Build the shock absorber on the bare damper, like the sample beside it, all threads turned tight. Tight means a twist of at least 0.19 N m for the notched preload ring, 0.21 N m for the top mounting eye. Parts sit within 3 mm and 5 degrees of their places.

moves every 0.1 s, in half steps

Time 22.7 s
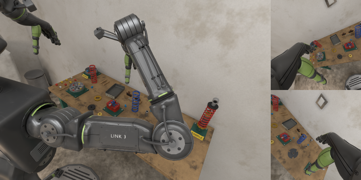C538 R502574374500600500531500595096t515488623i521606624m504606625r487607622l472604602e527574301 L411561396501600500468500405096t515512623i521394624m504394625r487393622l472396602e330525396

R498498499 L498498499
B500497498
B499490494
L500500500 B498480488
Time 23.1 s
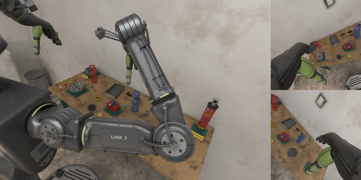C538 R504574372500600500532500595096t515488623i521606624m504606625r487607622l472604602e529574299 L413560395501600500467500406096t515512623i521394624m504394625r487393622l472396602e332525396

B498471481
B497463476
B496455471
B495449468
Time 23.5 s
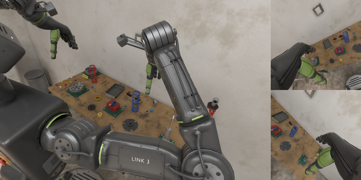C538 R524574356500600500540500592096t515488623i521606624m504606625r487607622l472604602e541574284 L436561386501600500460500408096t515512623i521394624m504394625r487393622l472396602e352525394

R499498497 B494446466
B494445465
B494445464
B494446465
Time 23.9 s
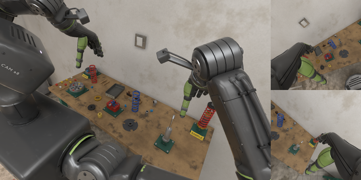C538 R550574330500600501549500587096t515488623i521606624m504606625r487607622l472604602e558574257 L465561370501600500450500413096t515512623i521394624m504394625r487393622l472396602e382525387

B495450468
B496455471
B496461475
B497468480
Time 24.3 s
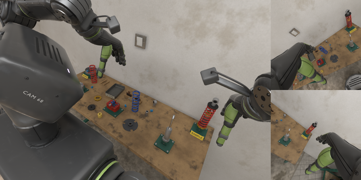C538 R567574309500600501557500582096t515488623i521606624m504606625r487607622l472604602e570573235 L486561356501600500443500418096t515512623i521394624m504394625r487393622l472396602e405526380

B498477486
L495498502 B499488492
hold
hold
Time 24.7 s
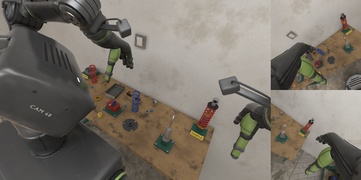C538 R571574304500600501558500581096t515488623i521606624m504606625r487607622l472604602e573573227 L491560352501600500441500419096t515512623i521394624m504394625r487393622l472396602e413526377

hold
hold
hold
hold
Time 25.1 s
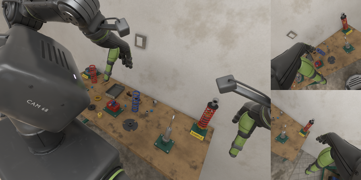C538 R571574304500600501558500581096t515488623i521606624m504606625r487607622l472604602e573574227 L491560353501600500441500419096t515512623i521394624m504394625r487393622l472396602e413525377

hold
hold
hold
hold
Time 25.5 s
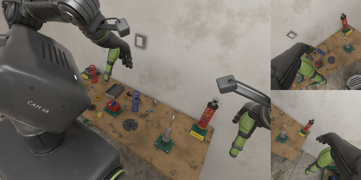C538 R571574304500600500558500581096t515488623i521606624m504606625r487607622l472604602e573574227 L490560353501600500441500419096t515512623i521394624m504394625r487393622l472396602e413525377

hold
Li499500500m500513500r500505501
Li496500500m500539491r500528499l501515506
Li495500500m501556468r501560478l505546502
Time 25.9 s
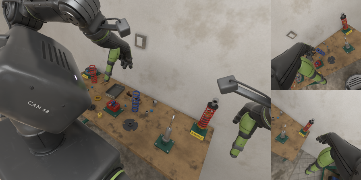C538 R571574304500600501558500581096t515488623i521606624m504606625r487607622l472604602e573574227 L491560352501600500441500419088t515512623i518395624m504423621r487413622l473406607e413525377

Li496500500m502545454r502558452l507563477
Lm502521461r504532448l506546454
Lm501505480r502507468l503516460
Ll501501482
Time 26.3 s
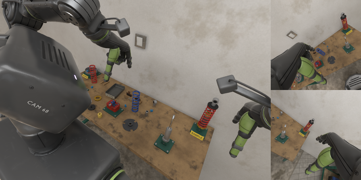C538 R571574304500600501558500581096t515488623i521606624m504606625r487607622l472604602e573574227 L491560353501600500441500419072t515512623i516395624m506456575r490460568l478461564e413525377

Lr500500498l500498495
R502502505500498500500 L495500509t500491501i499514501r500500499l501500496
R515510516500496500500 L483502528t500488501i499515501
R527526529501486503500 L472508552t500487501i500507501
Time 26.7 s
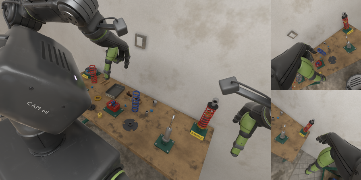C538 R573576306499600501556500583096t515488623i521606624m504606625r487607622l472604602e573574227 L488561356501600500441500419055t515502624i515408625m506456575r490460566l479461560e411527379

R533552538504468508500 L462518573497496497500t500495500i500503500
R537570539505454510500t500509501i500491501m500491500r500491500l500493504 L456530584496494494500i500504500
R537580537506444513500t500512501i500488501m500488500r500488500l500491505 L453540587496492494500t500494501i500510500m500500498r500500499l500500499
R534580534505438515500t500514501i500487500m500488500r500488500l501491504 L453546585496492494500t500498500i500499500m500500499r499500500l500499500e430562534
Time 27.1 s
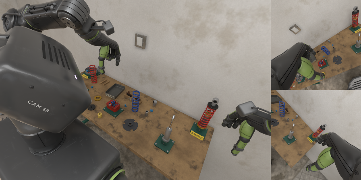C538 R581592315490599501522501598083t515498624i521595625m504597625r488597622l472597606e573581226 L479568375505600497445500416046t515496625i515414625m506456574r490460566l479461559e398538388

R531578531505438515500t500512500i500489500m500488500r500488500l501490504 L455550581495492492500i500497500l500499500e429566525
R529576530503438514500t500503500i500499500m500499500r500493500l500495502 L455552579495490492500m500500501l500500501
R531576533499438515500t500515500i500492501m500496500r500493500l500494501 L455556579495488492500
R534578536497440514500t500504500i500496500m500495500 L456560578495488490500r501500500
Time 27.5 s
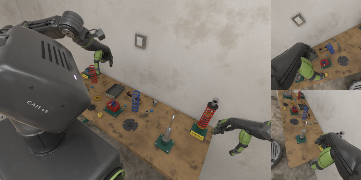C538 R588609322479597494475501597062t515511625i521586626m504590625r488586622l473587610e577579233 L470580392512599493452500412049t515497624i515410625m506456574r490460566l479461560e383554393

R537576539498446512500m500495500l500498500e530474592 L459562576494488487500
R537564539497458507500t500501500m500499500 L458564574494488487500l500500499
R532540533499476502500t500498500m500498500l499502499 L458566572496486488500
R522518521500490500500l499504499 L458568568496486488500
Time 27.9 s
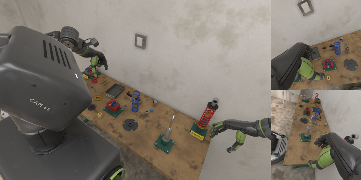C538 R596622330476596486451500587059t515511625i521584625m504585625r488585622l473583611e582576252 L462595409523597490461500408049t515497624i515410625m506456574r491460566l478461559e369571391

R510502508t500498500 L459568564496488488500
L462570563496486488500
R499498497 L464574563496486488500
L464576561497486486500
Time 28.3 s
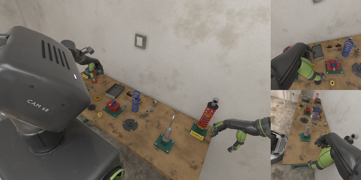C538 R596622330476596486450500587060t515509625i521584625m504584625r488585622l473586610e583576255 L454612424533594490470500405049t515497624i515410625m506456574r491460566l478461559e360583385

L464578561497486486500
L466578558498488489500
R499498497500498500500 L466582556498488489500
L468584552498488489500
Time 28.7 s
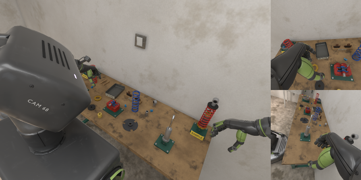C538 R597622330476596486450500586060t515509625i521584625m504584625r488585622l473586610e583576255 L447630437542590491479499402049t515497624i515410625m506456574r491460566l478461559e355589380

L471584549500488489500
L472586545500490489500
L475590540500490489500
L479592535499492491500
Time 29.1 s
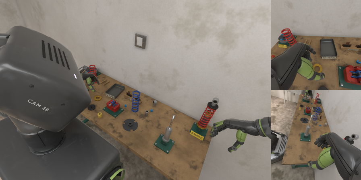C538 R596622330476596486450500586060t515509625i521584625m504584625r488585622l473586610e583576255 L442650447550586493487500401049t515497624i515410625m506456574r491460566l478461559e355590380

L483592528500494494500
L485586522501494496500
L491566512
L497542503501498498500
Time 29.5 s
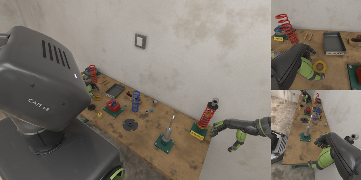C538 R596622330476596486450500586060t515509625i521584625m504584625r488585622l473586610e583576255 L440667451553585494489500401049t515497624i515410625m506456574r491460566l478461559e360592385

L498516499
hold
hold
hold
L501498498
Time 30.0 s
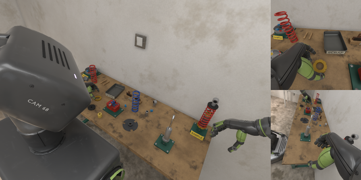C538 R596622330476596486450500586060t515509625i521584625m504584625r488585622l473586610e583576255 L440668451553585495490500401049t515497624i515410625m506456574r491460566l478461559e360592386

R498498499
R499496497
hold
hold
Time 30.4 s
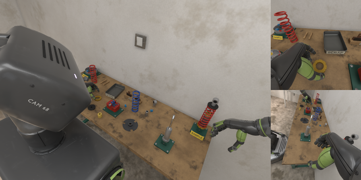C538 R596622330476596486450500586060t515509625i521584625m504584625r488585622l473586610e583576255 L440668451553585495490500401049t515497624i515410625m506456574r491460566l478461559e360592386

hold
L501508496
L503518491
L503524491
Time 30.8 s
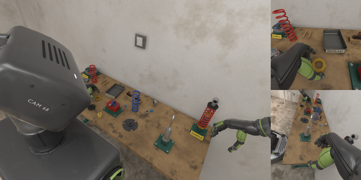C538 R596622330476596486450500586060t515509625i521584625m504584625r488585622l473586610e583576255 L441671450553585495490500401049t515497624i515410625m506456574r491460566l478461559e361593387

L503524493
L501522496
L501516498e508504507
L499508497e506496507
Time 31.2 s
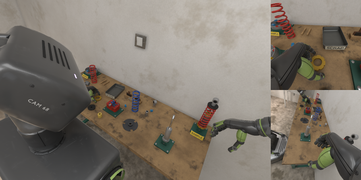C538 R596622330476596486450500586060t515509625i521584625m504584625r488585622l473586610e583576255 L441676450553585494490500401049t516497624i515410625m506456574r491460566l478461559e363594388

Le503496503
hold
Lt499494500i500506500
Lt499488500i500512500
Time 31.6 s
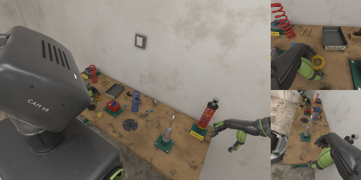C538 R596622330476596486450500586060t515509625i521584625m504584625r488585622l473586610e583576255 L441676450553584494490500401046t516495624i515412625m506456574r491460566l478461559e363594388

Lt499488500i500512500
Lt499489500i500511500
L498502499t499496500i500505500
Lt499499500i500503500
Lt500491499i501510499m500500498r499499498l501500498
Lt500483498i501518497m500500497r500500497
Lt500480497i502520496m500500497r500500497l501500497
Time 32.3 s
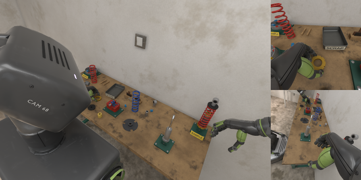C538 R596622330476596486450500586060t515509625i521584625m504584625r488585622l473586610e583576255 L441676450553584495490500401033t516487624i515422625m506456572r490460564l479461558e363594389

Lt500479497i502521496m500500497r500500497
Lm500500497r500500497l501500498
Lm500500497r500500497l500500498
Lm500500497r500500497l500500498
L499498497
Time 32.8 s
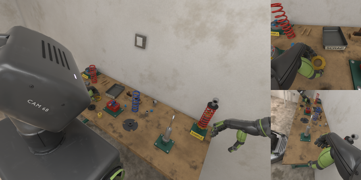C538 R596622330476596486450500586060t515509625i521584625m504584625r488585622l473586610e583576255 L441676450553584494490500401032t516487624i516422625m506456567r490460560l479461554e363594389

L501484496m500500497r500499497l500499498
L504468495
L508456490t501478496m500500497l500499498
L516452485m500499498r499499499
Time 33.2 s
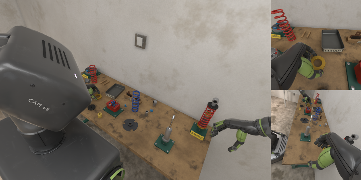C538 R596622330476596486450500586060t515509625i521584625m504584625r488585622l473586610e583576255 L443669448553585495490500401032t515486624i516422625m506456564r491459557l479460552e361592387

L531442475500502500500
L546434464500504500500
L555434454500504500500t502479496m500500499r500499499l500499499
L561436450500504500500
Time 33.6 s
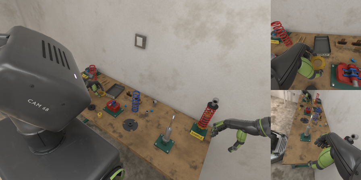C538 R596622330476596486450500586060t515509625i521584625m504584625r488585622l473586610e583576255 L453655440552585493488500401033t515486624i516422625m506455563r490458556l478459551e360591385

L566438448500506500500
L569442447
L568448444500504500500
L570448443501506498500e538482529
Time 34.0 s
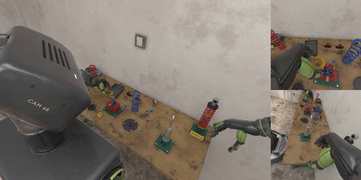C538 R596622330476596486450500586060t515509625i521584625m504584625r488585622l473586610e583576255 L468643428552585492484500401033t515486624i516422625m506455563r490458556l478458551e365589390

L570452445501508498500e549478533
L570454443500508500500
L570456443498506499500
L573454442498506499500
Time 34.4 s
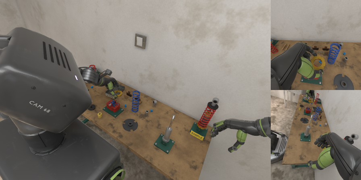C538 R597622330476596486450500586060t515509625i521584625m504584625r488585622l473586610e582576255 L485633415552585489479500402033t515486624i516422625m506455563r490458556l478458551e376584398

L573458442500506500500t503479497r500499500
L574460440500506500500e584468531
L574460440500506500500e588466526
L573462442501506498500e591466519
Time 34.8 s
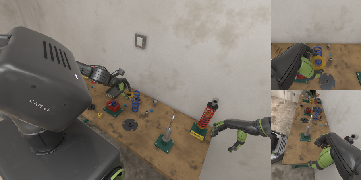C538 R597622330476596486450500586060t515509625i521584625m504584625r488585622l473586610e582576255 L501625402551585486474500403033t517486624i516422625m506455563r490457556l478458551e394578405

L573464442501506498500
L574464440500508500500
L574466438500506500500
L574466438501506498500e599470492
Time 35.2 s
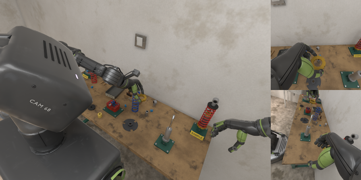C538 R597622330476596486450500586060t515509625i521584625m504584625r488585622l473586610e583576255 L518618389550585484470500405033t517486624i516422625m506455563r490457556l478458551e415571407

L574468440501506498500e598470483
L574470440500504500500e595478480
L574472440500504500500e593480473
L574474440501504498500e589480467
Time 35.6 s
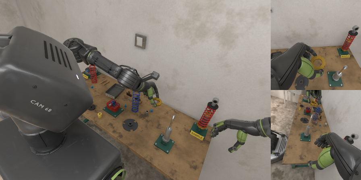C538 R597622330476596486450500586060t515509625i521584625m504584625r488585622l473586610e582576255 L536612375550585482466500406033t517486624i516422625m506455563r490457556l478458551e436565402

L568478442501504498500e583486465
L563480446501504498500e576490462
L551486455e562494465
L540492466
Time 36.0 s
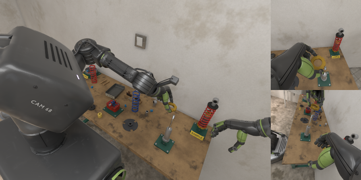C538 R597622330476596486450500586060t515509625i521584625m504584625r488585622l473586610e582576255 L549609364549585481464500407033t517486624i516422625m506455563r490457556l478458551e453563395

L529500474
L520510480
L511522489
L501532496
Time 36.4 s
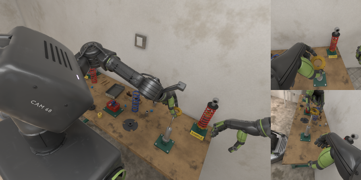C538 R597622330476596486450500586060t515509625i521584625m504584625r488585622l473586610e582576255 L554613361550585481465500407033t517486624i516422625m506455563r490457556l478458551e459565392

L496536500
L496538500e509516499
L496546500
L496554499
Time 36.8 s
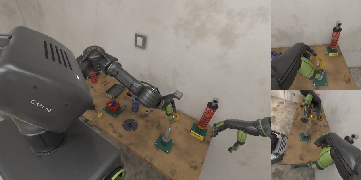C538 R597622330476596486450500586060t515509625i521584625m504584625r488585622l473586610e582576255 L554623361550585481465500406033t517486624i516422625m506455563r490457556l478458551e460569392

L496558499
L498558499e513534499
L496554499e511528498
L496542499
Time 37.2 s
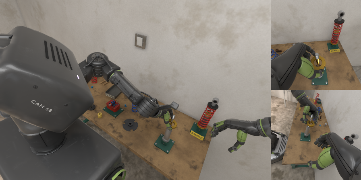C538 R597622330476596486450500586060t515509625i521584625m504584625r488585622l473586610e582576255 L554635361550585481465500406033t517486624i516422625m506455563r490457556l478458551e462576393

L496522499
hold
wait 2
L497498501
L496502499
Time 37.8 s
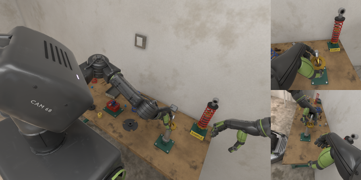C538 R597622330476596486450500586060t515509625i521584625m504584625r488585622l473586610e582576255 L554638361550585481465500406033t517486624i516422625m506455563r490457556l478458551e463579393

L493510495
L492514493
L493516495
L496520499
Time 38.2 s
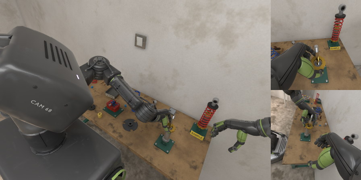C538 R597622330476596486450500586060t515509625i521584625m504584625r488585622l473586610e582576255 L553641360550585481465500406033t517486624i516422625m506455563r490457556l478458551e463581393

L496522499
L496530499e505514498
L496542499500502500500t500479496e505528498
Re499496502 L498550499e503558503
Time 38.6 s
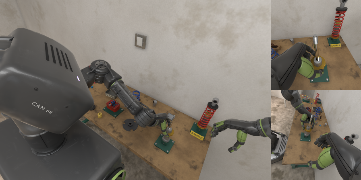C538 R597622330476596486450500586060t515509625i521584625m504584625r488585622l473586610e582576255 L553650360549585481464500407033t516486624i516422625m506455563r490457556l478458551e464585392

L498556499e500564500
L497550501e504542495
L496540499e505536493
L496526499e500538496
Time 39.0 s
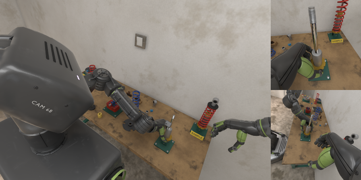C538 R597622330476596486450500586060t515509625i521584625m504584625r488585622l473586610e582576255 L553660360550585481464500407033t516486624i516422625m506455563r490457556l478458551e464596392

L496520499e494538498
L496514500e496524499
Le498512499
hold
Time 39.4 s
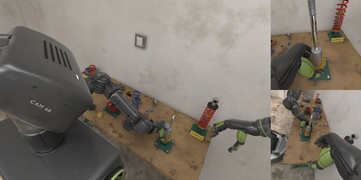C538 R597622330476596486450500586060t515509625i521584625m504584625r488585622l473586610e582575255 L553662360550584481464500407032t517486624i516422625m506455563r490457556l478458551e463601392

hold
Lt501485498i501516497
Lt500495500i500506500
L496504499t500501500i500499500
Lt499503500i500497500
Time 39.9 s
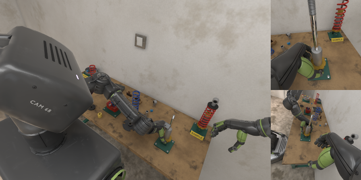C538 R597622330476596486450500586060t515509625i521584625m504584625r488585622l473586610e582575255 L553662360550584481464500407034t517487624i516420626m506455563r490457556l478458551e463602392

Lt499505500i500495500
Lt499507500i500494500m500501505r500501502l500501504
Lt499504500m500501506r500502506l500501503
Li499498500m500500506r500501504l501502505
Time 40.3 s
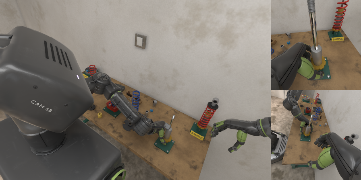C538 R597622330476596486450500586060t515509625i521584625m504584625r488585622l473586610e582575255 L553663360550585481464500407043t516493624i516414625m506456567r490458559l478459553e463602392

L499496502t499500500m500500506l500500503
L513496516m500500505r500500502l500500503
L522498527m500500504l500500503
L489498524t500499500m500500502r500500502l500500502
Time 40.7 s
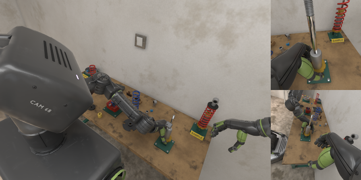C538 R597622330476596486450500586060t515509625i521584625m504584625r488585622l473586610e582575255 L556663362550585480464500407049t514499624i515413625m506456573r490459562l478460557e463602392

L455498528t501493501r500500502l501500501e467488526
L466498558t499491501r500500502l501500501
L492496574t499490501r500500502
L477496515t501488501l500501501
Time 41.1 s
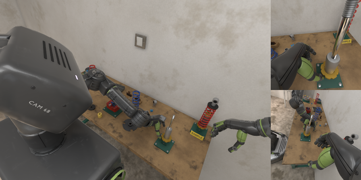C538 R596622330476596486450500586060t515509625i521584625m504584625r488585622l473586610e582575255 L550663373550585481464500407047t512497624i515414626m506456574r490459565l479460559e455600397

L452498429t503490500r500501501
L450498381t501499500r500501501
L469496384t501503500
L505496459t500504500
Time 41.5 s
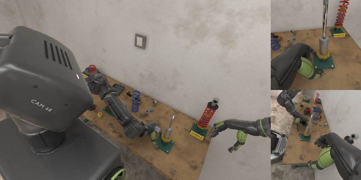C538 R597622330476596486450500586060t515509625i521584625m504584625r488585622l473586610e582575255 L542663353550585481464500407041t515490625i514412625m506456574r490460566l478461560e459606394

L538498535t500503500
L558496532i503501501
L562498495
L550498508i503503500
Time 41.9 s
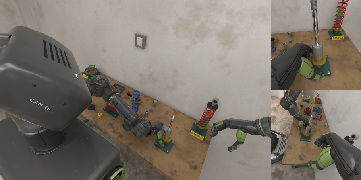C538 R597622331476596486450500586060t515509625i521584625m504584625r488585622l473586610e582575255 L552663357550585481465500406045t515492625i514409625m506456574r490460566l478461560e463607391

L531498543i503506500e499490504
L491496546i501503500e477484521
L454500536i499500500m500500502e458492531
L466498562t499494500e457492531
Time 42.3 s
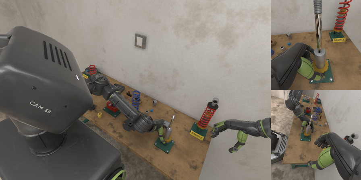C538 R597622329476596486450500586060t515509625i521584625m504584625r488585622l473586610e582575255 L552663364550585481464500407047t516498624i516415626m506457574r490460566l478461560e458605395

L490498578t498493500i499499500
L477496517t501489500
L450496432t504489500e504510495
L450496383t502498500e532514478
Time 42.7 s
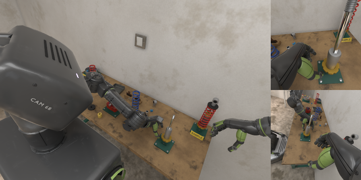C538 R597622331476596486450500586060t515509625i521584625m504584625r488585622l473586610e582575255 L545663366550585481464500407040t515490624i515414626m506457575r490460566l478461560e454605397

L470496386t501502500
L506498462
L538498535
L559500531t499501500e522490487
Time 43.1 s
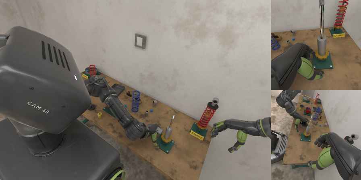C538 R596622330476596486450500586060t515509625i521584625m504584625r488585622l473586610e582575255 L545663357550585482465500406042t516492624i513413625m506457575r490460566l478461560e459608394

L563500496i503502500
L552498511i503504500
L529498543500502500500
L491494546e475492521
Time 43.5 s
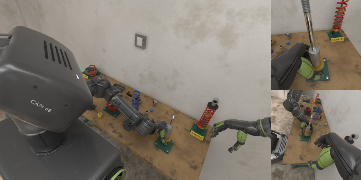C538 R597622330476596486450500586060t515509625i521584625m504584625r488585622l473586610e582575255 L555663361550585481465500406044t514494624i516414625m506457573r490460566l478461560e462607391

L456500537i499500500e461488530
L466500562i499499500e456486533
L490498578t500493501
L476496519t502491501
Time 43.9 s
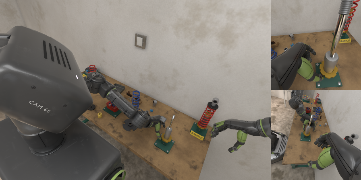C538 R596622330476596486450500586060t515509625i521584625m504584625r488585622l473586610e582575255 L550663372549585481464500407048t512498624i515414625m506457575r490460566l478461560e454604397

L452498435t504490501e501508498
L451496386t502498500e530518477
L470494386t500501500e545522465
L505498459t500503500e527510480
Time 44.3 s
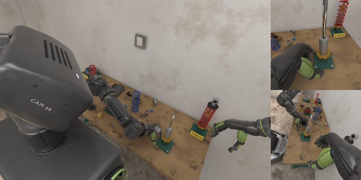C538 R597622330476596486450500586060t515509625i521584625m504584625r488585622l473586610e582575255 L542663353550585482465500406042t516491625i514411625m506457575r490460566l478461560e459608394

L536500535e504492500
L559500531i503502501e519490490
L565498498i503502501
L552498511
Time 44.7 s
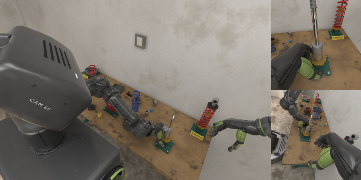C538 R597622331476596486450500586060t515509625i521584625m504584625r488585622l473586610e582575255 L552663357550585482465500406045t516493625i514409625m506457575r490460566l478461560e463607391

L529500543i502507501
L491494546i500503501e475488523
L456498537i499500500
L468498563t499495500
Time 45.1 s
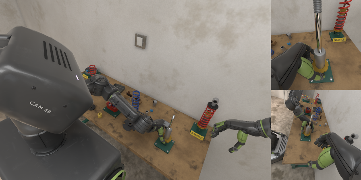C538 R597622329476596486450500586060t515509625i521584625m504584625r488585622l473586610e582575255 L552663364550585481464500407047t516498624i515415626m506457575r490460566l478461560e458606394

L492498578t498493500
L476496519t500489500e483496511
L449498436t504488501i500499500e503504497
L451498386t502497500e530518477
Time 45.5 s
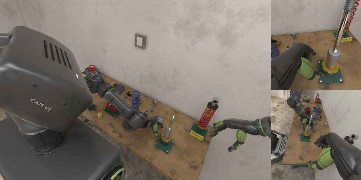C538 R597622330476596486450500586060t515509625i521584625m504584625r488585622l473586610e582575255 L545664366550585481464500407040t514490624i515414626m506457575r490460566l478461560e454606397

L472496387t501502500e545522465
L504498461e527508480
L535498537e502494501
L558496532i503501500e516492491
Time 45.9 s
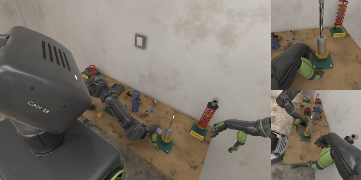C538 R596622330476596486450500586060t515509625i521584625m504584625r488585622l473586610e582575255 L545663356550585482465500406042t515492624i513413625m506457575r490460566l478461560e459608393

L565498497t500501500i504501500e538500472
L552498509e523498483
L531498543i503507501e496494505
L493494548i500503500e472490524
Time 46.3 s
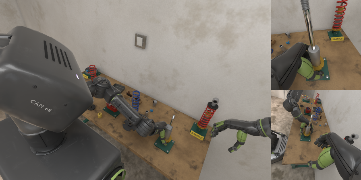C538 R597622330476596486450500586060t515509625i521584625m504584625r488585622l473586610e582575255 L555664361550585481465500406043t515494624i516414625m506457573r490460566l478461560e463607391

L458498538i499500500m500499502e458492531
L468498563t499494500e456488533
L490498579i499499500
L475496521t501490501m500500499
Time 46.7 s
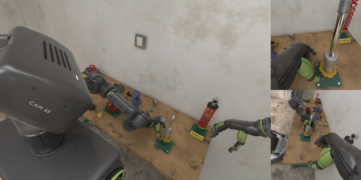C538 R596622330476596486450500586060t515509625i521584625m504584625r488585622l473586610e582575255 L550664372549585481464500407048t511499624i515414625m506456575r490460566l478461560e454605397

L451498437t504490501e501512496
L451498384t501498500e529516479
L470496386t500501500e545520465
L504496461t500503500e524510481
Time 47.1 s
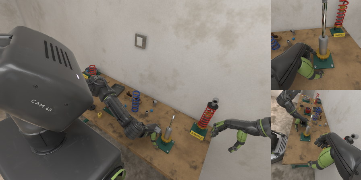C538 R597622330476596486450500586060t515509625i521584625m504584625r488585622l473586610e582575255 L542664353550585482465500406042t515491624i514412625m506456574r490460566l478461560e459609393

L538498535e502494501
L558498532i503500501e519492490
L563498496i503501501e538498473
L553498511i503503501e523496483
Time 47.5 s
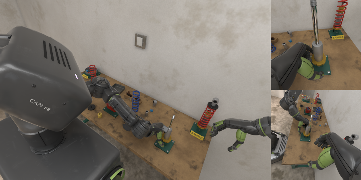C538 R597622331476596486450500586060t515509625i521584625m504584625r488585622l473586610e582576255 L552664357550585482465500406045t515493624i514409625m506456574r490460566l478461560e463608391

L531498543i503507501e496492505
L493494548i501503500e472492524
L458498538i499500500m500500503e458494531
L466498562t499495500m500500501e453488534
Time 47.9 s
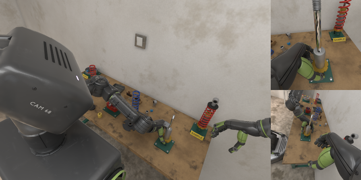C538 R597622329476596486450500586060t515509625i521584625m504584625r488585622l473586610e582576255 L552664364550585481464500407047t516498624i516415626m506457574r490460566l478461560e458607394

L490498579t499493500
L475496521t501490501
L453496444t504489501e496510500
L462498441t501498500e507508494
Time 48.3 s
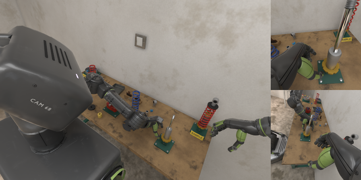C538 R597622330476596486450500586060t515509625i521584625m504584625r488585622l473586610e582575255 L545664367550585481464500407041t515491625i515414626m506457575r490460566l478461560e453607397

L483498477t500501500
Lt500503500
hold
hold
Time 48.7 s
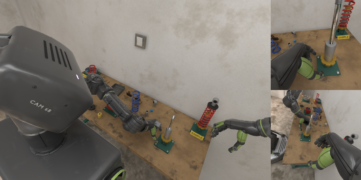C538 R597622330476596486450500586060t515509625i521584625m504584625r488585622l473586610e582575255 L544664364550585481464500407042t515492625i515414626m506457575r490460566l478461560e453607397

hold
L498496499
L496496499
L496496499
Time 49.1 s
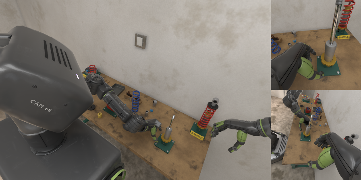C538 R597622330476596486450500586060t515509625i521584625m504584625r488585622l473586610e582575255 L544664364550585481464500407042t515493625i515414626m506457575r490460566l478461560e453607397

hold
hold
L493496457
L492496424e540512472
L514498463
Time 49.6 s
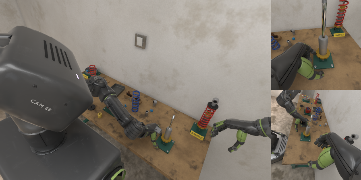C538 R597622330476596486450500586060t515509625i521584625m504584625r488585622l473586610e582575255 L543664355549585481465500406043t515493625i514412626m506457575r490460566l478461560e457609394

L537498520
L551498513
L551498489i502502500e538498473
L541498509i502504500e523494485
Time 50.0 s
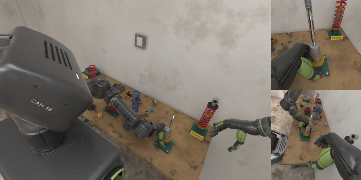C538 R597622330476596486450500586060t515509625i521584625m504584625r488585622l473586610e582576255 L553664357549585481465500406044t515493625i514410625m506457574r490460566l478461560e463608391

L527498542i502507500e496492505
L493496542i501503500e476494519
L462498528i499500500e465498525
L465498547t499495500e462496527
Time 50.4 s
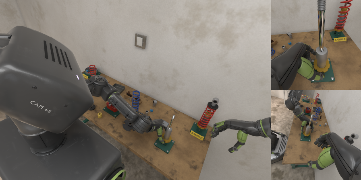C538 R597622330476596486450500586060t515509625i521584625m504584625r488585622l473586610e582575255 L551664364550585481464500407046t515497624i515415625m506457574r490460566l478461560e459607394

L482498560t499494500i499499500e468492522
L471498515t500492500e481498512
L454498451t502490500e496508500
L460498413t501497500e518516485
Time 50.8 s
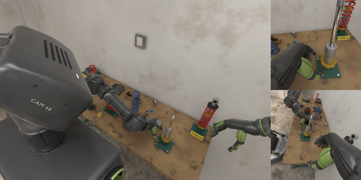C538 R597622330476596486450500586060t515509625i521584625m504584625r488585622l473586610e582575255 L544664362550585481464500407040t515490624i515414625m506457574r490460566l478461560e454607397

L481498414t500501500e536518473
L510498467e526506482
L537498522t500502500e514494492
L550498514e522494487
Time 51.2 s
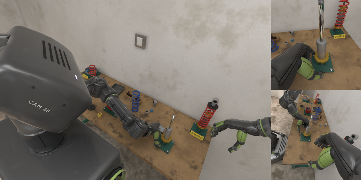C538 R596622330476596486450500586060t515509625i521584625m504584625r488585622l473586610e582575255 L548664358550585482465500406043t515492624i513412625m506457574r490460566l478461560e459609393

L551498489i503502500e535500475
L543498510i503504501e520498486
L527498542i503506501e496494505
L493494542i500503500e476496519
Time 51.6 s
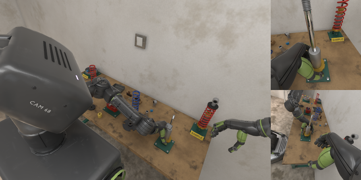C538 R597622330476596486450500586060t515509625i521584625m504584625r488585622l473586610e582576255 L555664362550585481464500407046t515496624i516415626m506457574r490460566l478461560e462608391

L462498528i499500500e465496525
L465498547i499499500e462490528
L481498561t500495501
L471498515t501493501
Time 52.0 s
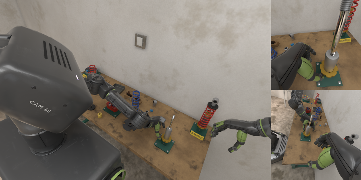C538 R597622330476596486450500586060t515509625i521584625m504584625r488585622l473586610e582575255 L549664370550585481464500407046t513496624i515414626m506457574r490460566l478461560e454607397

L455498454t502491501e496508500
L462498413t501497500e524514481
L482496412t500501500e536518473
L510498467e526506482
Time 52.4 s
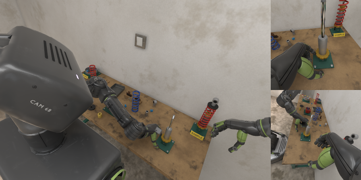C538 R597622330476596486450500586060t515509625i521584625m504584625r488585622l473586610e582575255 L543664354550585482465500406043t515491625i514411625m506457574r490460566l478461560e457609394

L537498522e513492494
L550498514
L551498489
L541498509i502504501
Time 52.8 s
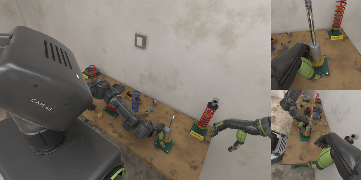C538 R597622330476596486450500586060t515509625i521584625m504584625r488585622l473586610e582575255 L553664357549585481465500406044t515492625i514410625m506457574r490460566l478461560e462609391

L527500542i502507501e496492505
L493496542e478490519
L462498528i499500500e467494526
L467498548e462492528
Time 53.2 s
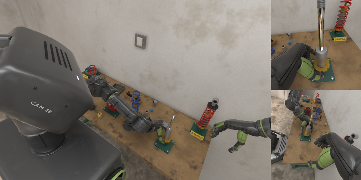C538 R597622330476596486450500586060t515509625i521584625m504584625r488585622l473586610e582575255 L551664364550585481464500407045t515496624i515415626m506457574r490460566l478461560e459608394

L481498561t499495500
L470496517t500493500
L455496454t502491500e496508500
L460498413t501497500e521516482
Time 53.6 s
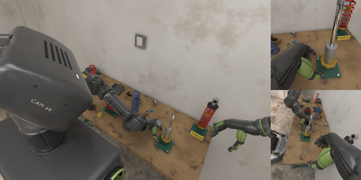C538 R597622330476596486450500586060t515509625i521584625m504584625r488585622l473586610e582575255 L544664362550585481464500407040t514491624i515414626m506457574r490460566l478461560e453608397

L480496411t501501500e536516473
L512498468e526504482
L537498522e513494494
L550498514i503502500e525496484
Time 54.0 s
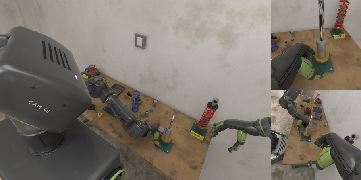C538 R596622330476596486450500586060t515509625i521584625m504584625r488585622l473586610e582575255 L548664358550585482465500406043t515492624i513412626m506457574r490460566l478461560e459609393

L549498488i503502500e535500475
L529496498i503504500
L506498519i503507500
L494496521i502507500
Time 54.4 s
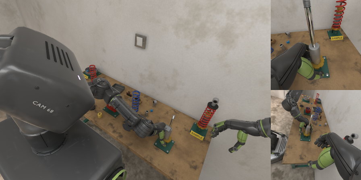C538 R597622330476596486450500586060t515509625i521584625m504584625r488585622l473586610e582576255 L553664359549585481464500407042t515492624i516414625m506457574r490460566l478461560e462609391

Li500503500
L499498504i499499500
hold
L498498499t500494500i499506500
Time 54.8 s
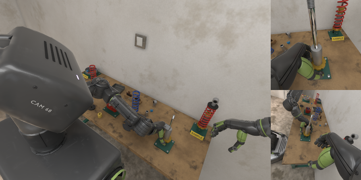C538 R597622330476596486450500586060t515509625i521584625m504584625r488585622l473586610e582575255 L553664360550585481464500407042t515492624i516415625m506457574r490460566l478461560e461609392

Lt500488500i499506500
Li500506500
Lt500502500i500500501
L497498501t500493499i501511499m500500499r500500499l500500499
Lt501482497i502522496m500500497r500500497l501500497
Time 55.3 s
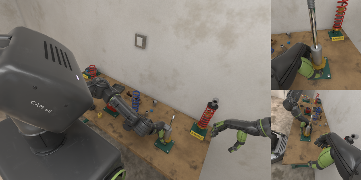C538 R597622330476596486450500586060t515509625i521584625m504584625r488585622l473586610e582575255 L553664360550585481464500407033t515487624i515420626m506457574r490460566l478461559e461609392

L498498499500502500500t502472494i503529493
L497498501500514500500t502472494m500500497r500500497l501499497
L497498501500526500500t502470493i503529493m500500497r500500497l501499497
L499498502500532500500m500500497r500500497e478482519
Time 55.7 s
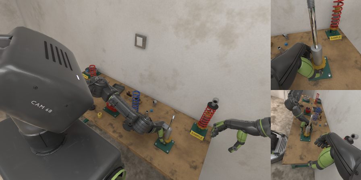C538 R597622330476596486450500586060t515509625i521584625m504584625r488585622l473586610e582575255 L553664360547585476455500411031t516485624i515422625m506456570r490460562l479460555e458608394

L499498502500536500500m500500497r500500497l500500498
L499500502500536500500
L499500502498536499500m500500497r500499497l500500498
L499500502497536501500e491470512
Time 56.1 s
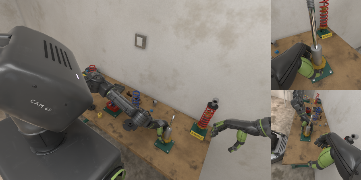C538 R597622330476596486450500586060t515509625i521584625m504584625r488585622l473586610e582575255 L553664360539585464433500426031t516485624i515421625m506456567r491460559l479460553e454604398

L499500502499536502500m500500497l500499498
L499500502500536500500t501472494r499499499
L500500500500536500500
L500498500500534500500m500499498r499499499l500499499
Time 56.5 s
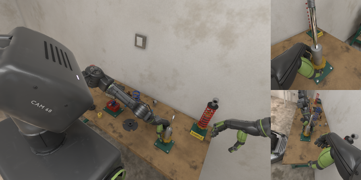C538 R597622330476596486450500586060t515509625i521584625m504584625r488585622l473586610e582576255 L553664360528585455415500447031t516485624i515421625m506456564r490458557l479459551e454596399

L499498502500528500500
L499498502500516500500
Lt501473494i503528494r500499499
hold
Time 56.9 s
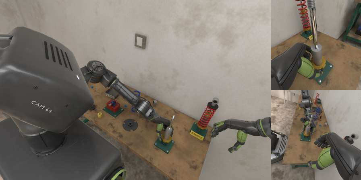C538 R597622330476596486450500586060t515509625i521584625m504584625r488585622l473586610e582576255 L554664360522585452409500459032t516485624i516422625m506455562r490458556l478458551e457589398

hold
Lt500486498i500514498
L496498499t500499500i499500500
Lt500502500i500498500
Lt500504500i500496500
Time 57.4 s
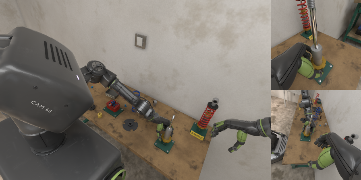C538 R597622330476596486450500586060t515509625i521584625m504584625r488585622l473586610e582576255 L554664360522585452409500459035t516487624i515419625m506455562r490457556l478458551e456589398

Lt500509500i500493500m500501503r500502502l500501501
Lt500507500i500493500m500501507r500501503l500501503
Lt500503500i500497500m500502507r500502507l501502506
Lm500500506
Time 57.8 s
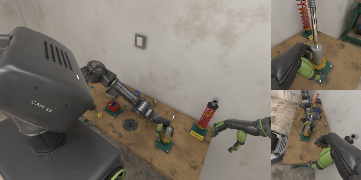C538 R597622330476596486450500586060t515509625i521584625m504584625r488585622l473586610e582576255 L553664360522585452409500459044t516494624i515413625m506457569r490460561l478460555e456589398

L497498497500494500500t499499500m500500505l500500502
L495498496500480500500m500499504r500500502l500500502
L493500497500470500500r500500502l501501502
L494498498500466500500r500500502l501501503
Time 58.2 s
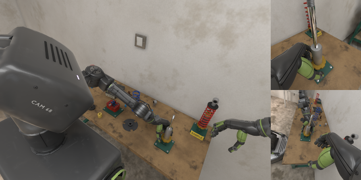C538 R597622330476596486450500586060t515509625i521584625m504584625r488585622l473586610e582576255 L553664360529585456417500445044t515493624i515413625m506456574r490460564l479461558e453597399

L495498496501464498500r500500502
L495498496501464498500
L495498496501464498500r500500501
L496498494500464500500
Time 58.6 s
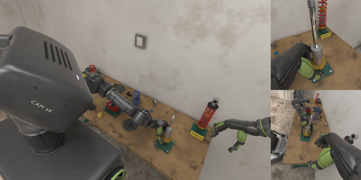C538 R597622330476596486450500586060t515509625i521584625m504584625r488585622l473586610e582576255 L553664360541585466435500424044t515493624i515413625m506456574r490460566l479461559e453606398

L495498496500466500500e521518482
L495498496500464500500
L495498496501466498500
L495498496501470498500
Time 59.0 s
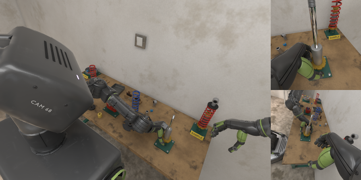C538 R597622330476596486450500586060t515509625i521584625m504584625r488585622l473586610e582575255 L553664360548584477457500410044t515493624i515413625m506456574r490460566l479461559e457611394

L505496504502478501500
L521498518502490501500e522494487
L507500522500498500500
L470498517t501497500
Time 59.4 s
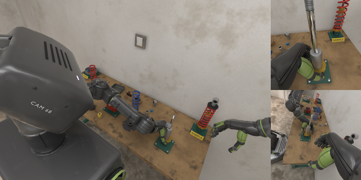C538 R597622330476596486450500586060t515509625i521584625m504584625r488585622l473586610e582576255 L554664363550585481464500407048t516498624i515413625m506456574r490460566l479461559e460611392

L459498530t500494500
L475498557t499493500
L479498539t500493500e474490518
L462496482t501490501e489498507
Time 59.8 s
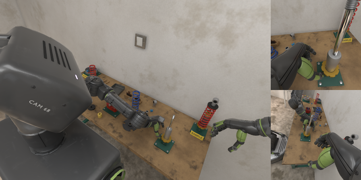C538 R596622330476596486450500586060t515509625i521584625m504584625r488585622l473586610e582575255 L548664369550585481464500407043t515492624i515413625m506456574r490460566l479461559e452610397

L457496426e510510491
L468496403t500501500e531520475
L495496434t500503500e533514474
L525500501e519500488
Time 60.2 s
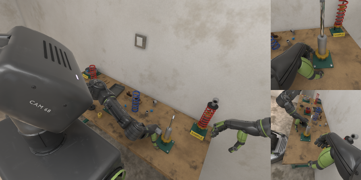C538 R597622330476596486450500586060t515509625i521584625m504584625r488585622l473586610e582575255 L544664355550585482465500406043t515492624i513411625m506456574r490460566l479461559e457613393

L545498523i501503500e519494490
L552498498e534498477
L549498495i502504501e532498478
L539498527e511494493
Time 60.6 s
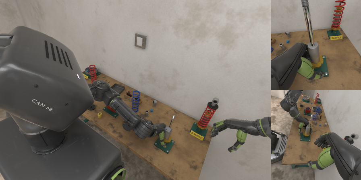C538 R597622330476596486450500586060t515509625i521584625m504584625r488585622l473586610e582575255 L554665358549585481465500406043t515493625i515412625m506457572r490460566l479461559e462612390

L509498546i502507501e487492512
L475496533i500501500m500500503
L461500537m500500501
L476498559t499496500i499498500
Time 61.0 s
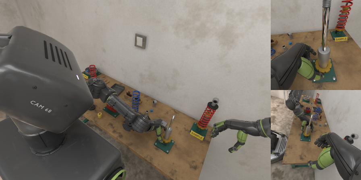C538 R597622330476596486450500586060t515509625i521584625m504584625r488585622l473586610e582575255 L550664366550585481464500407047t515497624i515415626m506457575r490460566l479461559e456611394

L478496541
L461496483t501492500e488496508
L456498428e509508493
L469496405t501499500e531520475
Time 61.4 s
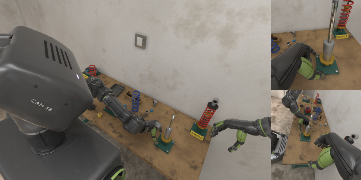C538 R597622330476596486450500586060t515509625i521584625m504584625r488585622l473586610e582575255 L543664360550585481464500407041t515491624i515414626m506457574r490460566l479461559e453611396

L496496437t500501500e533514474
L525498501e519498488
L547498524t500501500e518492492
L554498499i503502500e534498477
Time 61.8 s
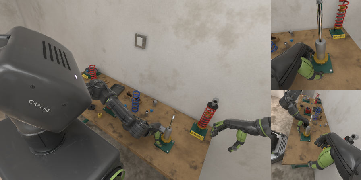C538 R596622330476596486450500586060t515509625i521584625m504584625r488585622l473586610e582575255 L549664358550585482465500406044t515492624i513410625m506457574r490460566l479461559e458612393

L540496489i503504500
L516496508i503507500
L498498523i502509500
L496498518i502507500
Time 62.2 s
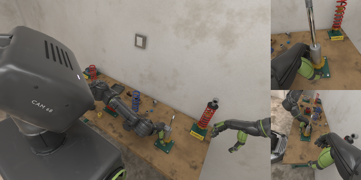C538 R597622330476596486450500586060t515509625i521584625m504584625r488585622l473586610e582575255 L553664359549585481464500407042t515492624i516415625m506457574r490460566l479461559e460612391

L497498507i500502500
Li499499500
Li499498500
Li499498500
Lt500494500i499506500
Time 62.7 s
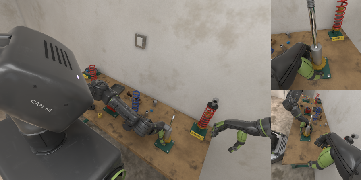C538 R597622330476596486450500586060t515509625i521584625m504584625r488585622l473586610e582575255 L553664360550585481464500407042t515492624i515415625m506457574r490460566l479461559e460612391

Lt500488500
hold
Lt500502500i500500501
Lt500493499i501511499m500500499r500500499l500499499
Lt501481497i502522497m500500497r500500497l500500498
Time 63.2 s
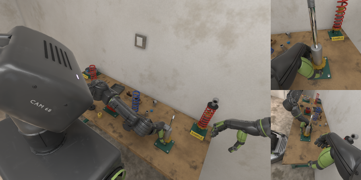C538 R597622330476596486450500586060t515509625i521584625m504584625r488585622l473586610e582575255 L553664360550585481464500407033t515486624i515420625m506456574r490460565l479461559e460612392

L497498501500502500500t502472494i503530493l501500497
L497498501500512500500t502472494i503528494m500500497r500500497l501499497
L497498501500522500500t502470493i504529493m500500497r500500497l501499497
L497498501500530500500m500500497r500500497e482480519
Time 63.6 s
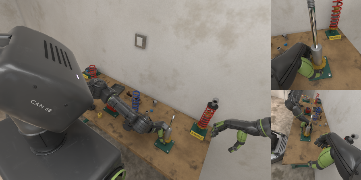C538 R597622330476596486450500586060t515509625i521584625m504584625r488585622l473586610e582575255 L553664360547585476454500411031t516485624i514421625m506456570r490460561l479460555e458611393

L499498502500534500500m500500497r500500497l500500498
L499498502498534499500
L499498502497534501500t499471493m500500497r500499497l500500498
L500498500499536502500
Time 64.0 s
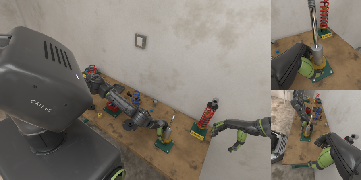C538 R597622330476596486450500586060t515509625i521584625m504584625r488585622l473586610e582575255 L553664361539585465433500426031t517485624i514422625m506456566r490460558l479460553e453607397

L500498500500534500500i504528494m500500497l500499498
L503500497498532499500t499473494i505527494m500499497r500499499e500472506
L503500497498528499500t498475495i505526495l500499499
L501498496498518499500i505525495r499499499l500499499
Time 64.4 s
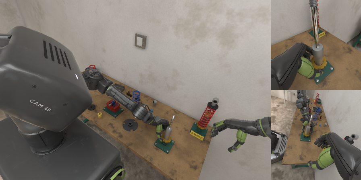C538 R597622330476596486450500586060t515509625i521584625m504584625r488585622l473586610e582576255 L553664361532585457419500441031t517485624i514422625m506455563r490458557l478459551e452602399

Lt497476495i504524495r499499499
hold
hold
L500500494499516502500
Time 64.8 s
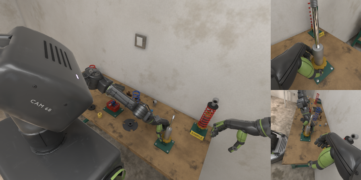C538 R597622330476596486450500586060t515509625i521584625m504584625r488585622l473586610e582576255 L553664361530585456418500443031t516485624i514422625m506455563r490458556l478458551e452601399

L500500494499532502500t497474494i504525495r500499500
L500500494500536500500
L503498493500532500500
L502496490498520499500
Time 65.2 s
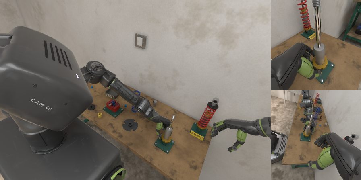C538 R597622330476596486450500586060t515509625i521584625m504584625r488585622l473586610e582576255 L553664362520585452408500462029t512484624i514424625m506455563r490457556l478458551e456590398

Lt501478495i504523495
L499498485t502480496i504520496
Lt502481497i504518497
Lt501486498i503513498
Lt500495500i501504500
L499498485t500501500i500499500
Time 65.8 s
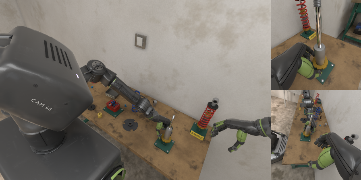C538 R597622330476596486450500586060t515509625i521584625m504584625r488585622l473586610e582576255 L553664362520585451407500463031t512485624i514424625m506455563r490457556l478458551e457588398

Lt500502500i500497500
Lt501504500i500496500
Lt503508500i501492500m500501505r500502503l500502504
Lt504508500i502492500m500502507r500503504l500501503
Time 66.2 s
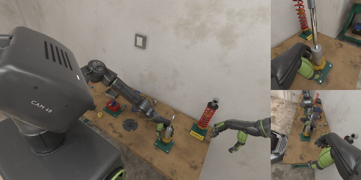C538 R597622330476596486450500586060t515509625i521584625m504584625r488585622l473586610e582575255 L554664360519585450407500464039t512490624i514417625m506456564r490458557l478459551e457588397

Lt502504500i501496500m500501507r500502506l501502505
Lt501500500m500500506
Li500501500l500500502
L496496500m500499503r500500502l500500502
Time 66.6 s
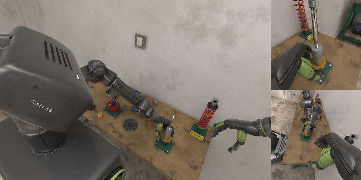C538 R597622330476596486450500586060t515509625i521584625m504584625r488585622l473586610e582575255 L554664360519585450407500464044t515494624i515413625m506457573r490460563l478461556e457588397

L486486516t500499500r500500502e484494509
Re501502503 L472478530502504501500m500500501r500500502e470488517
Re501504503 L461478537502510501500r500500502l501500502e460492521
L454482532502518501500e447518527
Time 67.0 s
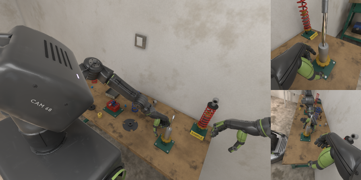C538 R597622330476596486450500586060t515509625i521584625m504584625r488585622l473586610e582576255 L549661366517585450406500467043t515493624i515413625m506456574r490460565l478461558e451586401

L450482531502522501500e436542528
L441484533504528501500e429558525
L423482542506540502500t500499500i500502500
L411484544506550502500t500495500i500506500
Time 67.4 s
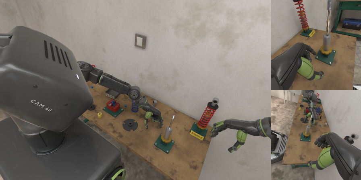C538 R597622330476596486450500586060t515509625i521584625m504584625r488585622l473586610e582576255 L535658374505587451401500488043t515493624i515414625m506457574r490460566l479461559e435597406

L407484544506556500500i500506500
L406490542507560498500t500495500i500506500
L406492540507562498500t500496500i500504500e473510503
L407494538508564496500t500496500e484502503
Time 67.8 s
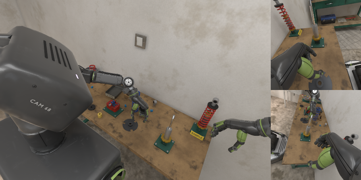C538 R597622330476596486450500586060t515509625i521584625m504584625r488585622l473586610e582576255 L514655384486590458405500531033t515487624i515421625m506457574r490460566l479461559e424602407

L406496535508566496500t500501500e487500501
L403500537508564496500t501493500i501508500m500500499r500500499l500500499e487498501
L401500536506564496500t501500500i500501500m500499500r500500501l500500501e482494502
L399504535506562496500t501492499i501507499m500500499r500500499l500500499e476492502
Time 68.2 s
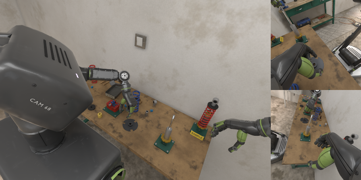C538 R597622330476596486450500586060t515509625i521584625m504584625r488585622l473586610e582576255 L493655392474593473431501572027t515483624i515426625m506456574r490460566l479461559e419601408

L399506535507560494500t500501500i500497500m500500501r500500501l500500501e476496502
L400508533504556495500e466494500
L400514533504550495500
L401518531503544497500
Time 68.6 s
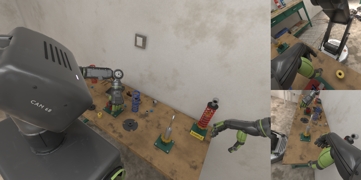C538 R597622330476596486450500586060t515509625i521584625m504584625r488585622l473586610e582576255 L471658400471595488466501594028t515483624i515424625m506456575r490460567l478461560e410600408

L406522529503536497500
L425530523503524499500i500499500
L454532515500510500500
L476524508
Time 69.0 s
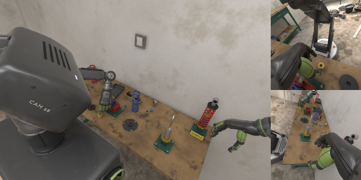C538 R596622330476596486450500586060t515509625i521584625m504584625r488585622l473586610e582576255 L455664406471596495484501599029t515484624i515423625m506456575r490460567l478461560e402602407

hold
L498500499502500501500
hold
hold
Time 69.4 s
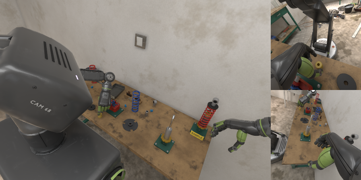C538 R597622330476596486450500586060t515509625i521584625m504584625r488585622l473586610e582576255 L454665406471596495484500599029t515484624i515423625m506456575r490460567l478461560e401602406

hold
L501512498e508498501
L501524496
L500528496
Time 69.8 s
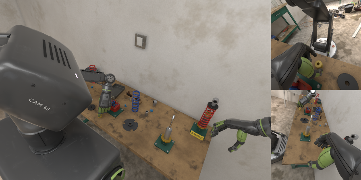C538 R597622330476596486450500586060t515509625i521584625m504584625r488585622l473586610e582576255 L454669406471596495484500599029t515484624i515423625m506456575r490460567l478461560e402603406

L500528496
L499522497
L496518499
L496512499
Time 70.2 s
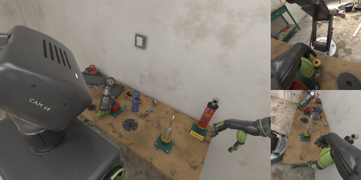C538 R597622330476596486450500586060t515509625i521584625m504584625r488585622l473586610e583576255 L454674405471595495484500599029t515484624i515423625m506456575r490460567l478461560e403605406

hold
hold
Lt500494500i500505500
Lt500488500i500511500
Lt500488500i500511500
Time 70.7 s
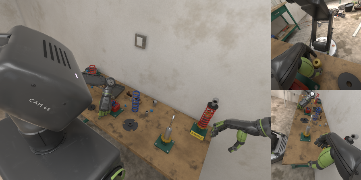C538 R597622330476596486450500586060t515509625i521584625m504584625r488585622l473586610e582576255 L454674405471596495484500599021t515478624i515428625m506456575r490460567l478461560e403606406

Lt500490500i500511500
Lt500499500i500502500r500500499l500500499
Lt500494498i501507498m500500498r500500498l501500498
Lt501487496i502512496m500500497r500500497l501500497
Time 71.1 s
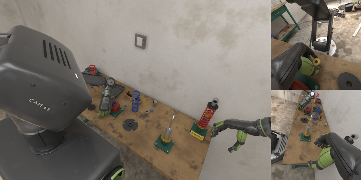C538 R597622330476596486450500586060t515509625i521584625m504584625r488585622l473586610e583576255 L454674405471596495484500599012t515472624i515434625m506456574r490460566l479461559e403606406

Lt501485495i502514495m500500497r500500497
Lt502484495i502515495m500500497r500500497l501500497
Lm500500497r500500497
Lm500500497r500500497l500500498
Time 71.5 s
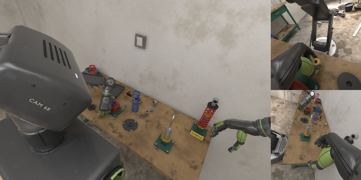C538 R597622330476596486450500586060t515509625i521584625m504584625r488585622l473586610e582576255 L454674405471596495484500599010t515471624i516435625m506456569r490460561l479461555e403606406

Lm500500497r500500497l500500498
hold
L500496500m500500497r500499497l500499498
L501480498
L503464497m500500497l500499498
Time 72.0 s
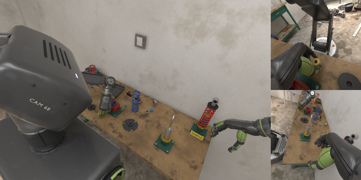C538 R597622330476596486450500586060t515509625i521584625m504584625r488585622l473586610e582576255 L455671405471596495484500599010t515471624i516435625m506456565r490459558l479460552e403605406

L506454496500496500500
L514448492500488500500m500499498r500499499l500499499
L528432489500476500500
L540420483500466500500e494466504
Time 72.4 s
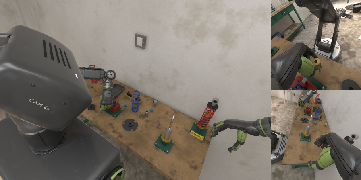C538 R597622330476596486450500586060t515509625i521584625m504584625r488585622l473586610e582576255 L460658403472596492471500596011t515471624i516435625m506455563r490458557l478459551e402601407

L553418479500458500500r499499499
L559422473500452500500
L566424471500446500500
L566430471500442500500
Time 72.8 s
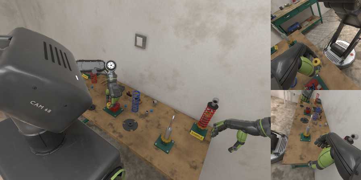C538 R597622330476596486450500586060t515509625i521584625m504584625r488585622l473586610e582576255 L474641397477595482438500578011t515471624i516435625m506455563r490458556l478459551e401595407

L571432469501440498500
L571438469501438498500e499466502
L575442466500434500500
L577444465500432500500
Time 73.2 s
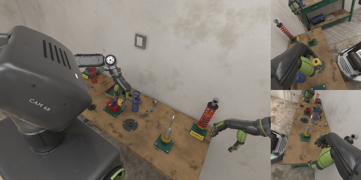C538 R597622330476596486450500586060t515509625i521584625m504584625r488585622l473586610e583576255 L491628390488595473408499540011t515471624i516435625m506455563r490458556l478459551e401588407

L579448465501434498500
L579450465503436499500
L582452462503436499500
L585456461501436498500e558430494
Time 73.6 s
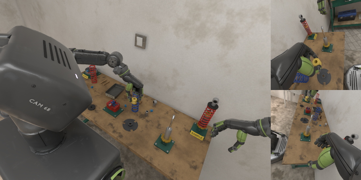C538 R597622330476596486450500586060t515509625i521584625m504584625r488585622l473586610e583576255 L510617382502596471400500493011t515471624i516435625m506455563r490458556l478459551e408578408

L587460462501438498500
L587464460501442498500
L588470458501448498500
L587476460500452500500e606444463
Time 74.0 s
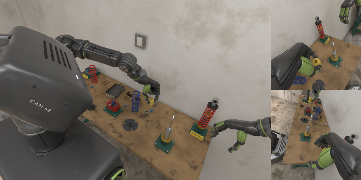C538 R597622330476596486450500586060t515509625i521584625m504584625r488585622l473586610e582576255 L530610373513596474411500454011t515471624i516435625m506455563r490458556l478459551e427563404

L589482461500458500500
L584492463501466498500
L565502469501480498500
L543504477
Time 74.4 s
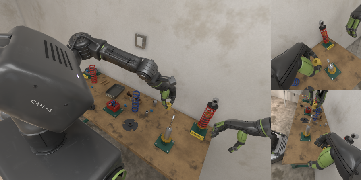C538 R597622330476596486450500586060t515509625i521584625m504584625r488585622l473586610e583576255 L548610365518596477422499437011t515471624i516435625m506455563r490458556l478459551e448557395

L519502490
hold
hold
hold
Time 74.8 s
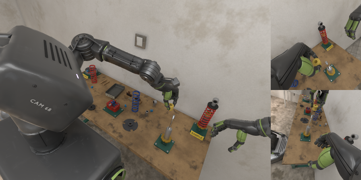C538 R597622330476596486450500586060t515509625i521584625m504584625r488585622l473586610e582576255 L549610365518596477422500437011t515471624i516435625m506455563r490458556l478459551e451557393

L507502488
L515506478e525498484
L517508472e529498481
L515506476e525502484
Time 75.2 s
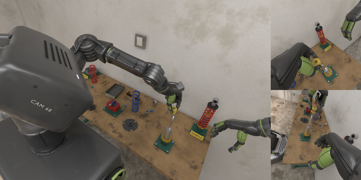C538 R597622330476596486450500586060t515509625i521584625m504584625r488585622l473586610e582576255 L553612360518596477422499437011t515471624i516435625m506455563r489458556l478459551e455557391

L508510484
L501512492
L499514497
L498516499
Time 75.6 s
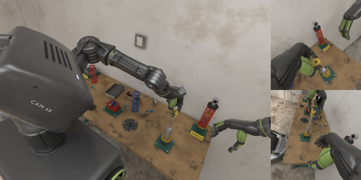C538 R597622330476596486450500586060t515509625i521584625m504584625r488585622l473586610e582576255 L554615359518596477422500437011t515471624i516435625m506455563r490458556l478459551e457558390

L496522499
L496528499
L496540500
L497552501e512524502
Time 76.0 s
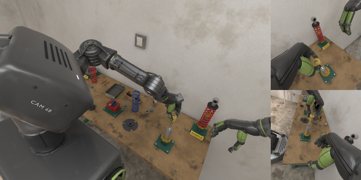C538 R597622330476596486450500586060t515509625i521584625m504584625r488585622l473586610e582576255 L554623359518596477422499437011t515471624i516435625m506455563r489458556l478459551e459562391

L498556499e512526502
L496556499e515530501
L496550499e512530502
L496544500e510526502
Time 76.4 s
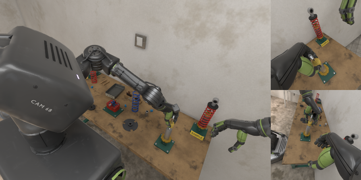C538 R597622330476596486450500586060t515509625i521584625m504584625r488585622l473586610e582576255 L554635359518595477422499437011t515471624i516435625m506455563r489458556l478459551e461568391

L496532499
L496520499
hold
hold
L497500501t502488497i501511497r500499500
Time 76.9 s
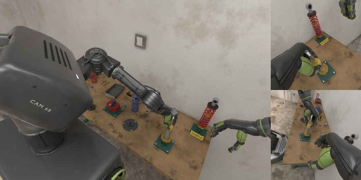C538 R597622330476596486450500586060t515509625i521584625m504584625r488585622l473586610e582576255 L554639359518595477422500437011t515471624i516435625m506455563r490458556l478459551e462571392

Lt500496499i500504499r500499500
Lt500501500i500499500r500501500
Lt500503500i501497500r500501500
Lt500505500i501495500
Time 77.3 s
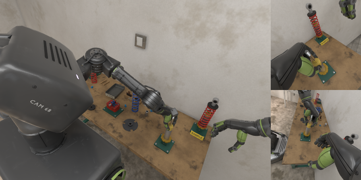C538 R597622330476596486450500586060t515509625i521584625m504584625r488585622l473586610e582576255 L554639359518595477422499437014t516473624i516433625m506455563r490458556l478459551e462571392

Lt500509500i500491500m500501505r500501502l500500503
Li499493501m500502507r500501506l500501503
Lm500502507l501502506
L495496502t499506500i499495500m500500506
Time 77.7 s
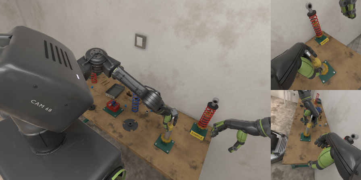C538 R597622330476596486450500586060t515509625i521584625m504584625r488585622l473586610e582576255 L554640359518595477422499437025t515481624i515425626m506457570r490459561l478460555e462571392

L483488517t500513501i500487500r500500502l500500503
L468480535m500499503r500500502l500500502
L448474553501492498500t500508500r500500502e445480528
L434474569500486500500r500500502e431476532
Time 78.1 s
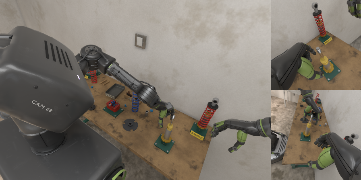C538 R597622330476596486450500586060t515509625i521584625m504584625r488585622l473586610e582576255 L548636366519595477424500435044t515493625i515412626m506456574r490459564l478461559e454569396

L427476575500480500500r500500502l501500501e427482530
L426480577500476500500e426488528
L427484575500472500500e428490522
L427486575498470499500e430490517
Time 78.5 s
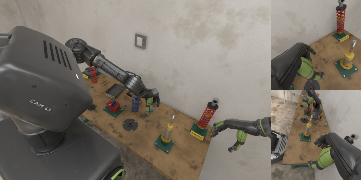C538 R597622330476596486450500586060t515509625i521584625m504584625r488585622l473586610e582576255 L532632383524595481437500423045t515494624i515412626m506456574r490459566l479461560e437565402

L426486577498468499500
L426488577500466500500
L425488576500462500500
L425488575500462500500e442496502
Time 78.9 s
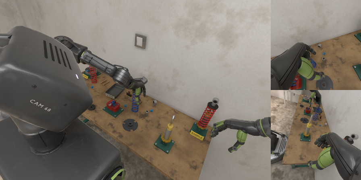C538 R597622330476596486450500586060t515509625i521584625m504584625r488585622l473586610e582576255 L517630401529595487459500409045t515494624i515412626m506456574r490459566l479461560e420565405

L425490576500460500500e445494499
L426490577500460500500e449500498
L427492575500458500500e453504500
L425492576500458500500e456504497
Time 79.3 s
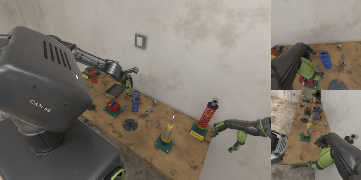C538 R597622330476596486450500586060t515509625i521584625m504584625r488585622l473586610e582576255 L501628418531595496489500401045t515494624i515412626m506456574r490459566l479461560e408565405

L427492575502458501500e461504496
L427494575502456501500e469506497
L427492575501456498500e469508497
L427494575501456498500e474506497
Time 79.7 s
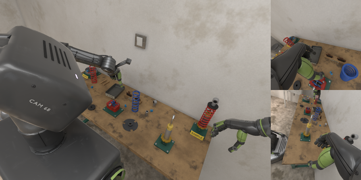C538 R597622330476596486450500586060t515509625i521584625m504584625r488585622l473586610e582576255 L485626435532595507522500402045t515494624i515412626m506456574r490459566l479461560e400566404

L425496576502456501500e480506497
L426494577502458501500e485508499
L430496574503458499500e487508500
L427496575503458499500e494506500
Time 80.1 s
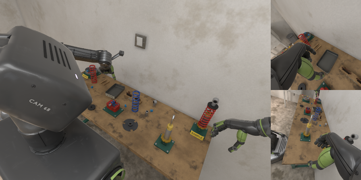C538 R597622330476596486450500586060t515509625i521584625m504584625r488585622l473586610e582576255 L469626453528594517553500415045t515494624i515412626m506456574r490459566l479461560e395568403

L427498575500460500500e499506502
L429496576500462500500e503508503
L430498574502464501500e509510505
L429500576502466501500e513508505
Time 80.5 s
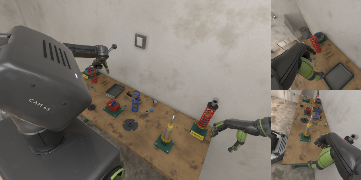C538 R597622330476596486450500586060t515509625i521584625m504584625r488585622l473586610e583576255 L453626471522594525575500434045t515494624i515412626m506456574r490459566l479461560e395570404

L430500574503468499500e519508507
L429500576503470499500e524512509
L429504576502472501500e531516509
L430504574502474501500
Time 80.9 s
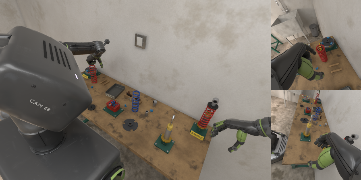C538 R596622330476596486450500586060t515509625i521584625m504584625r488585622l473586610e582576255 L437627488516594529588499453045t515494624i515412626m506456574r490459566l479461560e400572405

L430508574502480501500
L436512568502486501500
L451518550502492501500
L469520531
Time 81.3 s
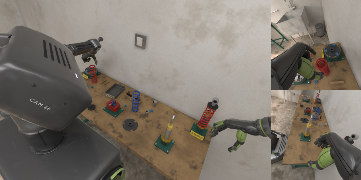C538 R596622330476596486450500586060t515509625i521584625m504584625r488585622l473586610e582576255 L423631503512594531593500464045t515494624i515412626m506456574r490459566l479461560e409579408

L486512514
hold
L499498497502500501500
hold
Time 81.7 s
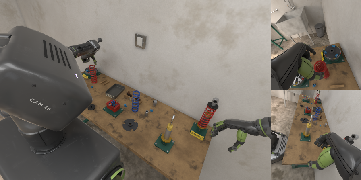C538 R596622330476596486450500586060t515509625i521584625m504584625r488585622l473586610e582576255 L422632505512594532593500464045t515494624i515412626m506456574r490459566l479461560e411581408

L499500497
L503512497
L507524494
L505528493
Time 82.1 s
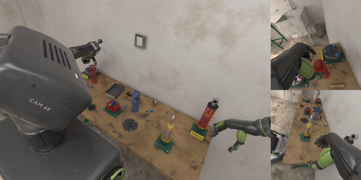C538 R596622330476596486450500586060t515509625i521584625m504584625r488585622l473586610e582576255 L422635505512594532593500464045t515494624i515412626m506456574r490459566l479461560e411583408

L500526496
L499524497
L499520497
L499512497
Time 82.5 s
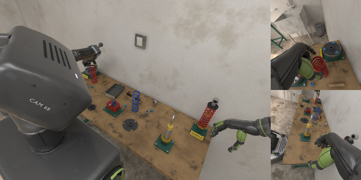C538 R596622330476596486450500586060t515509625i521584625m504584625r488585622l473586610e582576255 L423641504512594532593500464045t515494624i515412626m506456574r490459566l479461560e412585409

hold
hold
Lt500494500i500505500
Lt500488500i500511500
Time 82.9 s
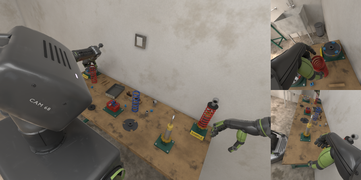C538 R596622330476596486450500586060t515509625i521584625m504584625r488585622l473586610e582576255 L423642504512594532593500464041t515491624i515415626m506456574r490459566l479461560e412586409

Lt500488500i500511500
Lt500490500i500512500
Lt500503500i500512500
Lt500499500i500503500
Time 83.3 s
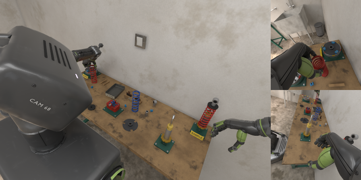C538 R597622330476596486450500586060t515509625i521584625m504584625r488585622l473586610e582576255 L423642504512594532593500464030t515487625i515428626m506456574r490459566l479461560e412586409

Lt501491499i501505499m500500497r500500498l500500498
Lt501487498r500500497
Lt501485498i501511498m500500497l500500497
Lt500486498i501514497m500500497r500500497
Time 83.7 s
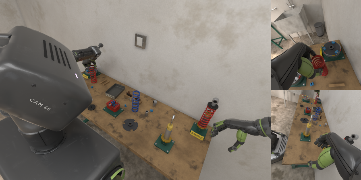C538 R596622330476596486450500586060t515509625i521584625m504584625r488585622l473586610e582576255 L423642504512594532593500464026t516482624i515426626m507456571r490459563l479461557e412586409

Lt500486498i501516497m500500497r500500497l501499498
Lt500485498i502516497m500500497l501499498
Lt500483497i502517496m500500497r500500497l500499498
Lt501482496m500500497l500500498
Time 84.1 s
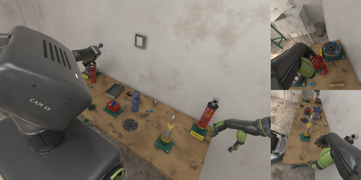C538 R596622330476596486450500586060t515509625i521584625m504584625r488585622l473586610e582576255 L423642504512594532593500464025t515482624i515428625m507456567r490459560l479459554e412586409

hold
L500496496t501483497m500500497r500499498l500499498
hold
hold
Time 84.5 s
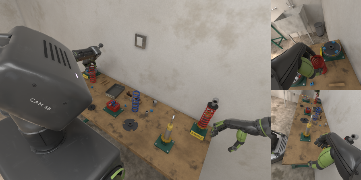C538 R596622330476596486450500586060t515509625i521584625m504584625r488585622l473586610e582576255 L423642504512594532593500464024t515481624i514429625m507456564r490459557l478459552e411586409

Lt500482497m500499499r500499498l500499499
hold
hold
L502480494
L504462489e494474498
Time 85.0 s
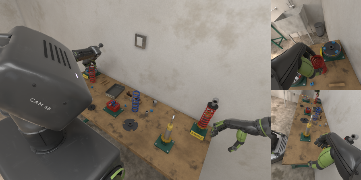C538 R596622330476596486450500586060t515509625i521584625m504584625r488585622l473586610e582576255 L423641504512594532593500464024t514481624i514428625m507455563r490458556l478458551e411585409

L508454484e491468497
L515450476500502500500e484470496
L529442462500508500500e470462493
L540436449500512500500e466452489
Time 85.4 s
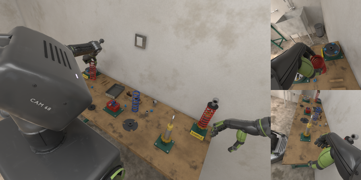C538 R596622330476596486450500586060t515509625i521584625m504584625r488585622l473586610e582576255 L427630499513594532592500462024t514481624i514428625m507455563r490458556l478458551e406577407

L549436442500514500500
L554440435498518499500
L557444432498520499500
L560446431500522500500
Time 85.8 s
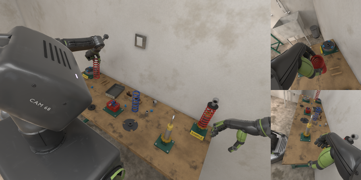C538 R596622330476596486450500586060t515509625i521584625m504584625r488585622l473586610e582576255 L439617486517594530587500450024t514481624i514428625m507455563r490458556l478458551e398568404

L561450429498522499500e487472489
L561452427498524499500e493470489
L563456428498526499500e495476490
L561458429498526499500e499478491
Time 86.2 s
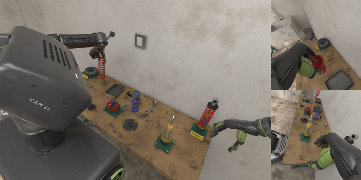C538 R596622330476596486450500586060t515509625i521584625m504584625r488585622l473586610e582576255 L453608470522594526576500435024t514481624i514428625m507455563r490458556l478458551e395563401

L563458428500528500500
L563460428500528500500
L563462428498530499500
L561462427498530499500e514476492
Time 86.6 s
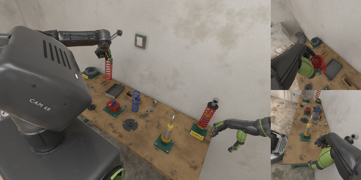C538 R597622330476596486450500586060t515509625i521584625m504584625r488585622l473586610e582576255 L467599454527594521560500420024t514481624i514428625m507455563r490458556l478458551e396558400

L561464427498530499500e518472492
L562466425500530500500e521476495
L563466428501530498500e526478495
L563468428498530499500e528478493
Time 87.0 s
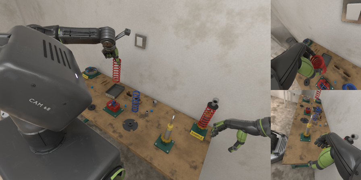C538 R597622330476596486450500586060t515509625i521584625m504584625r488585622l473586610e582576255 L482592437531594514541501409024t514481624i514428625m507455563r490458556l478458551e401553398

L561468427498530499500e532480495
L564468426500530500500e534478494
L563470428500530500500e539478493
L563472428498530499500e541480492
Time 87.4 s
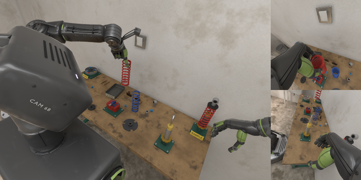C538 R597622330476596486450500586060t515509625i521584625m504584625r488585622l473586610e582576255 L497586421533594507519500402024t514481624i514428625m507455563r490458556l478458551e409548397

L564472426499528497500e545480489
L562472425501526498500e547480488
L562474425500528500500e550480487
L564476426500528500500e553482483
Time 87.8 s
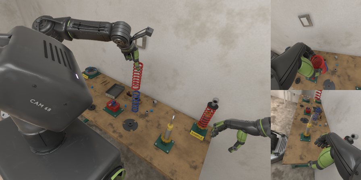C538 R597622330476596486450500586060t515509625i521584625m504584625r488585622l473586610e582576255 L512581404534594499497500400024t514481624i514428625m507455563r490458556l478458551e419543394

L564476426501524498500e558484481
L565478424501522498500e559486479
L565480424498522499500e562486476
L564482426498522499500e564490472
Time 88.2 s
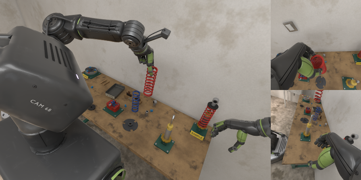C538 R597622330476596486450500586060t515509625i521584625m504584625r488585622l473586610e582576255 L527577387533594493479500402024t514481624i514428625m507455563r490458556l478458551e432540389

L565484424501520498500e565492469
L565488424501516498500e566494465
L562492425501514498500e568494459
L558496430501510498500e565498458
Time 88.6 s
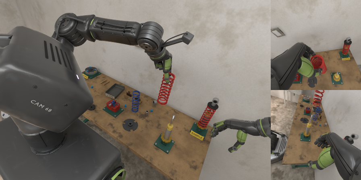C538 R597622330476596486450500586060t515509625i521584625m504584625r488585622l473586610e582576255 L542575370532594489466500406024t514481624i514428625m507455563r490458556l478458551e447538382

L544502444e554500463
L530504460e540502472
L513502481e521502484
hold
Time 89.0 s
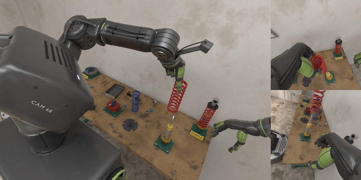C538 R597622330476596486450500586060t515509625i521584625m504584625r488585622l473586610e582576255 L551577361532594488465500406024t514481624i515428625m507455563r490458556l478458551e455538376

hold
hold
L496496499500502500500
hold
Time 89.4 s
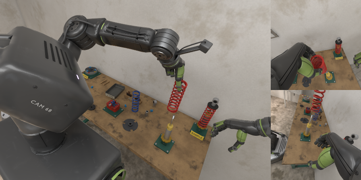C538 R597622330476596486450500586060t515509625i521584625m504584625r488585622l473586610e582576255 L550577361532594488464500407024t514481624i515428625m507455563r490458556l478458551e455538376

L501500496496500500500
L511508493489500502500
L514522492484500503500
L510534495489500502500t502483496r500499500
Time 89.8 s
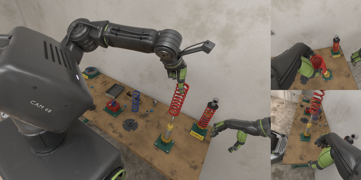C538 R597622330476596486450500586060t515509625i521584625m504584625r488585622l473586610e582576255 L553579359531593481464493407024t514481624i515428625m507455563r490458556l478458551e458541376

L503544499494500500500
L498556499
L496558500e509518510
L494554500e509514505
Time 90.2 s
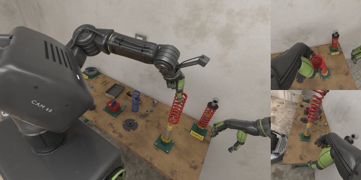C538 R597622330476596486450500586060t515509625i521584625m504584625r488585622l473586610e582576255 L554592359530593478464490407024t514481624i515428625m507455563r490457556l478458551e460545379

L496544499
L496538499
L496536500
L496538500
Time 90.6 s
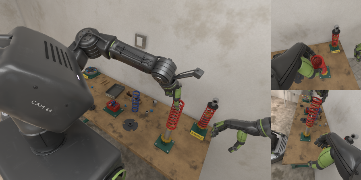C538 R597622330476596486450500586060t515509625i521584625m504584625r488585622l473586610e582576255 L554602359531593478464490407024t514481624i515428625m507455563r490457556l478458551e461549381

L496546500
L496554500
L496558499
L496560499e519546511
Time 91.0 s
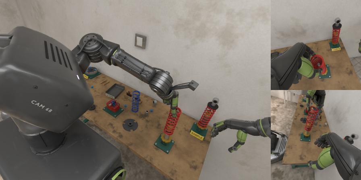C538 R597622330476596486450500586060t515509625i521584625m504584625r488585622l473586610e582576255 L554614359531593478464490407024t514481624i515428625m507455563r490457556l478458551e463554383

L496554499e518552515
L496544499e514550514
L496526499e509538510
hold
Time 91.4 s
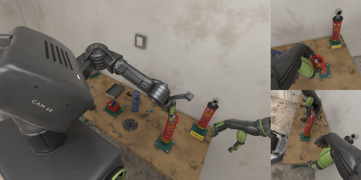C538 R597622330476596486450500586060t515509625i521584625m504584625r488585622l473586610e582576255 L554624359531593478464490407024t514481624i515428625m507455563r490457556l478458551e465565387

hold
hold
hold
hold
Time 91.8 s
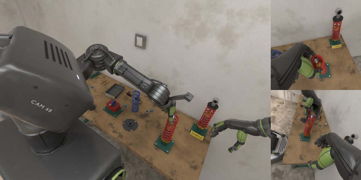C538 R597622330476596486450500586060t515509625i521584625m504584625r488585622l473586610e582576255 L554625359531593478464490407024t514481624i515428625m507455563r490457556l478458551e465565387

hold
L495496502
hold
hold
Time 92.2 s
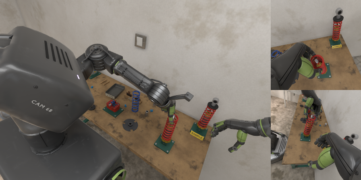C538 R597622330476596486450500586060t515509625i521584625m504584625r488585622l473586610e582576255 L553625359531593478464490407024t514481624i515428625m507455563r490457556l478458551e465565387

hold
L496504499502500501500
L496510499503500499500
L498510499
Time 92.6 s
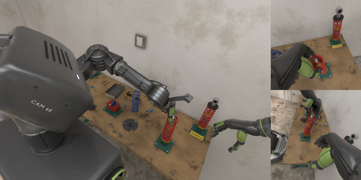C538 R597622330476596486450500586060t515509625i521584625m504584625r488585622l473586610e582576255 L553626359531593479464491407024t514481624i515428625m507455563r490457556l478458551e465566387

L498506499
L496504499
hold
hold
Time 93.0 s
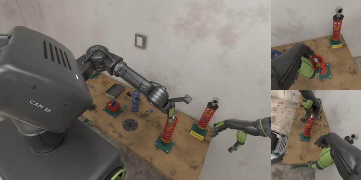C538 R597622330476596486450500586060t515509625i521584625m504584625r488585622l473586610e582576255 L553627359531593479464491407024t515481624i515428625m507455563r490457556l478458551e466566387

hold
L498504499t501491499i501508499
Lt499500500i500500501
Lt500502500i500498500
Lt500504500i500496500
Lt500510500i500488500m500501503r500501502l500501501
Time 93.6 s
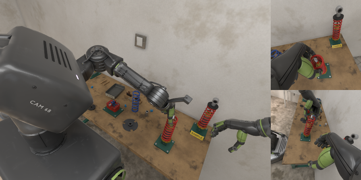C538 R597622330476596486450500586060t515509625i521584625m504584625r488585622l473586610e582576255 L554627359531593479464491407028t514484624i515426625m507455563r490457556l478458551e466566387

Lt500512500i500485500m500500506r500502504l501503503
Lt500508500i500490500m500500506r500501503l500501503
Lt500502500i500497500m500500506r500501506l501501505
Lm500501505
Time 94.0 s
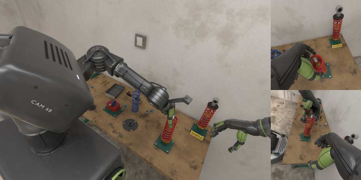C538 R597622330476596486450500586060t515509625i521584625m504584625r488585622l473586610e582576255 L554628359531593479464491407045t515494624i514413625m507456570r490459561l478460555e466567387

Lm500501504r500501505l501501504
L490494503t500502500i500498500
L482484508
L465482519500504500500l500500501
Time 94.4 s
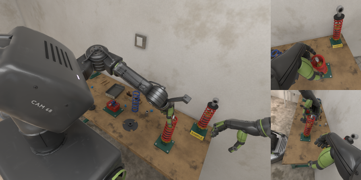C538 R597622330476596486450500586060t515509625i521584625m504584625r488585622l473586610e582576255 L552626360531593479464491407045t514495624i514412625m507457574r490460565l479461559e464566388

L439486531501512503500
L420494543501522503500e420492549
L411502550503530503500e401498553
L409508549504536506500e395506548
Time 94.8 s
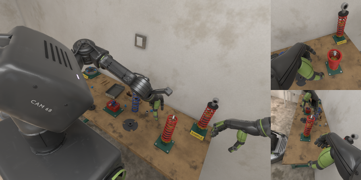C538 R597622330476596486450500586060t515509625i521584625m504584625r488585622l473586610e582576255 L536625369526594477451492413046t514495624i514411625m507457574r490460566l479461560e446564398

L409512549504542508500e388512542
L409514549506546507500
L409518549507550505500
L410520548507554505500
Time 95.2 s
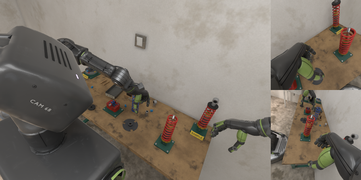C538 R597622330476596486450500586060t515509625i521584625m504584625r488585622l473586610e582576255 L516629380514596474425493435046t514495624i514411625m507457574r490460566l479461560e420568406

L412520548509556505500
L410522548509558503500
L410522548510558502500e406526489
L412522548510560502500
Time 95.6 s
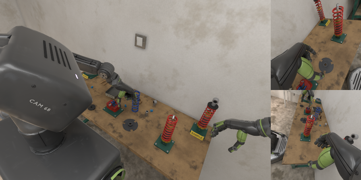C538 R597622330476596486450500586060t515509625i521584625m504584625r488585622l473586610e582576255 L496634391502598478404495471046t514495624i514411625m507457574r490460566l479461560e397575405

L412524546511562500500
L410528546511560498500
L410528546510560497500
L410530546508560496500
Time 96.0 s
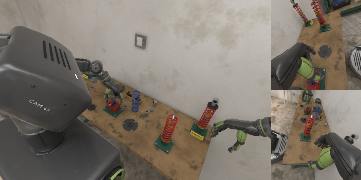C538 R597622330476596486450500586060t515509625i521584625m504584625r488585622l473586610e583576255 L476640402495599487401497516046t514495624i514411625m507457574r490460566l479461560e382583401

L413532544508556495500
L413534544508554495500e471516485
L411536544508552495500e479510488
L415540545507548494500
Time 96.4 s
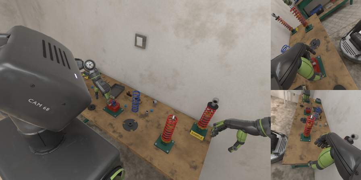C538 R597622330476596486450500586060t515509625i521584625m504584625r488585622l473586610e583576255 L457648412496600496415499553046t514495624i514411625m507457574r490460566l479461560e375588397

L416546543505542493500
L420550543504538495500
L426556539503532497500
L445554528503522497500
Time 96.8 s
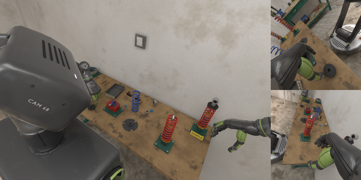C538 R596622330476596486450500586060t515509625i521584625m504584625r488585622l473586610e583576255 L440659422499600499434500575046t514495624i514411625m507457574r490460566l479461560e373592396

L467548515
L485532507
hold
hold
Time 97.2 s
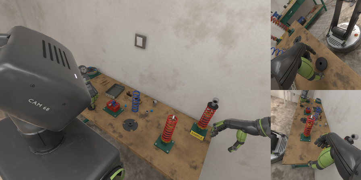C538 R596622330476596486450500586060t515509625i521584625m504584625r488585622l473586610e583576255 L435667424500600500437500577046t514495624i514411625m507457574r490460566l479461560e374594396

L501498498
hold
L501504498
L507516498
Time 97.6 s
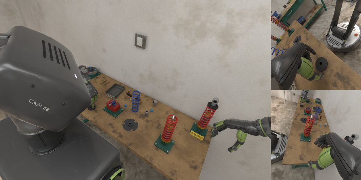C538 R596622330476596486450500586060t515509625i521584625m504584625r488585622l473586610e583576255 L436668424500600500437500577046t514495624i514411625m507457574r490460566l479461560e374594397

L510526497e517502511
L508530496
L505526498
L501524496
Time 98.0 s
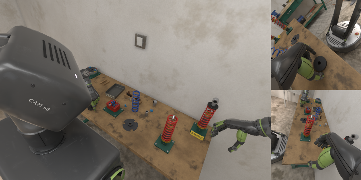C538 R597622330476596486450500586060t515509625i521584625m504584625r488585622l473586610e583576255 L438674424500600500437500577046t514495624i514411625m507457574r490460566l479461560e377595398

L499516497
hold
hold
Li501499500
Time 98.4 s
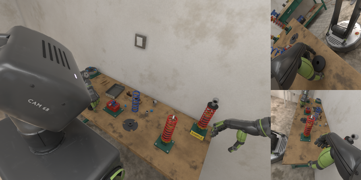C538 R596622330476596486450500586060t515509625i521584625m504584625r488585622l473586610e583576255 L438676424500600500437500577046t514495624i515411625m507457574r490460566l479461560e377596398

Lt501487500i501511500
hold
Lt500488500i500512500
Lt500502500
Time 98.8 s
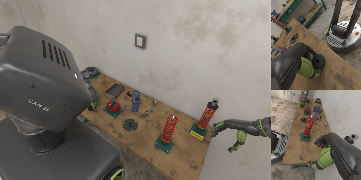C538 R597622330476596486450500586060t515509625i521584625m504584625r488585622l473586610e583576255 L438676424500600500437500577031t515484624i515419626m507457574r490460566l479461560e377596398

Lt500498500
Lt501490499i501511499m500500497r500500498l500500497
Lt501483498i502516498r500500497
Lt501485498m500500497l501500497
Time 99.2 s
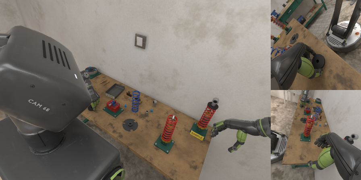C538 R597622330476596486450500586060t515509625i521584625m504584625r488585622l473586610e583576255 L438676424500600500437501577029t515483624i515420626m507457571r490460563l479461557e377596398

Lt501483497i502520497m500500497r500500497l501499498
Lm500500497r500500497l501499498
Li502519497m500500497l500500498
Lm500500497r500500497l500500498
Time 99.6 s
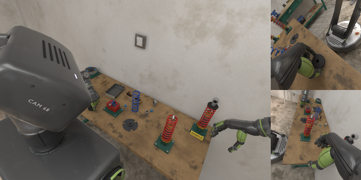C538 R597622330476596486450500586060t515509625i521584625m504584625r488585622l473586610e583576255 L438676424500600500437501577029t515482624i515421626m507457567r491460560l479460554e377596398

hold
L498492499m500500497r500499497l500499498
L501476498
L508458496
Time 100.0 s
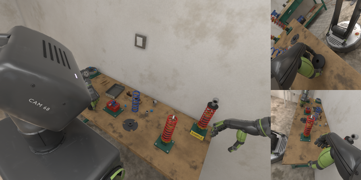C538 R596622330476596486450500586060t515509625i521584625m504584625r488585622l473586610e583576255 L438673424500600500437500577029t515482624i515421626m507457564r491459557l479459552e377596398

L514450492500498500500i502520496m500499499r499499499l500499499
L523444485500492500500
L537432480500486500500
L553424473500482500500i501518497m500499499r500498499
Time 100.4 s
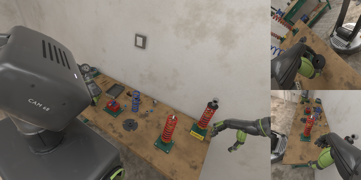C538 R596622330476596486450500586060t515509625i521584625m504584625r488585622l473586610e583576255 L445659420500600500431500572030t515483624i516422625m507456563r490458556l478458551e374592397

L561426467500478500500
Re499498502 L566430465500474500500e505476504
L570434462500472500500e511474506
L572438461500472500500
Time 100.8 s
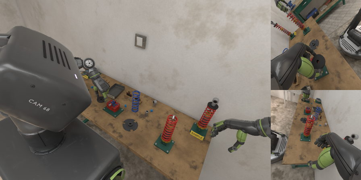C538 R597622330476596486450500586060t515509625i521584625m504584625r488585622l473586610e582576255 L460644412499600500418499557030t515483624i515422625m507455563r490457556l478458551e375587397

L575442460500470500500
L577446458501466498500
L579446459501466498500
L578450457500466500500e547462517
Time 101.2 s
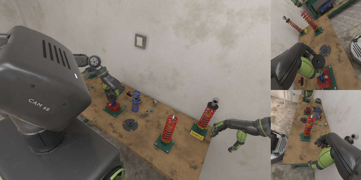C538 R597622330476596486450500586060t515509625i521584625m504584625r488585622l473586610e582576255 L478633404500600500407500536030t515483624i515422625m507455563r490457556l478458551e381583401

L578452457500464500500
L583454456501464498500
L583456456501464498500
L582458458500464500500
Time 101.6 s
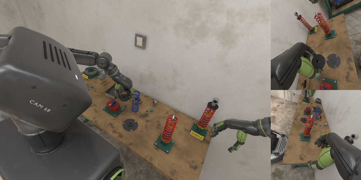C538 R597622330476596486450500586060t515509625i521584625m504584625r488585622l473586610e582576255 L496623394499600500401499510030t515483624i515422625m507455563r490457556l478458551e395573404

L583460456500464500500e588442503
L585462455501466498500e593442496
L585466455501468498500e596448489
L585468455501468498500e601452480
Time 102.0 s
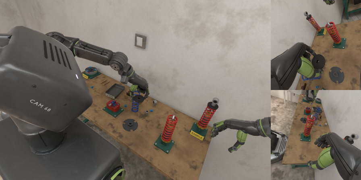C538 R597622330476596486450500586060t515509625i521584625m504584625r488585622l473586610e582576255 L516616384499600500401499485030t515483624i515422625m507455563r490457556l478458551e416561404

L583470454501470498500e602456472
L585474455501474498500e601462465
L585478455501476498500
L585484455501478498500
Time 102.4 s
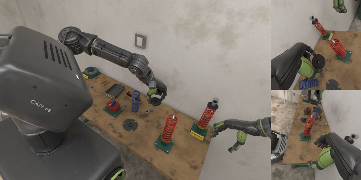C538 R597622330476596486450500586060t515509625i521584625m504584625r488585622l473586610e582576255 L535611374499600500406499466030t515483624i515422625m507455563r490457556l478458551e438552396

L585492455501482498500
L572500463501488498500e581498455
L551504472e556502465
L528504483
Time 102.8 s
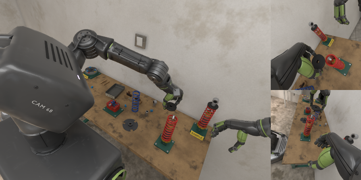C538 R597622330476596486450500586060t515509625i521584625m504584625r488585622l473586610e582575255 L550612366499600500409500459030t515483624i515422625m507455563r490457556l478458551e456552387

L507502492
hold
hold
hold
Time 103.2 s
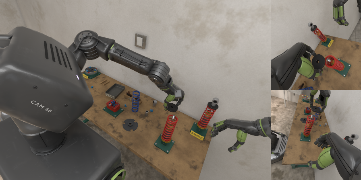C538 R597622330476596486450500586060t515509625i521584625m504584625r488585622l473586610e582576255 L551612366500600500409500459030t515483624i515422625m507455563r490457556l478458551e457552386

L502502490498500499500
L506504479496500499500
L508506473494500498500
L508506473
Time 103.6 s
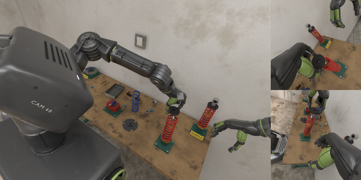C538 R597622330476596486450500586060t515509625i521584625m504584625r488585622l473586610e582576255 L553614361501600497409499459030t515483624i515422625m507455563r490457556l478458551e459553385

L503506482498500499500
L499506491498500499500
L497508497
L496510499
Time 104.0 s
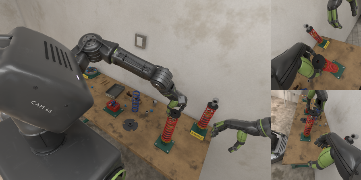C538 R597622330476596486450500586060t515509625i521584625m504584625r488585622l473586610e582576255 L553616360501600496409499459030t515483624i515422625m507455563r490457556l478458551e461554385

L498510499
L498510499
hold
L496500500
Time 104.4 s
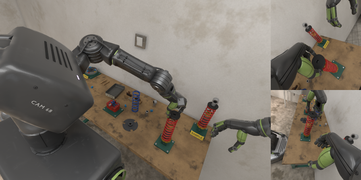C538 R597622330476596486450500586060t515509625i521584625m504584625r488585622l473586610e582576255 L554618360501600496409499459030t515483624i515422625m507455563r490457556l478458551e462555385

hold
hold
L496508499
L496518499
L498522499
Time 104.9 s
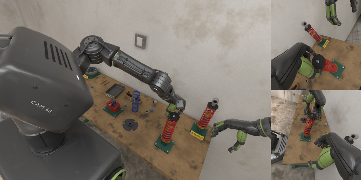C538 R597622330476596486450500586060t515509625i521584625m504584625r488585622l473586610e582576255 L553621360501600496409499459030t515483624i515422625m507455563r490457556l478458551e462556385

L497518501e507506498
L496510499
L496500499
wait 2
Lt500491499i501509499
Lt500499500i500500501
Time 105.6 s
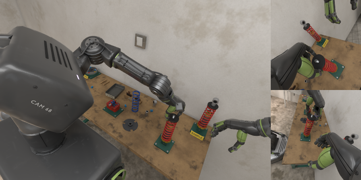C538 R597622330476596486450500586060t515509625i521584625m504584625r488585622l473586610e582576255 L553623360501600496409499459031t515484624i515421625m507455563r490457556l478458551e462557385

Lt500502500i500498500
Lt500504500i500496500
Lt500510500i500491500m500501503r500501502l500501501
Li500492500m500501506r500503503l500500503
Lt500506500i500496500r500501505l500501504
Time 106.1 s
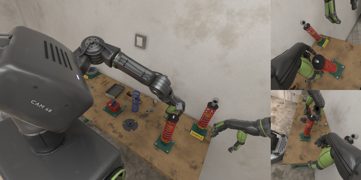C538 R597622330476596486450500586060t515509625i521584625m504584625r488585622l473586610e582576255 L553623360501600496409499459044t515493625i515412626m507456566r490458558l478459552e462557385

Lt500501500m500500506r500501503
L496494505i500501500m500500506r500500502l501503504
L494484517r500500502l501502503
L492480538499494497500r500500502l501501503
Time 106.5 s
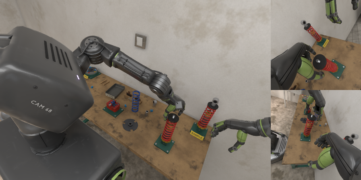C538 R597622330476596486450500586060t515509625i521584625m504584625r488585622l473586610e582576255 L553621361501600496409499459045t515494625i515412626m507456573r490459561l479461557e461557386

L491488563495484496500r500500502
L488502583491472495500r500500502
L488514596489462494500r500500502l500500501e479514522
L487522598488456491500t500490500i500510500r500501503e482518521
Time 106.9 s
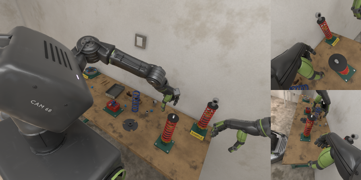C538 R597622330476596486450500586060t515509625i521584625m504584625r488585622l473586610e582575255 L552622378506599491418499442045t515494625i515412626m507456574r490459564l479461559e456559391

L487526598490450488500t500497500i501503500r500501502e484522520
L489530594490446486500t500498500i500502500e487524517
L487534593489444483500t500498500i500504500e494528515
L487538591492444482500i500504500e498530512
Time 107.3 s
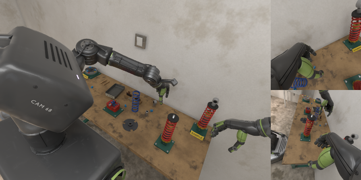C538 R597622330476596486450500586060t515509625i521584625m504584625r488585622l473586610e582576255 L550629399520597487448500415037t515489625i515418626m507456574r490460566l479461559e452564395

L487542591494440481500i500504500e503534510
L487544587496440482500t500496500i500502500e511538506
L488548583497444480500t500495499i500506499r500500499e516544504
L489552581499448480500t500498500i500501500r500499500
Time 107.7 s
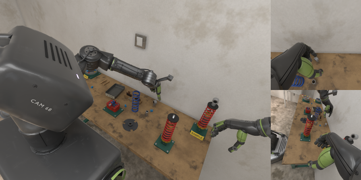C538 R597622330476596486450500586060t515509625i521584625m504584625r488585622l473586610e582576255 L549639420538592496490500401029t515484624i515423625m507456574r490460566l479461559e454572397

L491556576502452484500e522568499
L491562569504456484500i500498500e525578496
L492570561503464486500e528572489
L494564545503474491500
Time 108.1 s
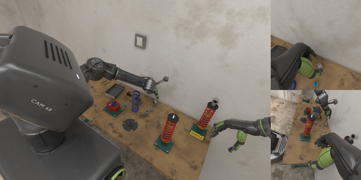C538 R597622330476596486450500586060t515509625i521584625m504584625r488585622l473586610e582576255 L548653436547588511523500403030t515484625i515423625m507456574r490459566l479461560e458587397

L496550522
L497530507501496498500
hold
L496500499
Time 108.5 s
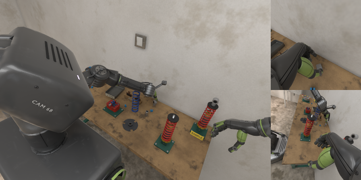C538 R597622330476596486450500586060t515509625i521584625m504584625r488585622l473586610e582576255 L548661440548587514529500404030t515484625i515423625m507456574r490459566l479461560e461593395

hold
hold
L500510494
L502524488
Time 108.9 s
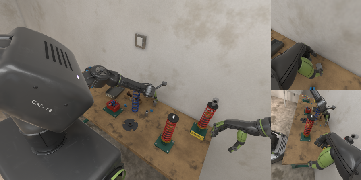C538 R597622330476596486450500586060t515509625i521584625m504584625r488585622l473586610e582576255 L548663439548587514528500404030t515484625i515423625m507456574r490459566l479461560e461594395

L502528490
L500526496
L497526497
L496522499
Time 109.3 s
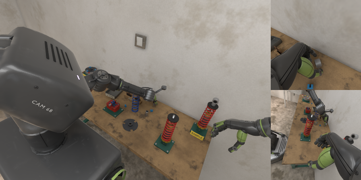C538 R597622330476596486450500586060t515509625i521584625m504584625r488585622l473586610e582576255 L548670438548587514529500404030t515484625i515423625m507456574r490459566l479461560e462599393

L496512499
hold
hold
Lt500493500i500506500
Lt500487500i500512500
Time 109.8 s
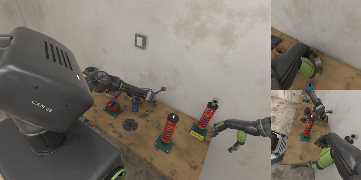C538 R597622330476596486450500586060t515509625i521584625m504584625r488585622l473586610e582576255 L548671438548587514528500404025t515481625i515426625m507456574r490459566l479461560e463600393

Lt500487500i500512500
Lt500488500i501512500
Lt501496499i501505499
Lt501488496i502512496m500500498r500500497l500499498
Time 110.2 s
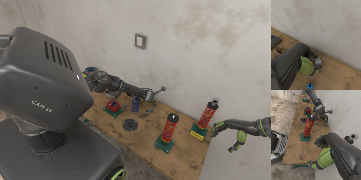C538 R597622330476596486450500586060t515509625i521584625m504584625r488585622l473586610e582576255 L548671438548587514529500404015t515474625i515433626m507456574r490459566l479461559e463600393

Lt502480493i503519493m500500497l501500497
Lt502479493i503519493m500500497r500500497l501500497
Lt502477493i503521493m500500497r500500497l501499497
Lt501481495i502518495m500500497l501500498
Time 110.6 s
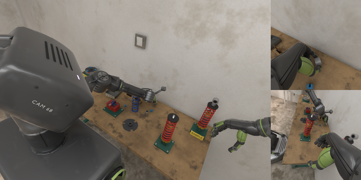C538 R597622330476596486450500586060t515509625i521584625m504584625r488585622l473586610e582576255 L548671438548587514529500404013t515472624i515434625m507456570r491459562l479460555e463600393

Lt501488497i501512497m500500497r500500497l500500498
Lt501490498i501510498m500500497r499500497l500500498
Lm500500497l500500498
L498494499m500500497r500499497l500499498
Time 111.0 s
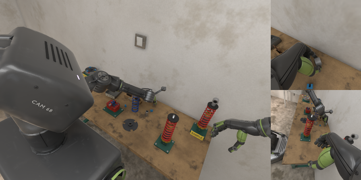C538 R597622330476596486450500586060t515509625i521584625m504584625r488585622l473586610e582576255 L548671438548587514529500404014t515473625i515433626m507456566r490460559l479460553e463600393

L498480499m500500497r500499498
L497466497
L496456494500502500500m500499498r500499499l500499499
L496450488
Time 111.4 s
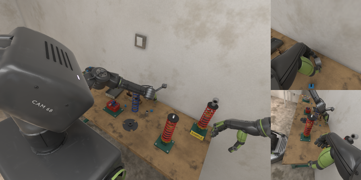C538 R597622330476596486450500586060t515509625i521584625m504584625r488585622l473586610e582576255 L548664437548587514528500404014t515473625i515433626m507455563r490458557l478459552e461596394

L496434477500504500500
Re500498504 L497424467500506500500r499499499e486448510
L497416456500506500500t501488497i502512497e486442508
L495416449500508500500t501486496i502514496e487444506
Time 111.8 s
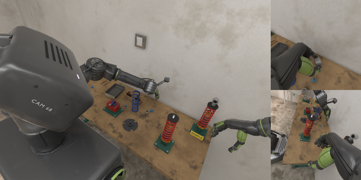C538 R597622330476596486450500586060t515509625i521584625m504584625r488585622l473586610e582575255 L548647429549586512524500403014t515473625i515433626m507455562r490457556l478459551e457585397

L496420443498510499500t502484495i503516495e486446503
L497424439498510499500t502482495i503518495
L497428433500510500500t502480494i503520494
L496430430500510500500t502478493i503521493
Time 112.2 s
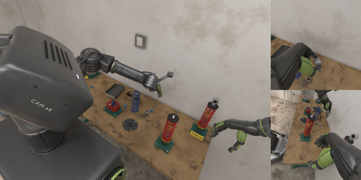C538 R597622330476596486450500586060t515509625i521584625m504584625r488585622l473586610e582575255 L548631415550586508516500401013t515472624i515434625m507455562r490457556l478459551e454574397

L497434427500510500500e500454487
L496438426499510502500
L497440422497510501500
L497444418498510499500
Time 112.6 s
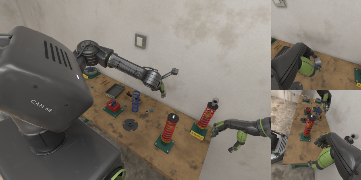C538 R597622330476596486450500586060t515509625i521584625m504584625r488585622l473586610e582575255 L548617398550587504508500400013t515472624i515434625m507455562r490457556l478459551e454564395

L498450414500510500500
L498454414500510500500e519466473
L497458411500508500500e519466471
L496464409500508500500e525474469
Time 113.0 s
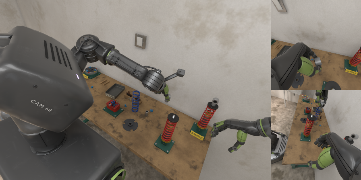C538 R597622330476596486450500586060t515509625i521584625m504584625r488585622l473586610e582575255 L548608378550587501501501400013t515472624i515434625m507455562r490457556l478459551e457557390

L496478409498506499500t502482495i503519494e530482466
L495490415498504499500t501488497i502512496
L497500433500504500500t501491498i501510497e532506478
L498506454t501490498e529524490
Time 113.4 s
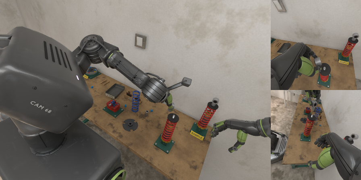C538 R597622330476596486450500586060t515509625i521584625m504584625r488585622l473586610e582575255 L547607361550587499498500400014t515473624i515433625m507455562r490457556l478459551e463555383

L498506478i502510498e518520496
Le508506496
hold
hold
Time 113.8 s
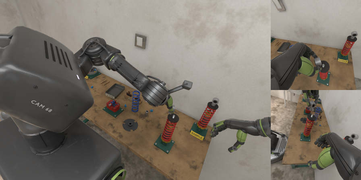C538 R597622330476596486450500586060t515509625i521584625m504584625r488585622l473586610e582575255 L547607359550587499498500400014t515473625i515433625m507455562r490457556l478459551e465557383

L507500498500498500500e516520497
L520504499500496500500e525536496
L522508498500496500500e525528490
L518508498501496498500
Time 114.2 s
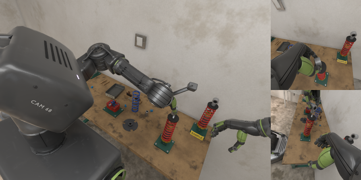C538 R597622330476596486450500586060t515509625i521584625m504584625r488585622l473586610e582575255 L552609359550587500501500400014t515473625i515433625m507455562r490457556l478459551e469562382

L507508498
L499508497
L496508500
L497512501
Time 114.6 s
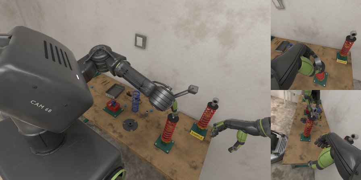C538 R597622330476596486450500586060t515509625i521584625m504584625r488585622l473586610e582575255 L553611359550586501501500400014t515473625i515433625m507455562r490457556l478459551e470563382

L497514501
L496512499
hold
Lt502489497i501512497
Lt502487496i501514496
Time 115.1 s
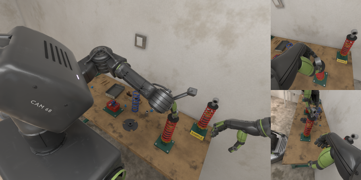C538 R597622330476596486450500586060t515509625i521584625m504584625r488585622l473586610e582575255 L553613359551586501502500400014t515473624i515433625m507455562r490457556l478459551e471565382

Lt502485496i502516495
Lt501488497i502513497
Lt500496499i501504499
Lt500501500i500498500
Lt500504500i500497500
Lt500505500i500495500
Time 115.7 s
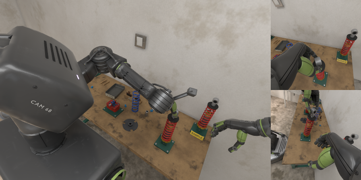C538 R597622330476596486450500586060t515509625i521584625m504584625r488585622l473586610e582575255 L553614359550586501501500400016t516474624i515431625m507455562r490457556l478459551e471565382

L497498501500500500500t499513500i500488500m500501505r500500503l500501502
Lt499510500i500490500m500502507r500501504l501502505
Li500494500m499501508r500502507l500501504
Lm499500506r500501504
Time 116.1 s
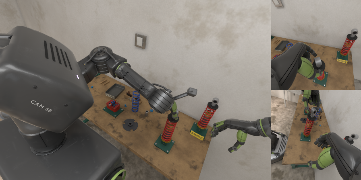C538 R597622330476596486450500586060t515509625i521584625m504584625r488585622l473586610e582575255 L553614359550587501501500400032t515485624i515421625m507457569r490459561l478460555e471565382

Lm500500505r500499503l500500502
Lm500500503r500500502
L498494512r500500502l501500502e500514506
L499490525499500502500e494522515
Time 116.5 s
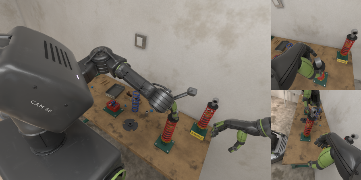C538 R597622330476596486450500586060t515509625i521584625m504584625r488585622l473586610e582575255 L553613360550587501501500400033t515486624i515421625m506456574r490459564l478460557e470566383

L491492529499504515500r500500502l500500502e494510511
L485494524500508528500l500500501
L486494525503510533500t499496500r500501501
L492496527502510535500t499493500l501501501
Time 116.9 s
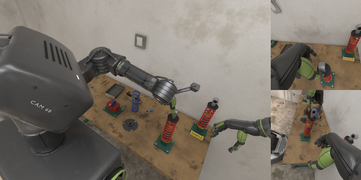C538 R597622330476596486450500586060t515509625i521584625m504584625r488585622l473586610e582575255 L551613365534594499496500400039t515493624i515421625m506456574r490459566l478460559e469566384

L503496531502508535500t500490500
L515496529505508534500t502489500
L524496522505508534500t505489500
L531496509503510531500t507492500
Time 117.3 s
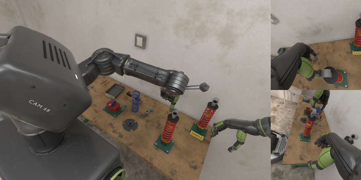C538 R596622330476596486450500586060t515509625i521584625m504584625r488585622l473586610e582575255 L552613371508600499489500401031t511484624i515421625m506456574r490460566l479461560e475566378

L531496497504510518500
L526496486502510505500t506499500
L518498479500510500500t506503500
L512500474501510498500t505506501
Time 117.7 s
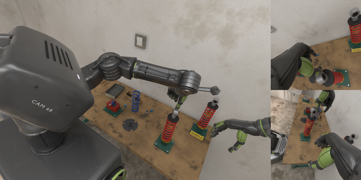C538 R597622330476596486450500586060t515509625i521584625m504584625r488585622l473586610e582575255 L558613370499600500481499402023t516476623i515421625m506456574r490460566l479461560e480566371

L503500469501510498500t503509501
L493500467500510500500t501511501
L483500472500512500500t497513501
L475500482500510500500t494513501e486490514
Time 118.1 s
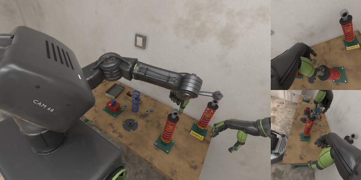C538 R597622330476596486450500586060t515509625i521584625m504584625r488585622l473586610e582575255 L559613365500600500474500404027t524481624i515421625m506456574r490460566l479461560e480566371

L470500495500510500500t492511501
L469500508500510500500t490507500
L478500519500510500500t490501500
L486500525500512500500t492497499
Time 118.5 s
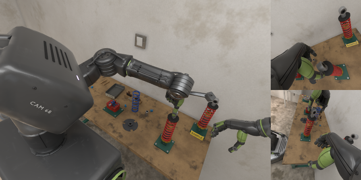C538 R596622330476596486450500586060t515509625i521584625m504584625r488585622l473586610e582575255 L553613365500600500467500406042t516495625i515421625m506456574r490460566l479461560e475564376

L497500525500512500500t494493499
L508498524500510500500t498491500
L516498519500508500500t500490500
L522498510501506498500t503490500
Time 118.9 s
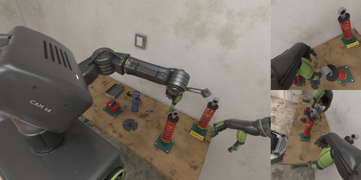C538 R597622330476596486450500586060t515509625i521584625m504584625r488585622l473586610e582575255 L555613370500600500459500409037t508490624i515421625m506456574r490460566l479461560e474565379

L524498498t505492500
L523498489t507494500
L518498479500500500500t509497501
L510498472t509501501
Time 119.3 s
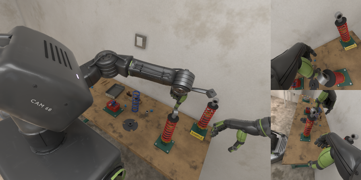C538 R597622330476596486450500586060t515509625i521584625m504584625r488585622l473586610e582575255 L560613370500600500458500409025t511478623i515421625m506456574r490460566l479461560e477566375

L499500468t508505501
L488500468t506508501
L478500473t502512501
L468500482t498513501
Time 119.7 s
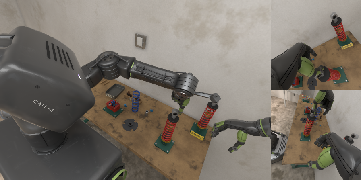C538 R597622330476596486450500586060t515509625i521584625m504584625r488585622l473586610e582575255 L560613364500600500458500409025t523478624i515421625m506456574r490460566l479461560e478566374

L465498496t494513501e486490514
L467500509t492510501e483490517
L473500520t491505500
L482500525t490499500
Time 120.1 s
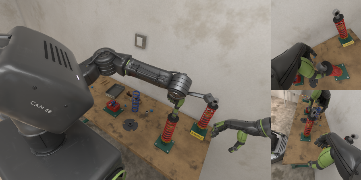C538 R597622330476596486450500586060t515509625i521584625m504584625r488585622l473586610e582575255 L554613365500600500458500409042t519495625i515421625m506456574r490460566l479461560e474564378

L494500528t492495500
L503500527t495491500
L512500519t498489500
L519498513t502489500
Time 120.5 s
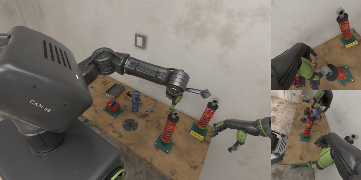C538 R597622330476596486450500586060t515509625i521584625m504584625r488585622l473586610e582575255 L555613370500600500458500409039t508492624i515421625m506456574r490460566l479461560e473565379

L523498500t505490500
L523498489t507492500
L518498479t508496500
L510498472t509500500
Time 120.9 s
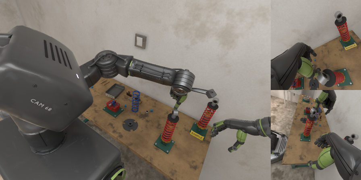C538 R597622330476596486450500586060t515509625i521584625m504584625r488585622l473586610e582575255 L560613370500600500458500409025t511478623i515421625m506456574r490460566l479461560e477566375

L499498468t508504501
L488500468t506508501
L477500475t503511502
L470500483t499514502
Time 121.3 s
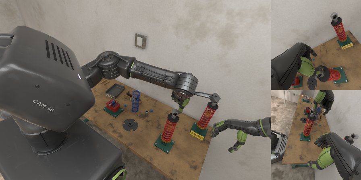C538 R597622330476596486450500586060t515509625i521584625m504584625r488585622l473586610e582575255 L560613364500600500458500409023t523477623i515421625m506456574r490460566l479461560e478566374

L466500494t494514501
L466500506t492513500
L471500519t491507500e483494517
L481500527t490501500
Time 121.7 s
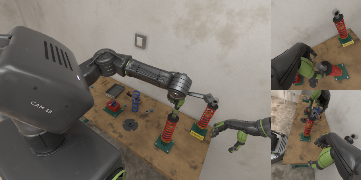C538 R597622330476596486450500586060t515509625i521584625m504584625r488585622l473586610e582575255 L554613365500600500458500409041t520495624i515421625m506456574r490460566l479461560e474565378

L494500528t491496500
L503500527t494492500
L512498519t497489500
L519498511t501488500
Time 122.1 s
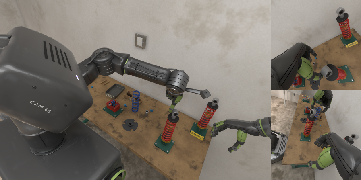C538 R597622330476596486450500586060t515509625i521584625m504584625r488585622l473586610e582575255 L555613370500600500458500409040t508493624i515421625m506456574r490460566l479461560e473566379

L523498500t504489500
L522498491t507492500
L518498479t509495500
L510498472t510500501
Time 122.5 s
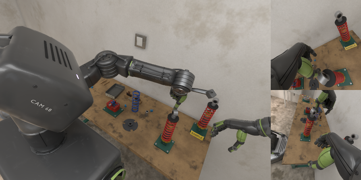C538 R597622330476596486450500586060t515509625i521584625m504584625r488585622l473586610e582575255 L560613370500600500458500409025t510479623i515421625m506456574r490460566l479461560e477567375

L499498468t508504501
L488498468t506508501
L478500473t503511501
L469500480t499514502
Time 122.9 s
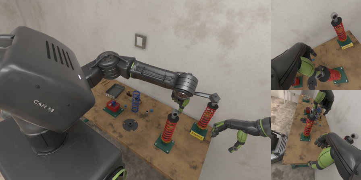C538 R597622330476596486450500586060t515509625i521584625m504584625r488585622l473586610e582575255 L560613364500600500458500409024t523477623i515421625m506456574r490460566l479461560e478566374

L466500494t495513501
L467500507t492512501e483492517
L471500519t491506500
L479500527t490501500
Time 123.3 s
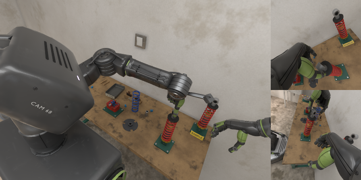C538 R597622330476596486450500586060t515509625i521584625m504584625r488585622l473586610e582575255 L554613365500600500458500409042t521495625i515421625m506456574r490460566l479461560e474565378

L481500529t490495500
L479500527t491490500
L479500494t498491500
L480498461t503495500
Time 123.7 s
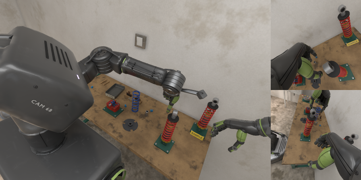C538 R597622330476596486450500586060t515509625i521584625m504584625r488585622l473586610e582575255 L551614368500600500458500409035t511488624i515421625m506456574r490460566l479461560e471565381

L504494450
L524496458t503499500
L520498475
hold
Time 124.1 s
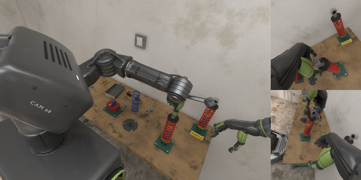C538 R597622330476596486450500586060t515509625i521584625m504584625r488585622l473586610e582575255 L554613360500600500458500409033t515486624i515421625m506456574r490460566l479461560e476565376

hold
hold
hold
hold
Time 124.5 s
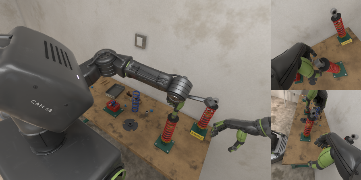C538 R597622330476596486450500586060t515509625i521584625m504584625r488585622l473586610e582575255 L554613360500600500458500409032t515486624i515421625m506456574r490460566l479461560e476565376

L499498497
L499498497
hold
hold
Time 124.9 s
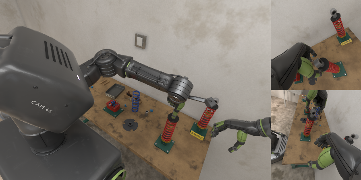C538 R597622330476596486450500586060t515509625i521584625m504584625r488585622l473586610e582575255 L554613360500600500458500409032t515486624i515421625m506456574r490460566l479461560e476565376

L496496499500492500500t500499500i500501500
L496496499500484500500t500493499i500507499m500500499r500500499l500500499
L496496499501488498500t500496500i500505500m500500501r501500500l500499500
L496498499t500496500i500505500r501500500
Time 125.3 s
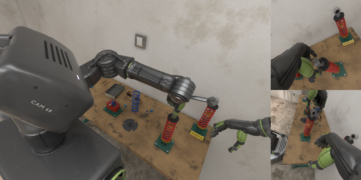C538 R597622330476596486450500586060t515509625i521584625m504584625r488585622l473586610e582575255 L554613359500600500465500406026t515481624i515425625m506456574r490460566l479461559e477565374

L496498500500498500500t500497500i500504500m500500501r500500501
Lt500496500i500505500r499500500
Lt500496500i500504500l500501500
Lt500496500i500504500
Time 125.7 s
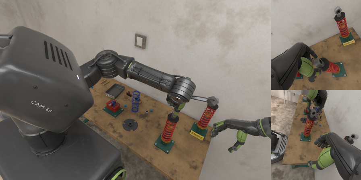C538 R597622330476596486450500586060t515509625i521584625m504584625r488585622l473586610e582575255 L554613360500600500466500406020t515478624i515430625m506457575r490460566l478461560e477565374

Lt500496500i500504500
Lt500496500i500504500
Lt500496500i500504500
Lt500501500i500505500
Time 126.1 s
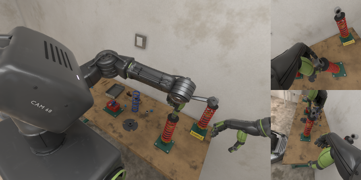C538 R597622330476596486450500586060t515509625i521584625m504584625r488585622l473586610e582575255 L554613359500600500466500406015t515475625i515434626m506457575r490460566l478461560e477565374

Lt501487496i502513496m500500498r500500499l501500499
Lt502472490i504526489m500500497r500500497l501500497
Lt504461483i506535482m500500497
L496498499500504500500t504463484m500500497r500500497l501500497e501494496
L496498499500518500500t505462484m500500497r500500497l501499497
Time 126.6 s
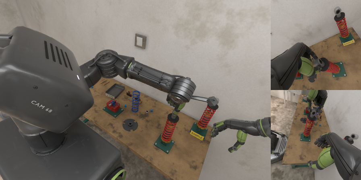C538 R597622330476596486450500586060t515509625i521584625m504584625r488585622l473586610e582575255 L554613359500600500465500406011t515472624i516436625m506456571r490460563l479461557e477564374

L498500499500534500500t504463484i506534483m500500497
L498500499500548500500m500500497r500500497l500500498
L498500499500560500500m500500497r500499497l500500498
L498502499497566501500
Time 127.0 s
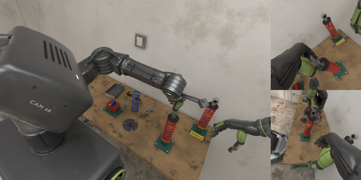C538 R597622330476596486450500586060t515509625i521584625m504584625r488585622l473586610e582575255 L554613359500600500435500424011t517472624i515436625m506456567r490460559l479461554e471565381

L498502499497568501500m500500497r500499498l500499498e465518542
L499502497500570500500
L499502497500570500500
L498502495498570499500t499463484m500499498r500499499l500499499
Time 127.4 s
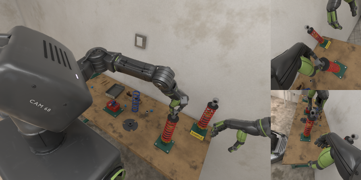C538 R597622330476596486450500586060t515509625i521584625m504584625r488585622l473586610e582575255 L554613360500600501406500465011t520472624i515436625m506456564r490459557l478460552e464570390

L498504495497570501500
L498504495497570501500e490532515
L498504495497570501500t497464483i507535482r500499499
L496504492500568500500
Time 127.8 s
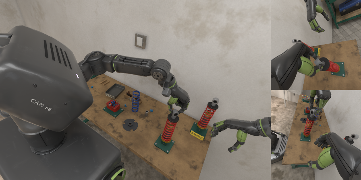C538 R597622330476596486450500586060t515509625i521584625m504584625r488585622l473586610e582575255 L554613360500600500401500516011t521472624i515436625m506455563r490458556l478459551e461576394

L496504492500564500500
L496504494497556501500t494464484r499499499
L495504492497546501500
L495504492499542502500
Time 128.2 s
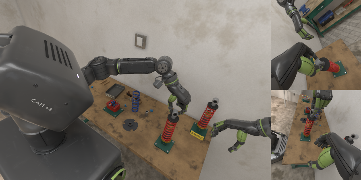C538 R597622330476596486450500586060t515509625i521584625m504584625r488585622l473586610e582575255 L554612360501600500415501553011t522472624i515436625m506455563r490457556l478459551e464582392

L494504493499540502500
L494504493499540502500t492464484
L494504493499540502500e525494477
L494504493499538502500t491464483e524486477
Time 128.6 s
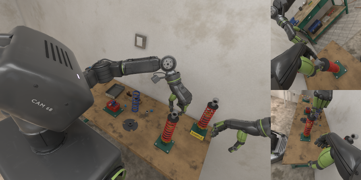C538 R597622330476596486450500586060t515509625i521584625m504584625r488585622l473586610e582575255 L554612359501600500433501574011t522472624i515436625m506455563r490457556l478459551e468583389

L493504495499538502500e527486474
L493504495499536502500t490464483i507536481e528486472
L493504495501532503500e524486470
L493504495502520501500e518492481
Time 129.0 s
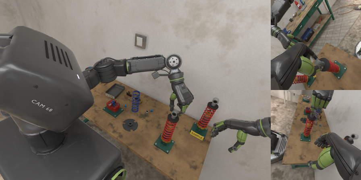C538 R597622330476596486450500586060t515509625i521584625m504584625r488585622l473586610e582575255 L554613359501600499453501588011t522472624i515436625m506455563r490457556l478459551e472579384

Lt489464483
L493504497
Lt488463483
Lt492471489i505529488
Lt495490497i502510497
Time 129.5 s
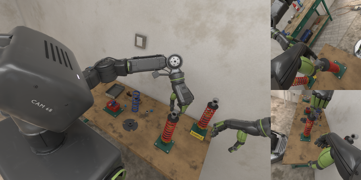C538 R597622330476596486450500586060t515509625i521584625m504584625r488585622l473586610e582575255 L554612359501600500454501589011t523472624i515436625m506455563r490457556l478459551e473579384

Lt500501500i500499500
Lt500503500i500497500
Lt499505500i500496500
Lt495517500i500483500m500501505r500502504l500500503
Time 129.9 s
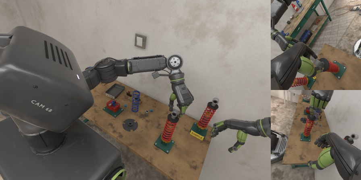C538 R597622330476596486450500586060t515509625i521584625m504584625r488585622l473586610e582575255 L554613359500600500456500590019t523477624i515431625m506455563r490457556l478459551e473579384

Lt493517500i501481500m500502507r500501503l500501503
Lt494510500i500489500m500502507r500502506l501502506
Lt496501500i500499500m500500506l501501503
Lm500499504l500500503
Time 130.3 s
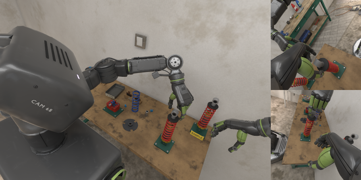C538 R597622330476596486450500586060t515509625i521584625m504584625r488585622l473586610e582575255 L554613359500600500456500590037t516489624i515417625m506457572r490460562l478460556e473579384

Lm500499503r500500502l500500502
Li500501500r500500502
Lr500500502
Lr500500502l501500501
Lr500500502
hold
hold
Ll500501501
L496498500
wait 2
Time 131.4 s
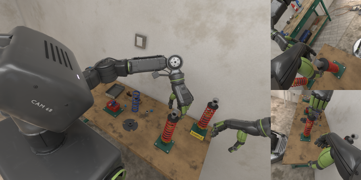C538 R597622330476596486450500586060t515509625i521584625m504584625r488585622l473586610e582575255 L554613359500600500456500590036t515488624i515418625m506456574r490460566l478461560e473579384

hold
L494474500e507478492
L491450501e502458490
L479428499e491444495
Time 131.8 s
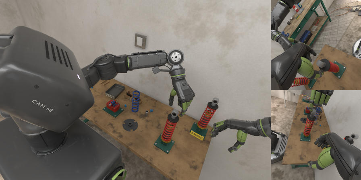C538 R597622330476596486450500586060t515509625i521584625m504584625r488585622l473586610e582575255 L553606359500600500456500590036t515488624i515418625m506456574r490460566l478461560e472575383

L465422498t500506500i500494500e479446505
L447430499t500512500i500488500e464458521
L432446498i500489500e453472534
L417464499t500507500e436484545
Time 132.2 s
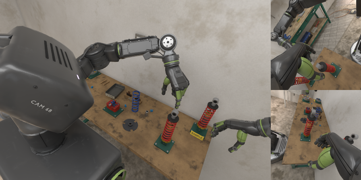C538 R597622330476596486450500586060t515509625i521584625m504584625r488585622l473586610e582575255 L541593359500600500456500590053t515499624i515407625m506456574r490460566l478461560e463565388

L411478499e429490546
L424488497497500501500e440496535
L445494499
L473498498
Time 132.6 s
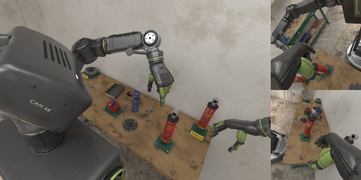C538 R596622330476596486450500586060t515509625i521584625m504584625r488585622l473586610e582575255 L526591359500600500456500590055t515501624i515406625m506456574r490460566l478461560e449563397

L490500498
hold
hold
hold
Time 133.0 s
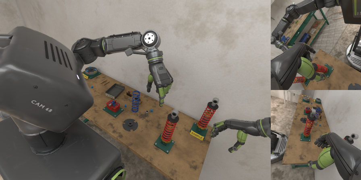C538 R597622330476596486450500586060t515509625i521584625m504584625r488585622l473586610e582575255 L526591358500600500456500590055t515501625i515406625m506456574r490460566l478461560e449564397

hold
hold
hold
hold
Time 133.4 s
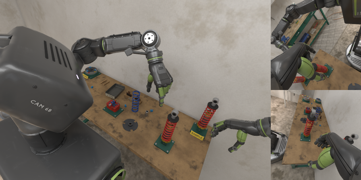C538 R597622330476596486450500586060t515509625i521584625m504584625r488585622l473586610e582575255 L526591358500600500456500590055t515501625i515406625m506456574r490460566l478461560e449564397

hold
hold
hold
hold
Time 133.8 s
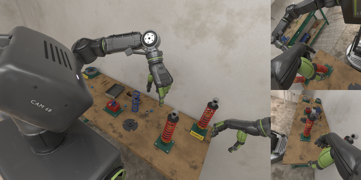C538 R597622330476596486450500586060t515509625i521584625m504584625r488585622l473586610e582575255 L526591358500600500456500590055t515501624i515406625m506456574r490460566l478461560e449564397

done
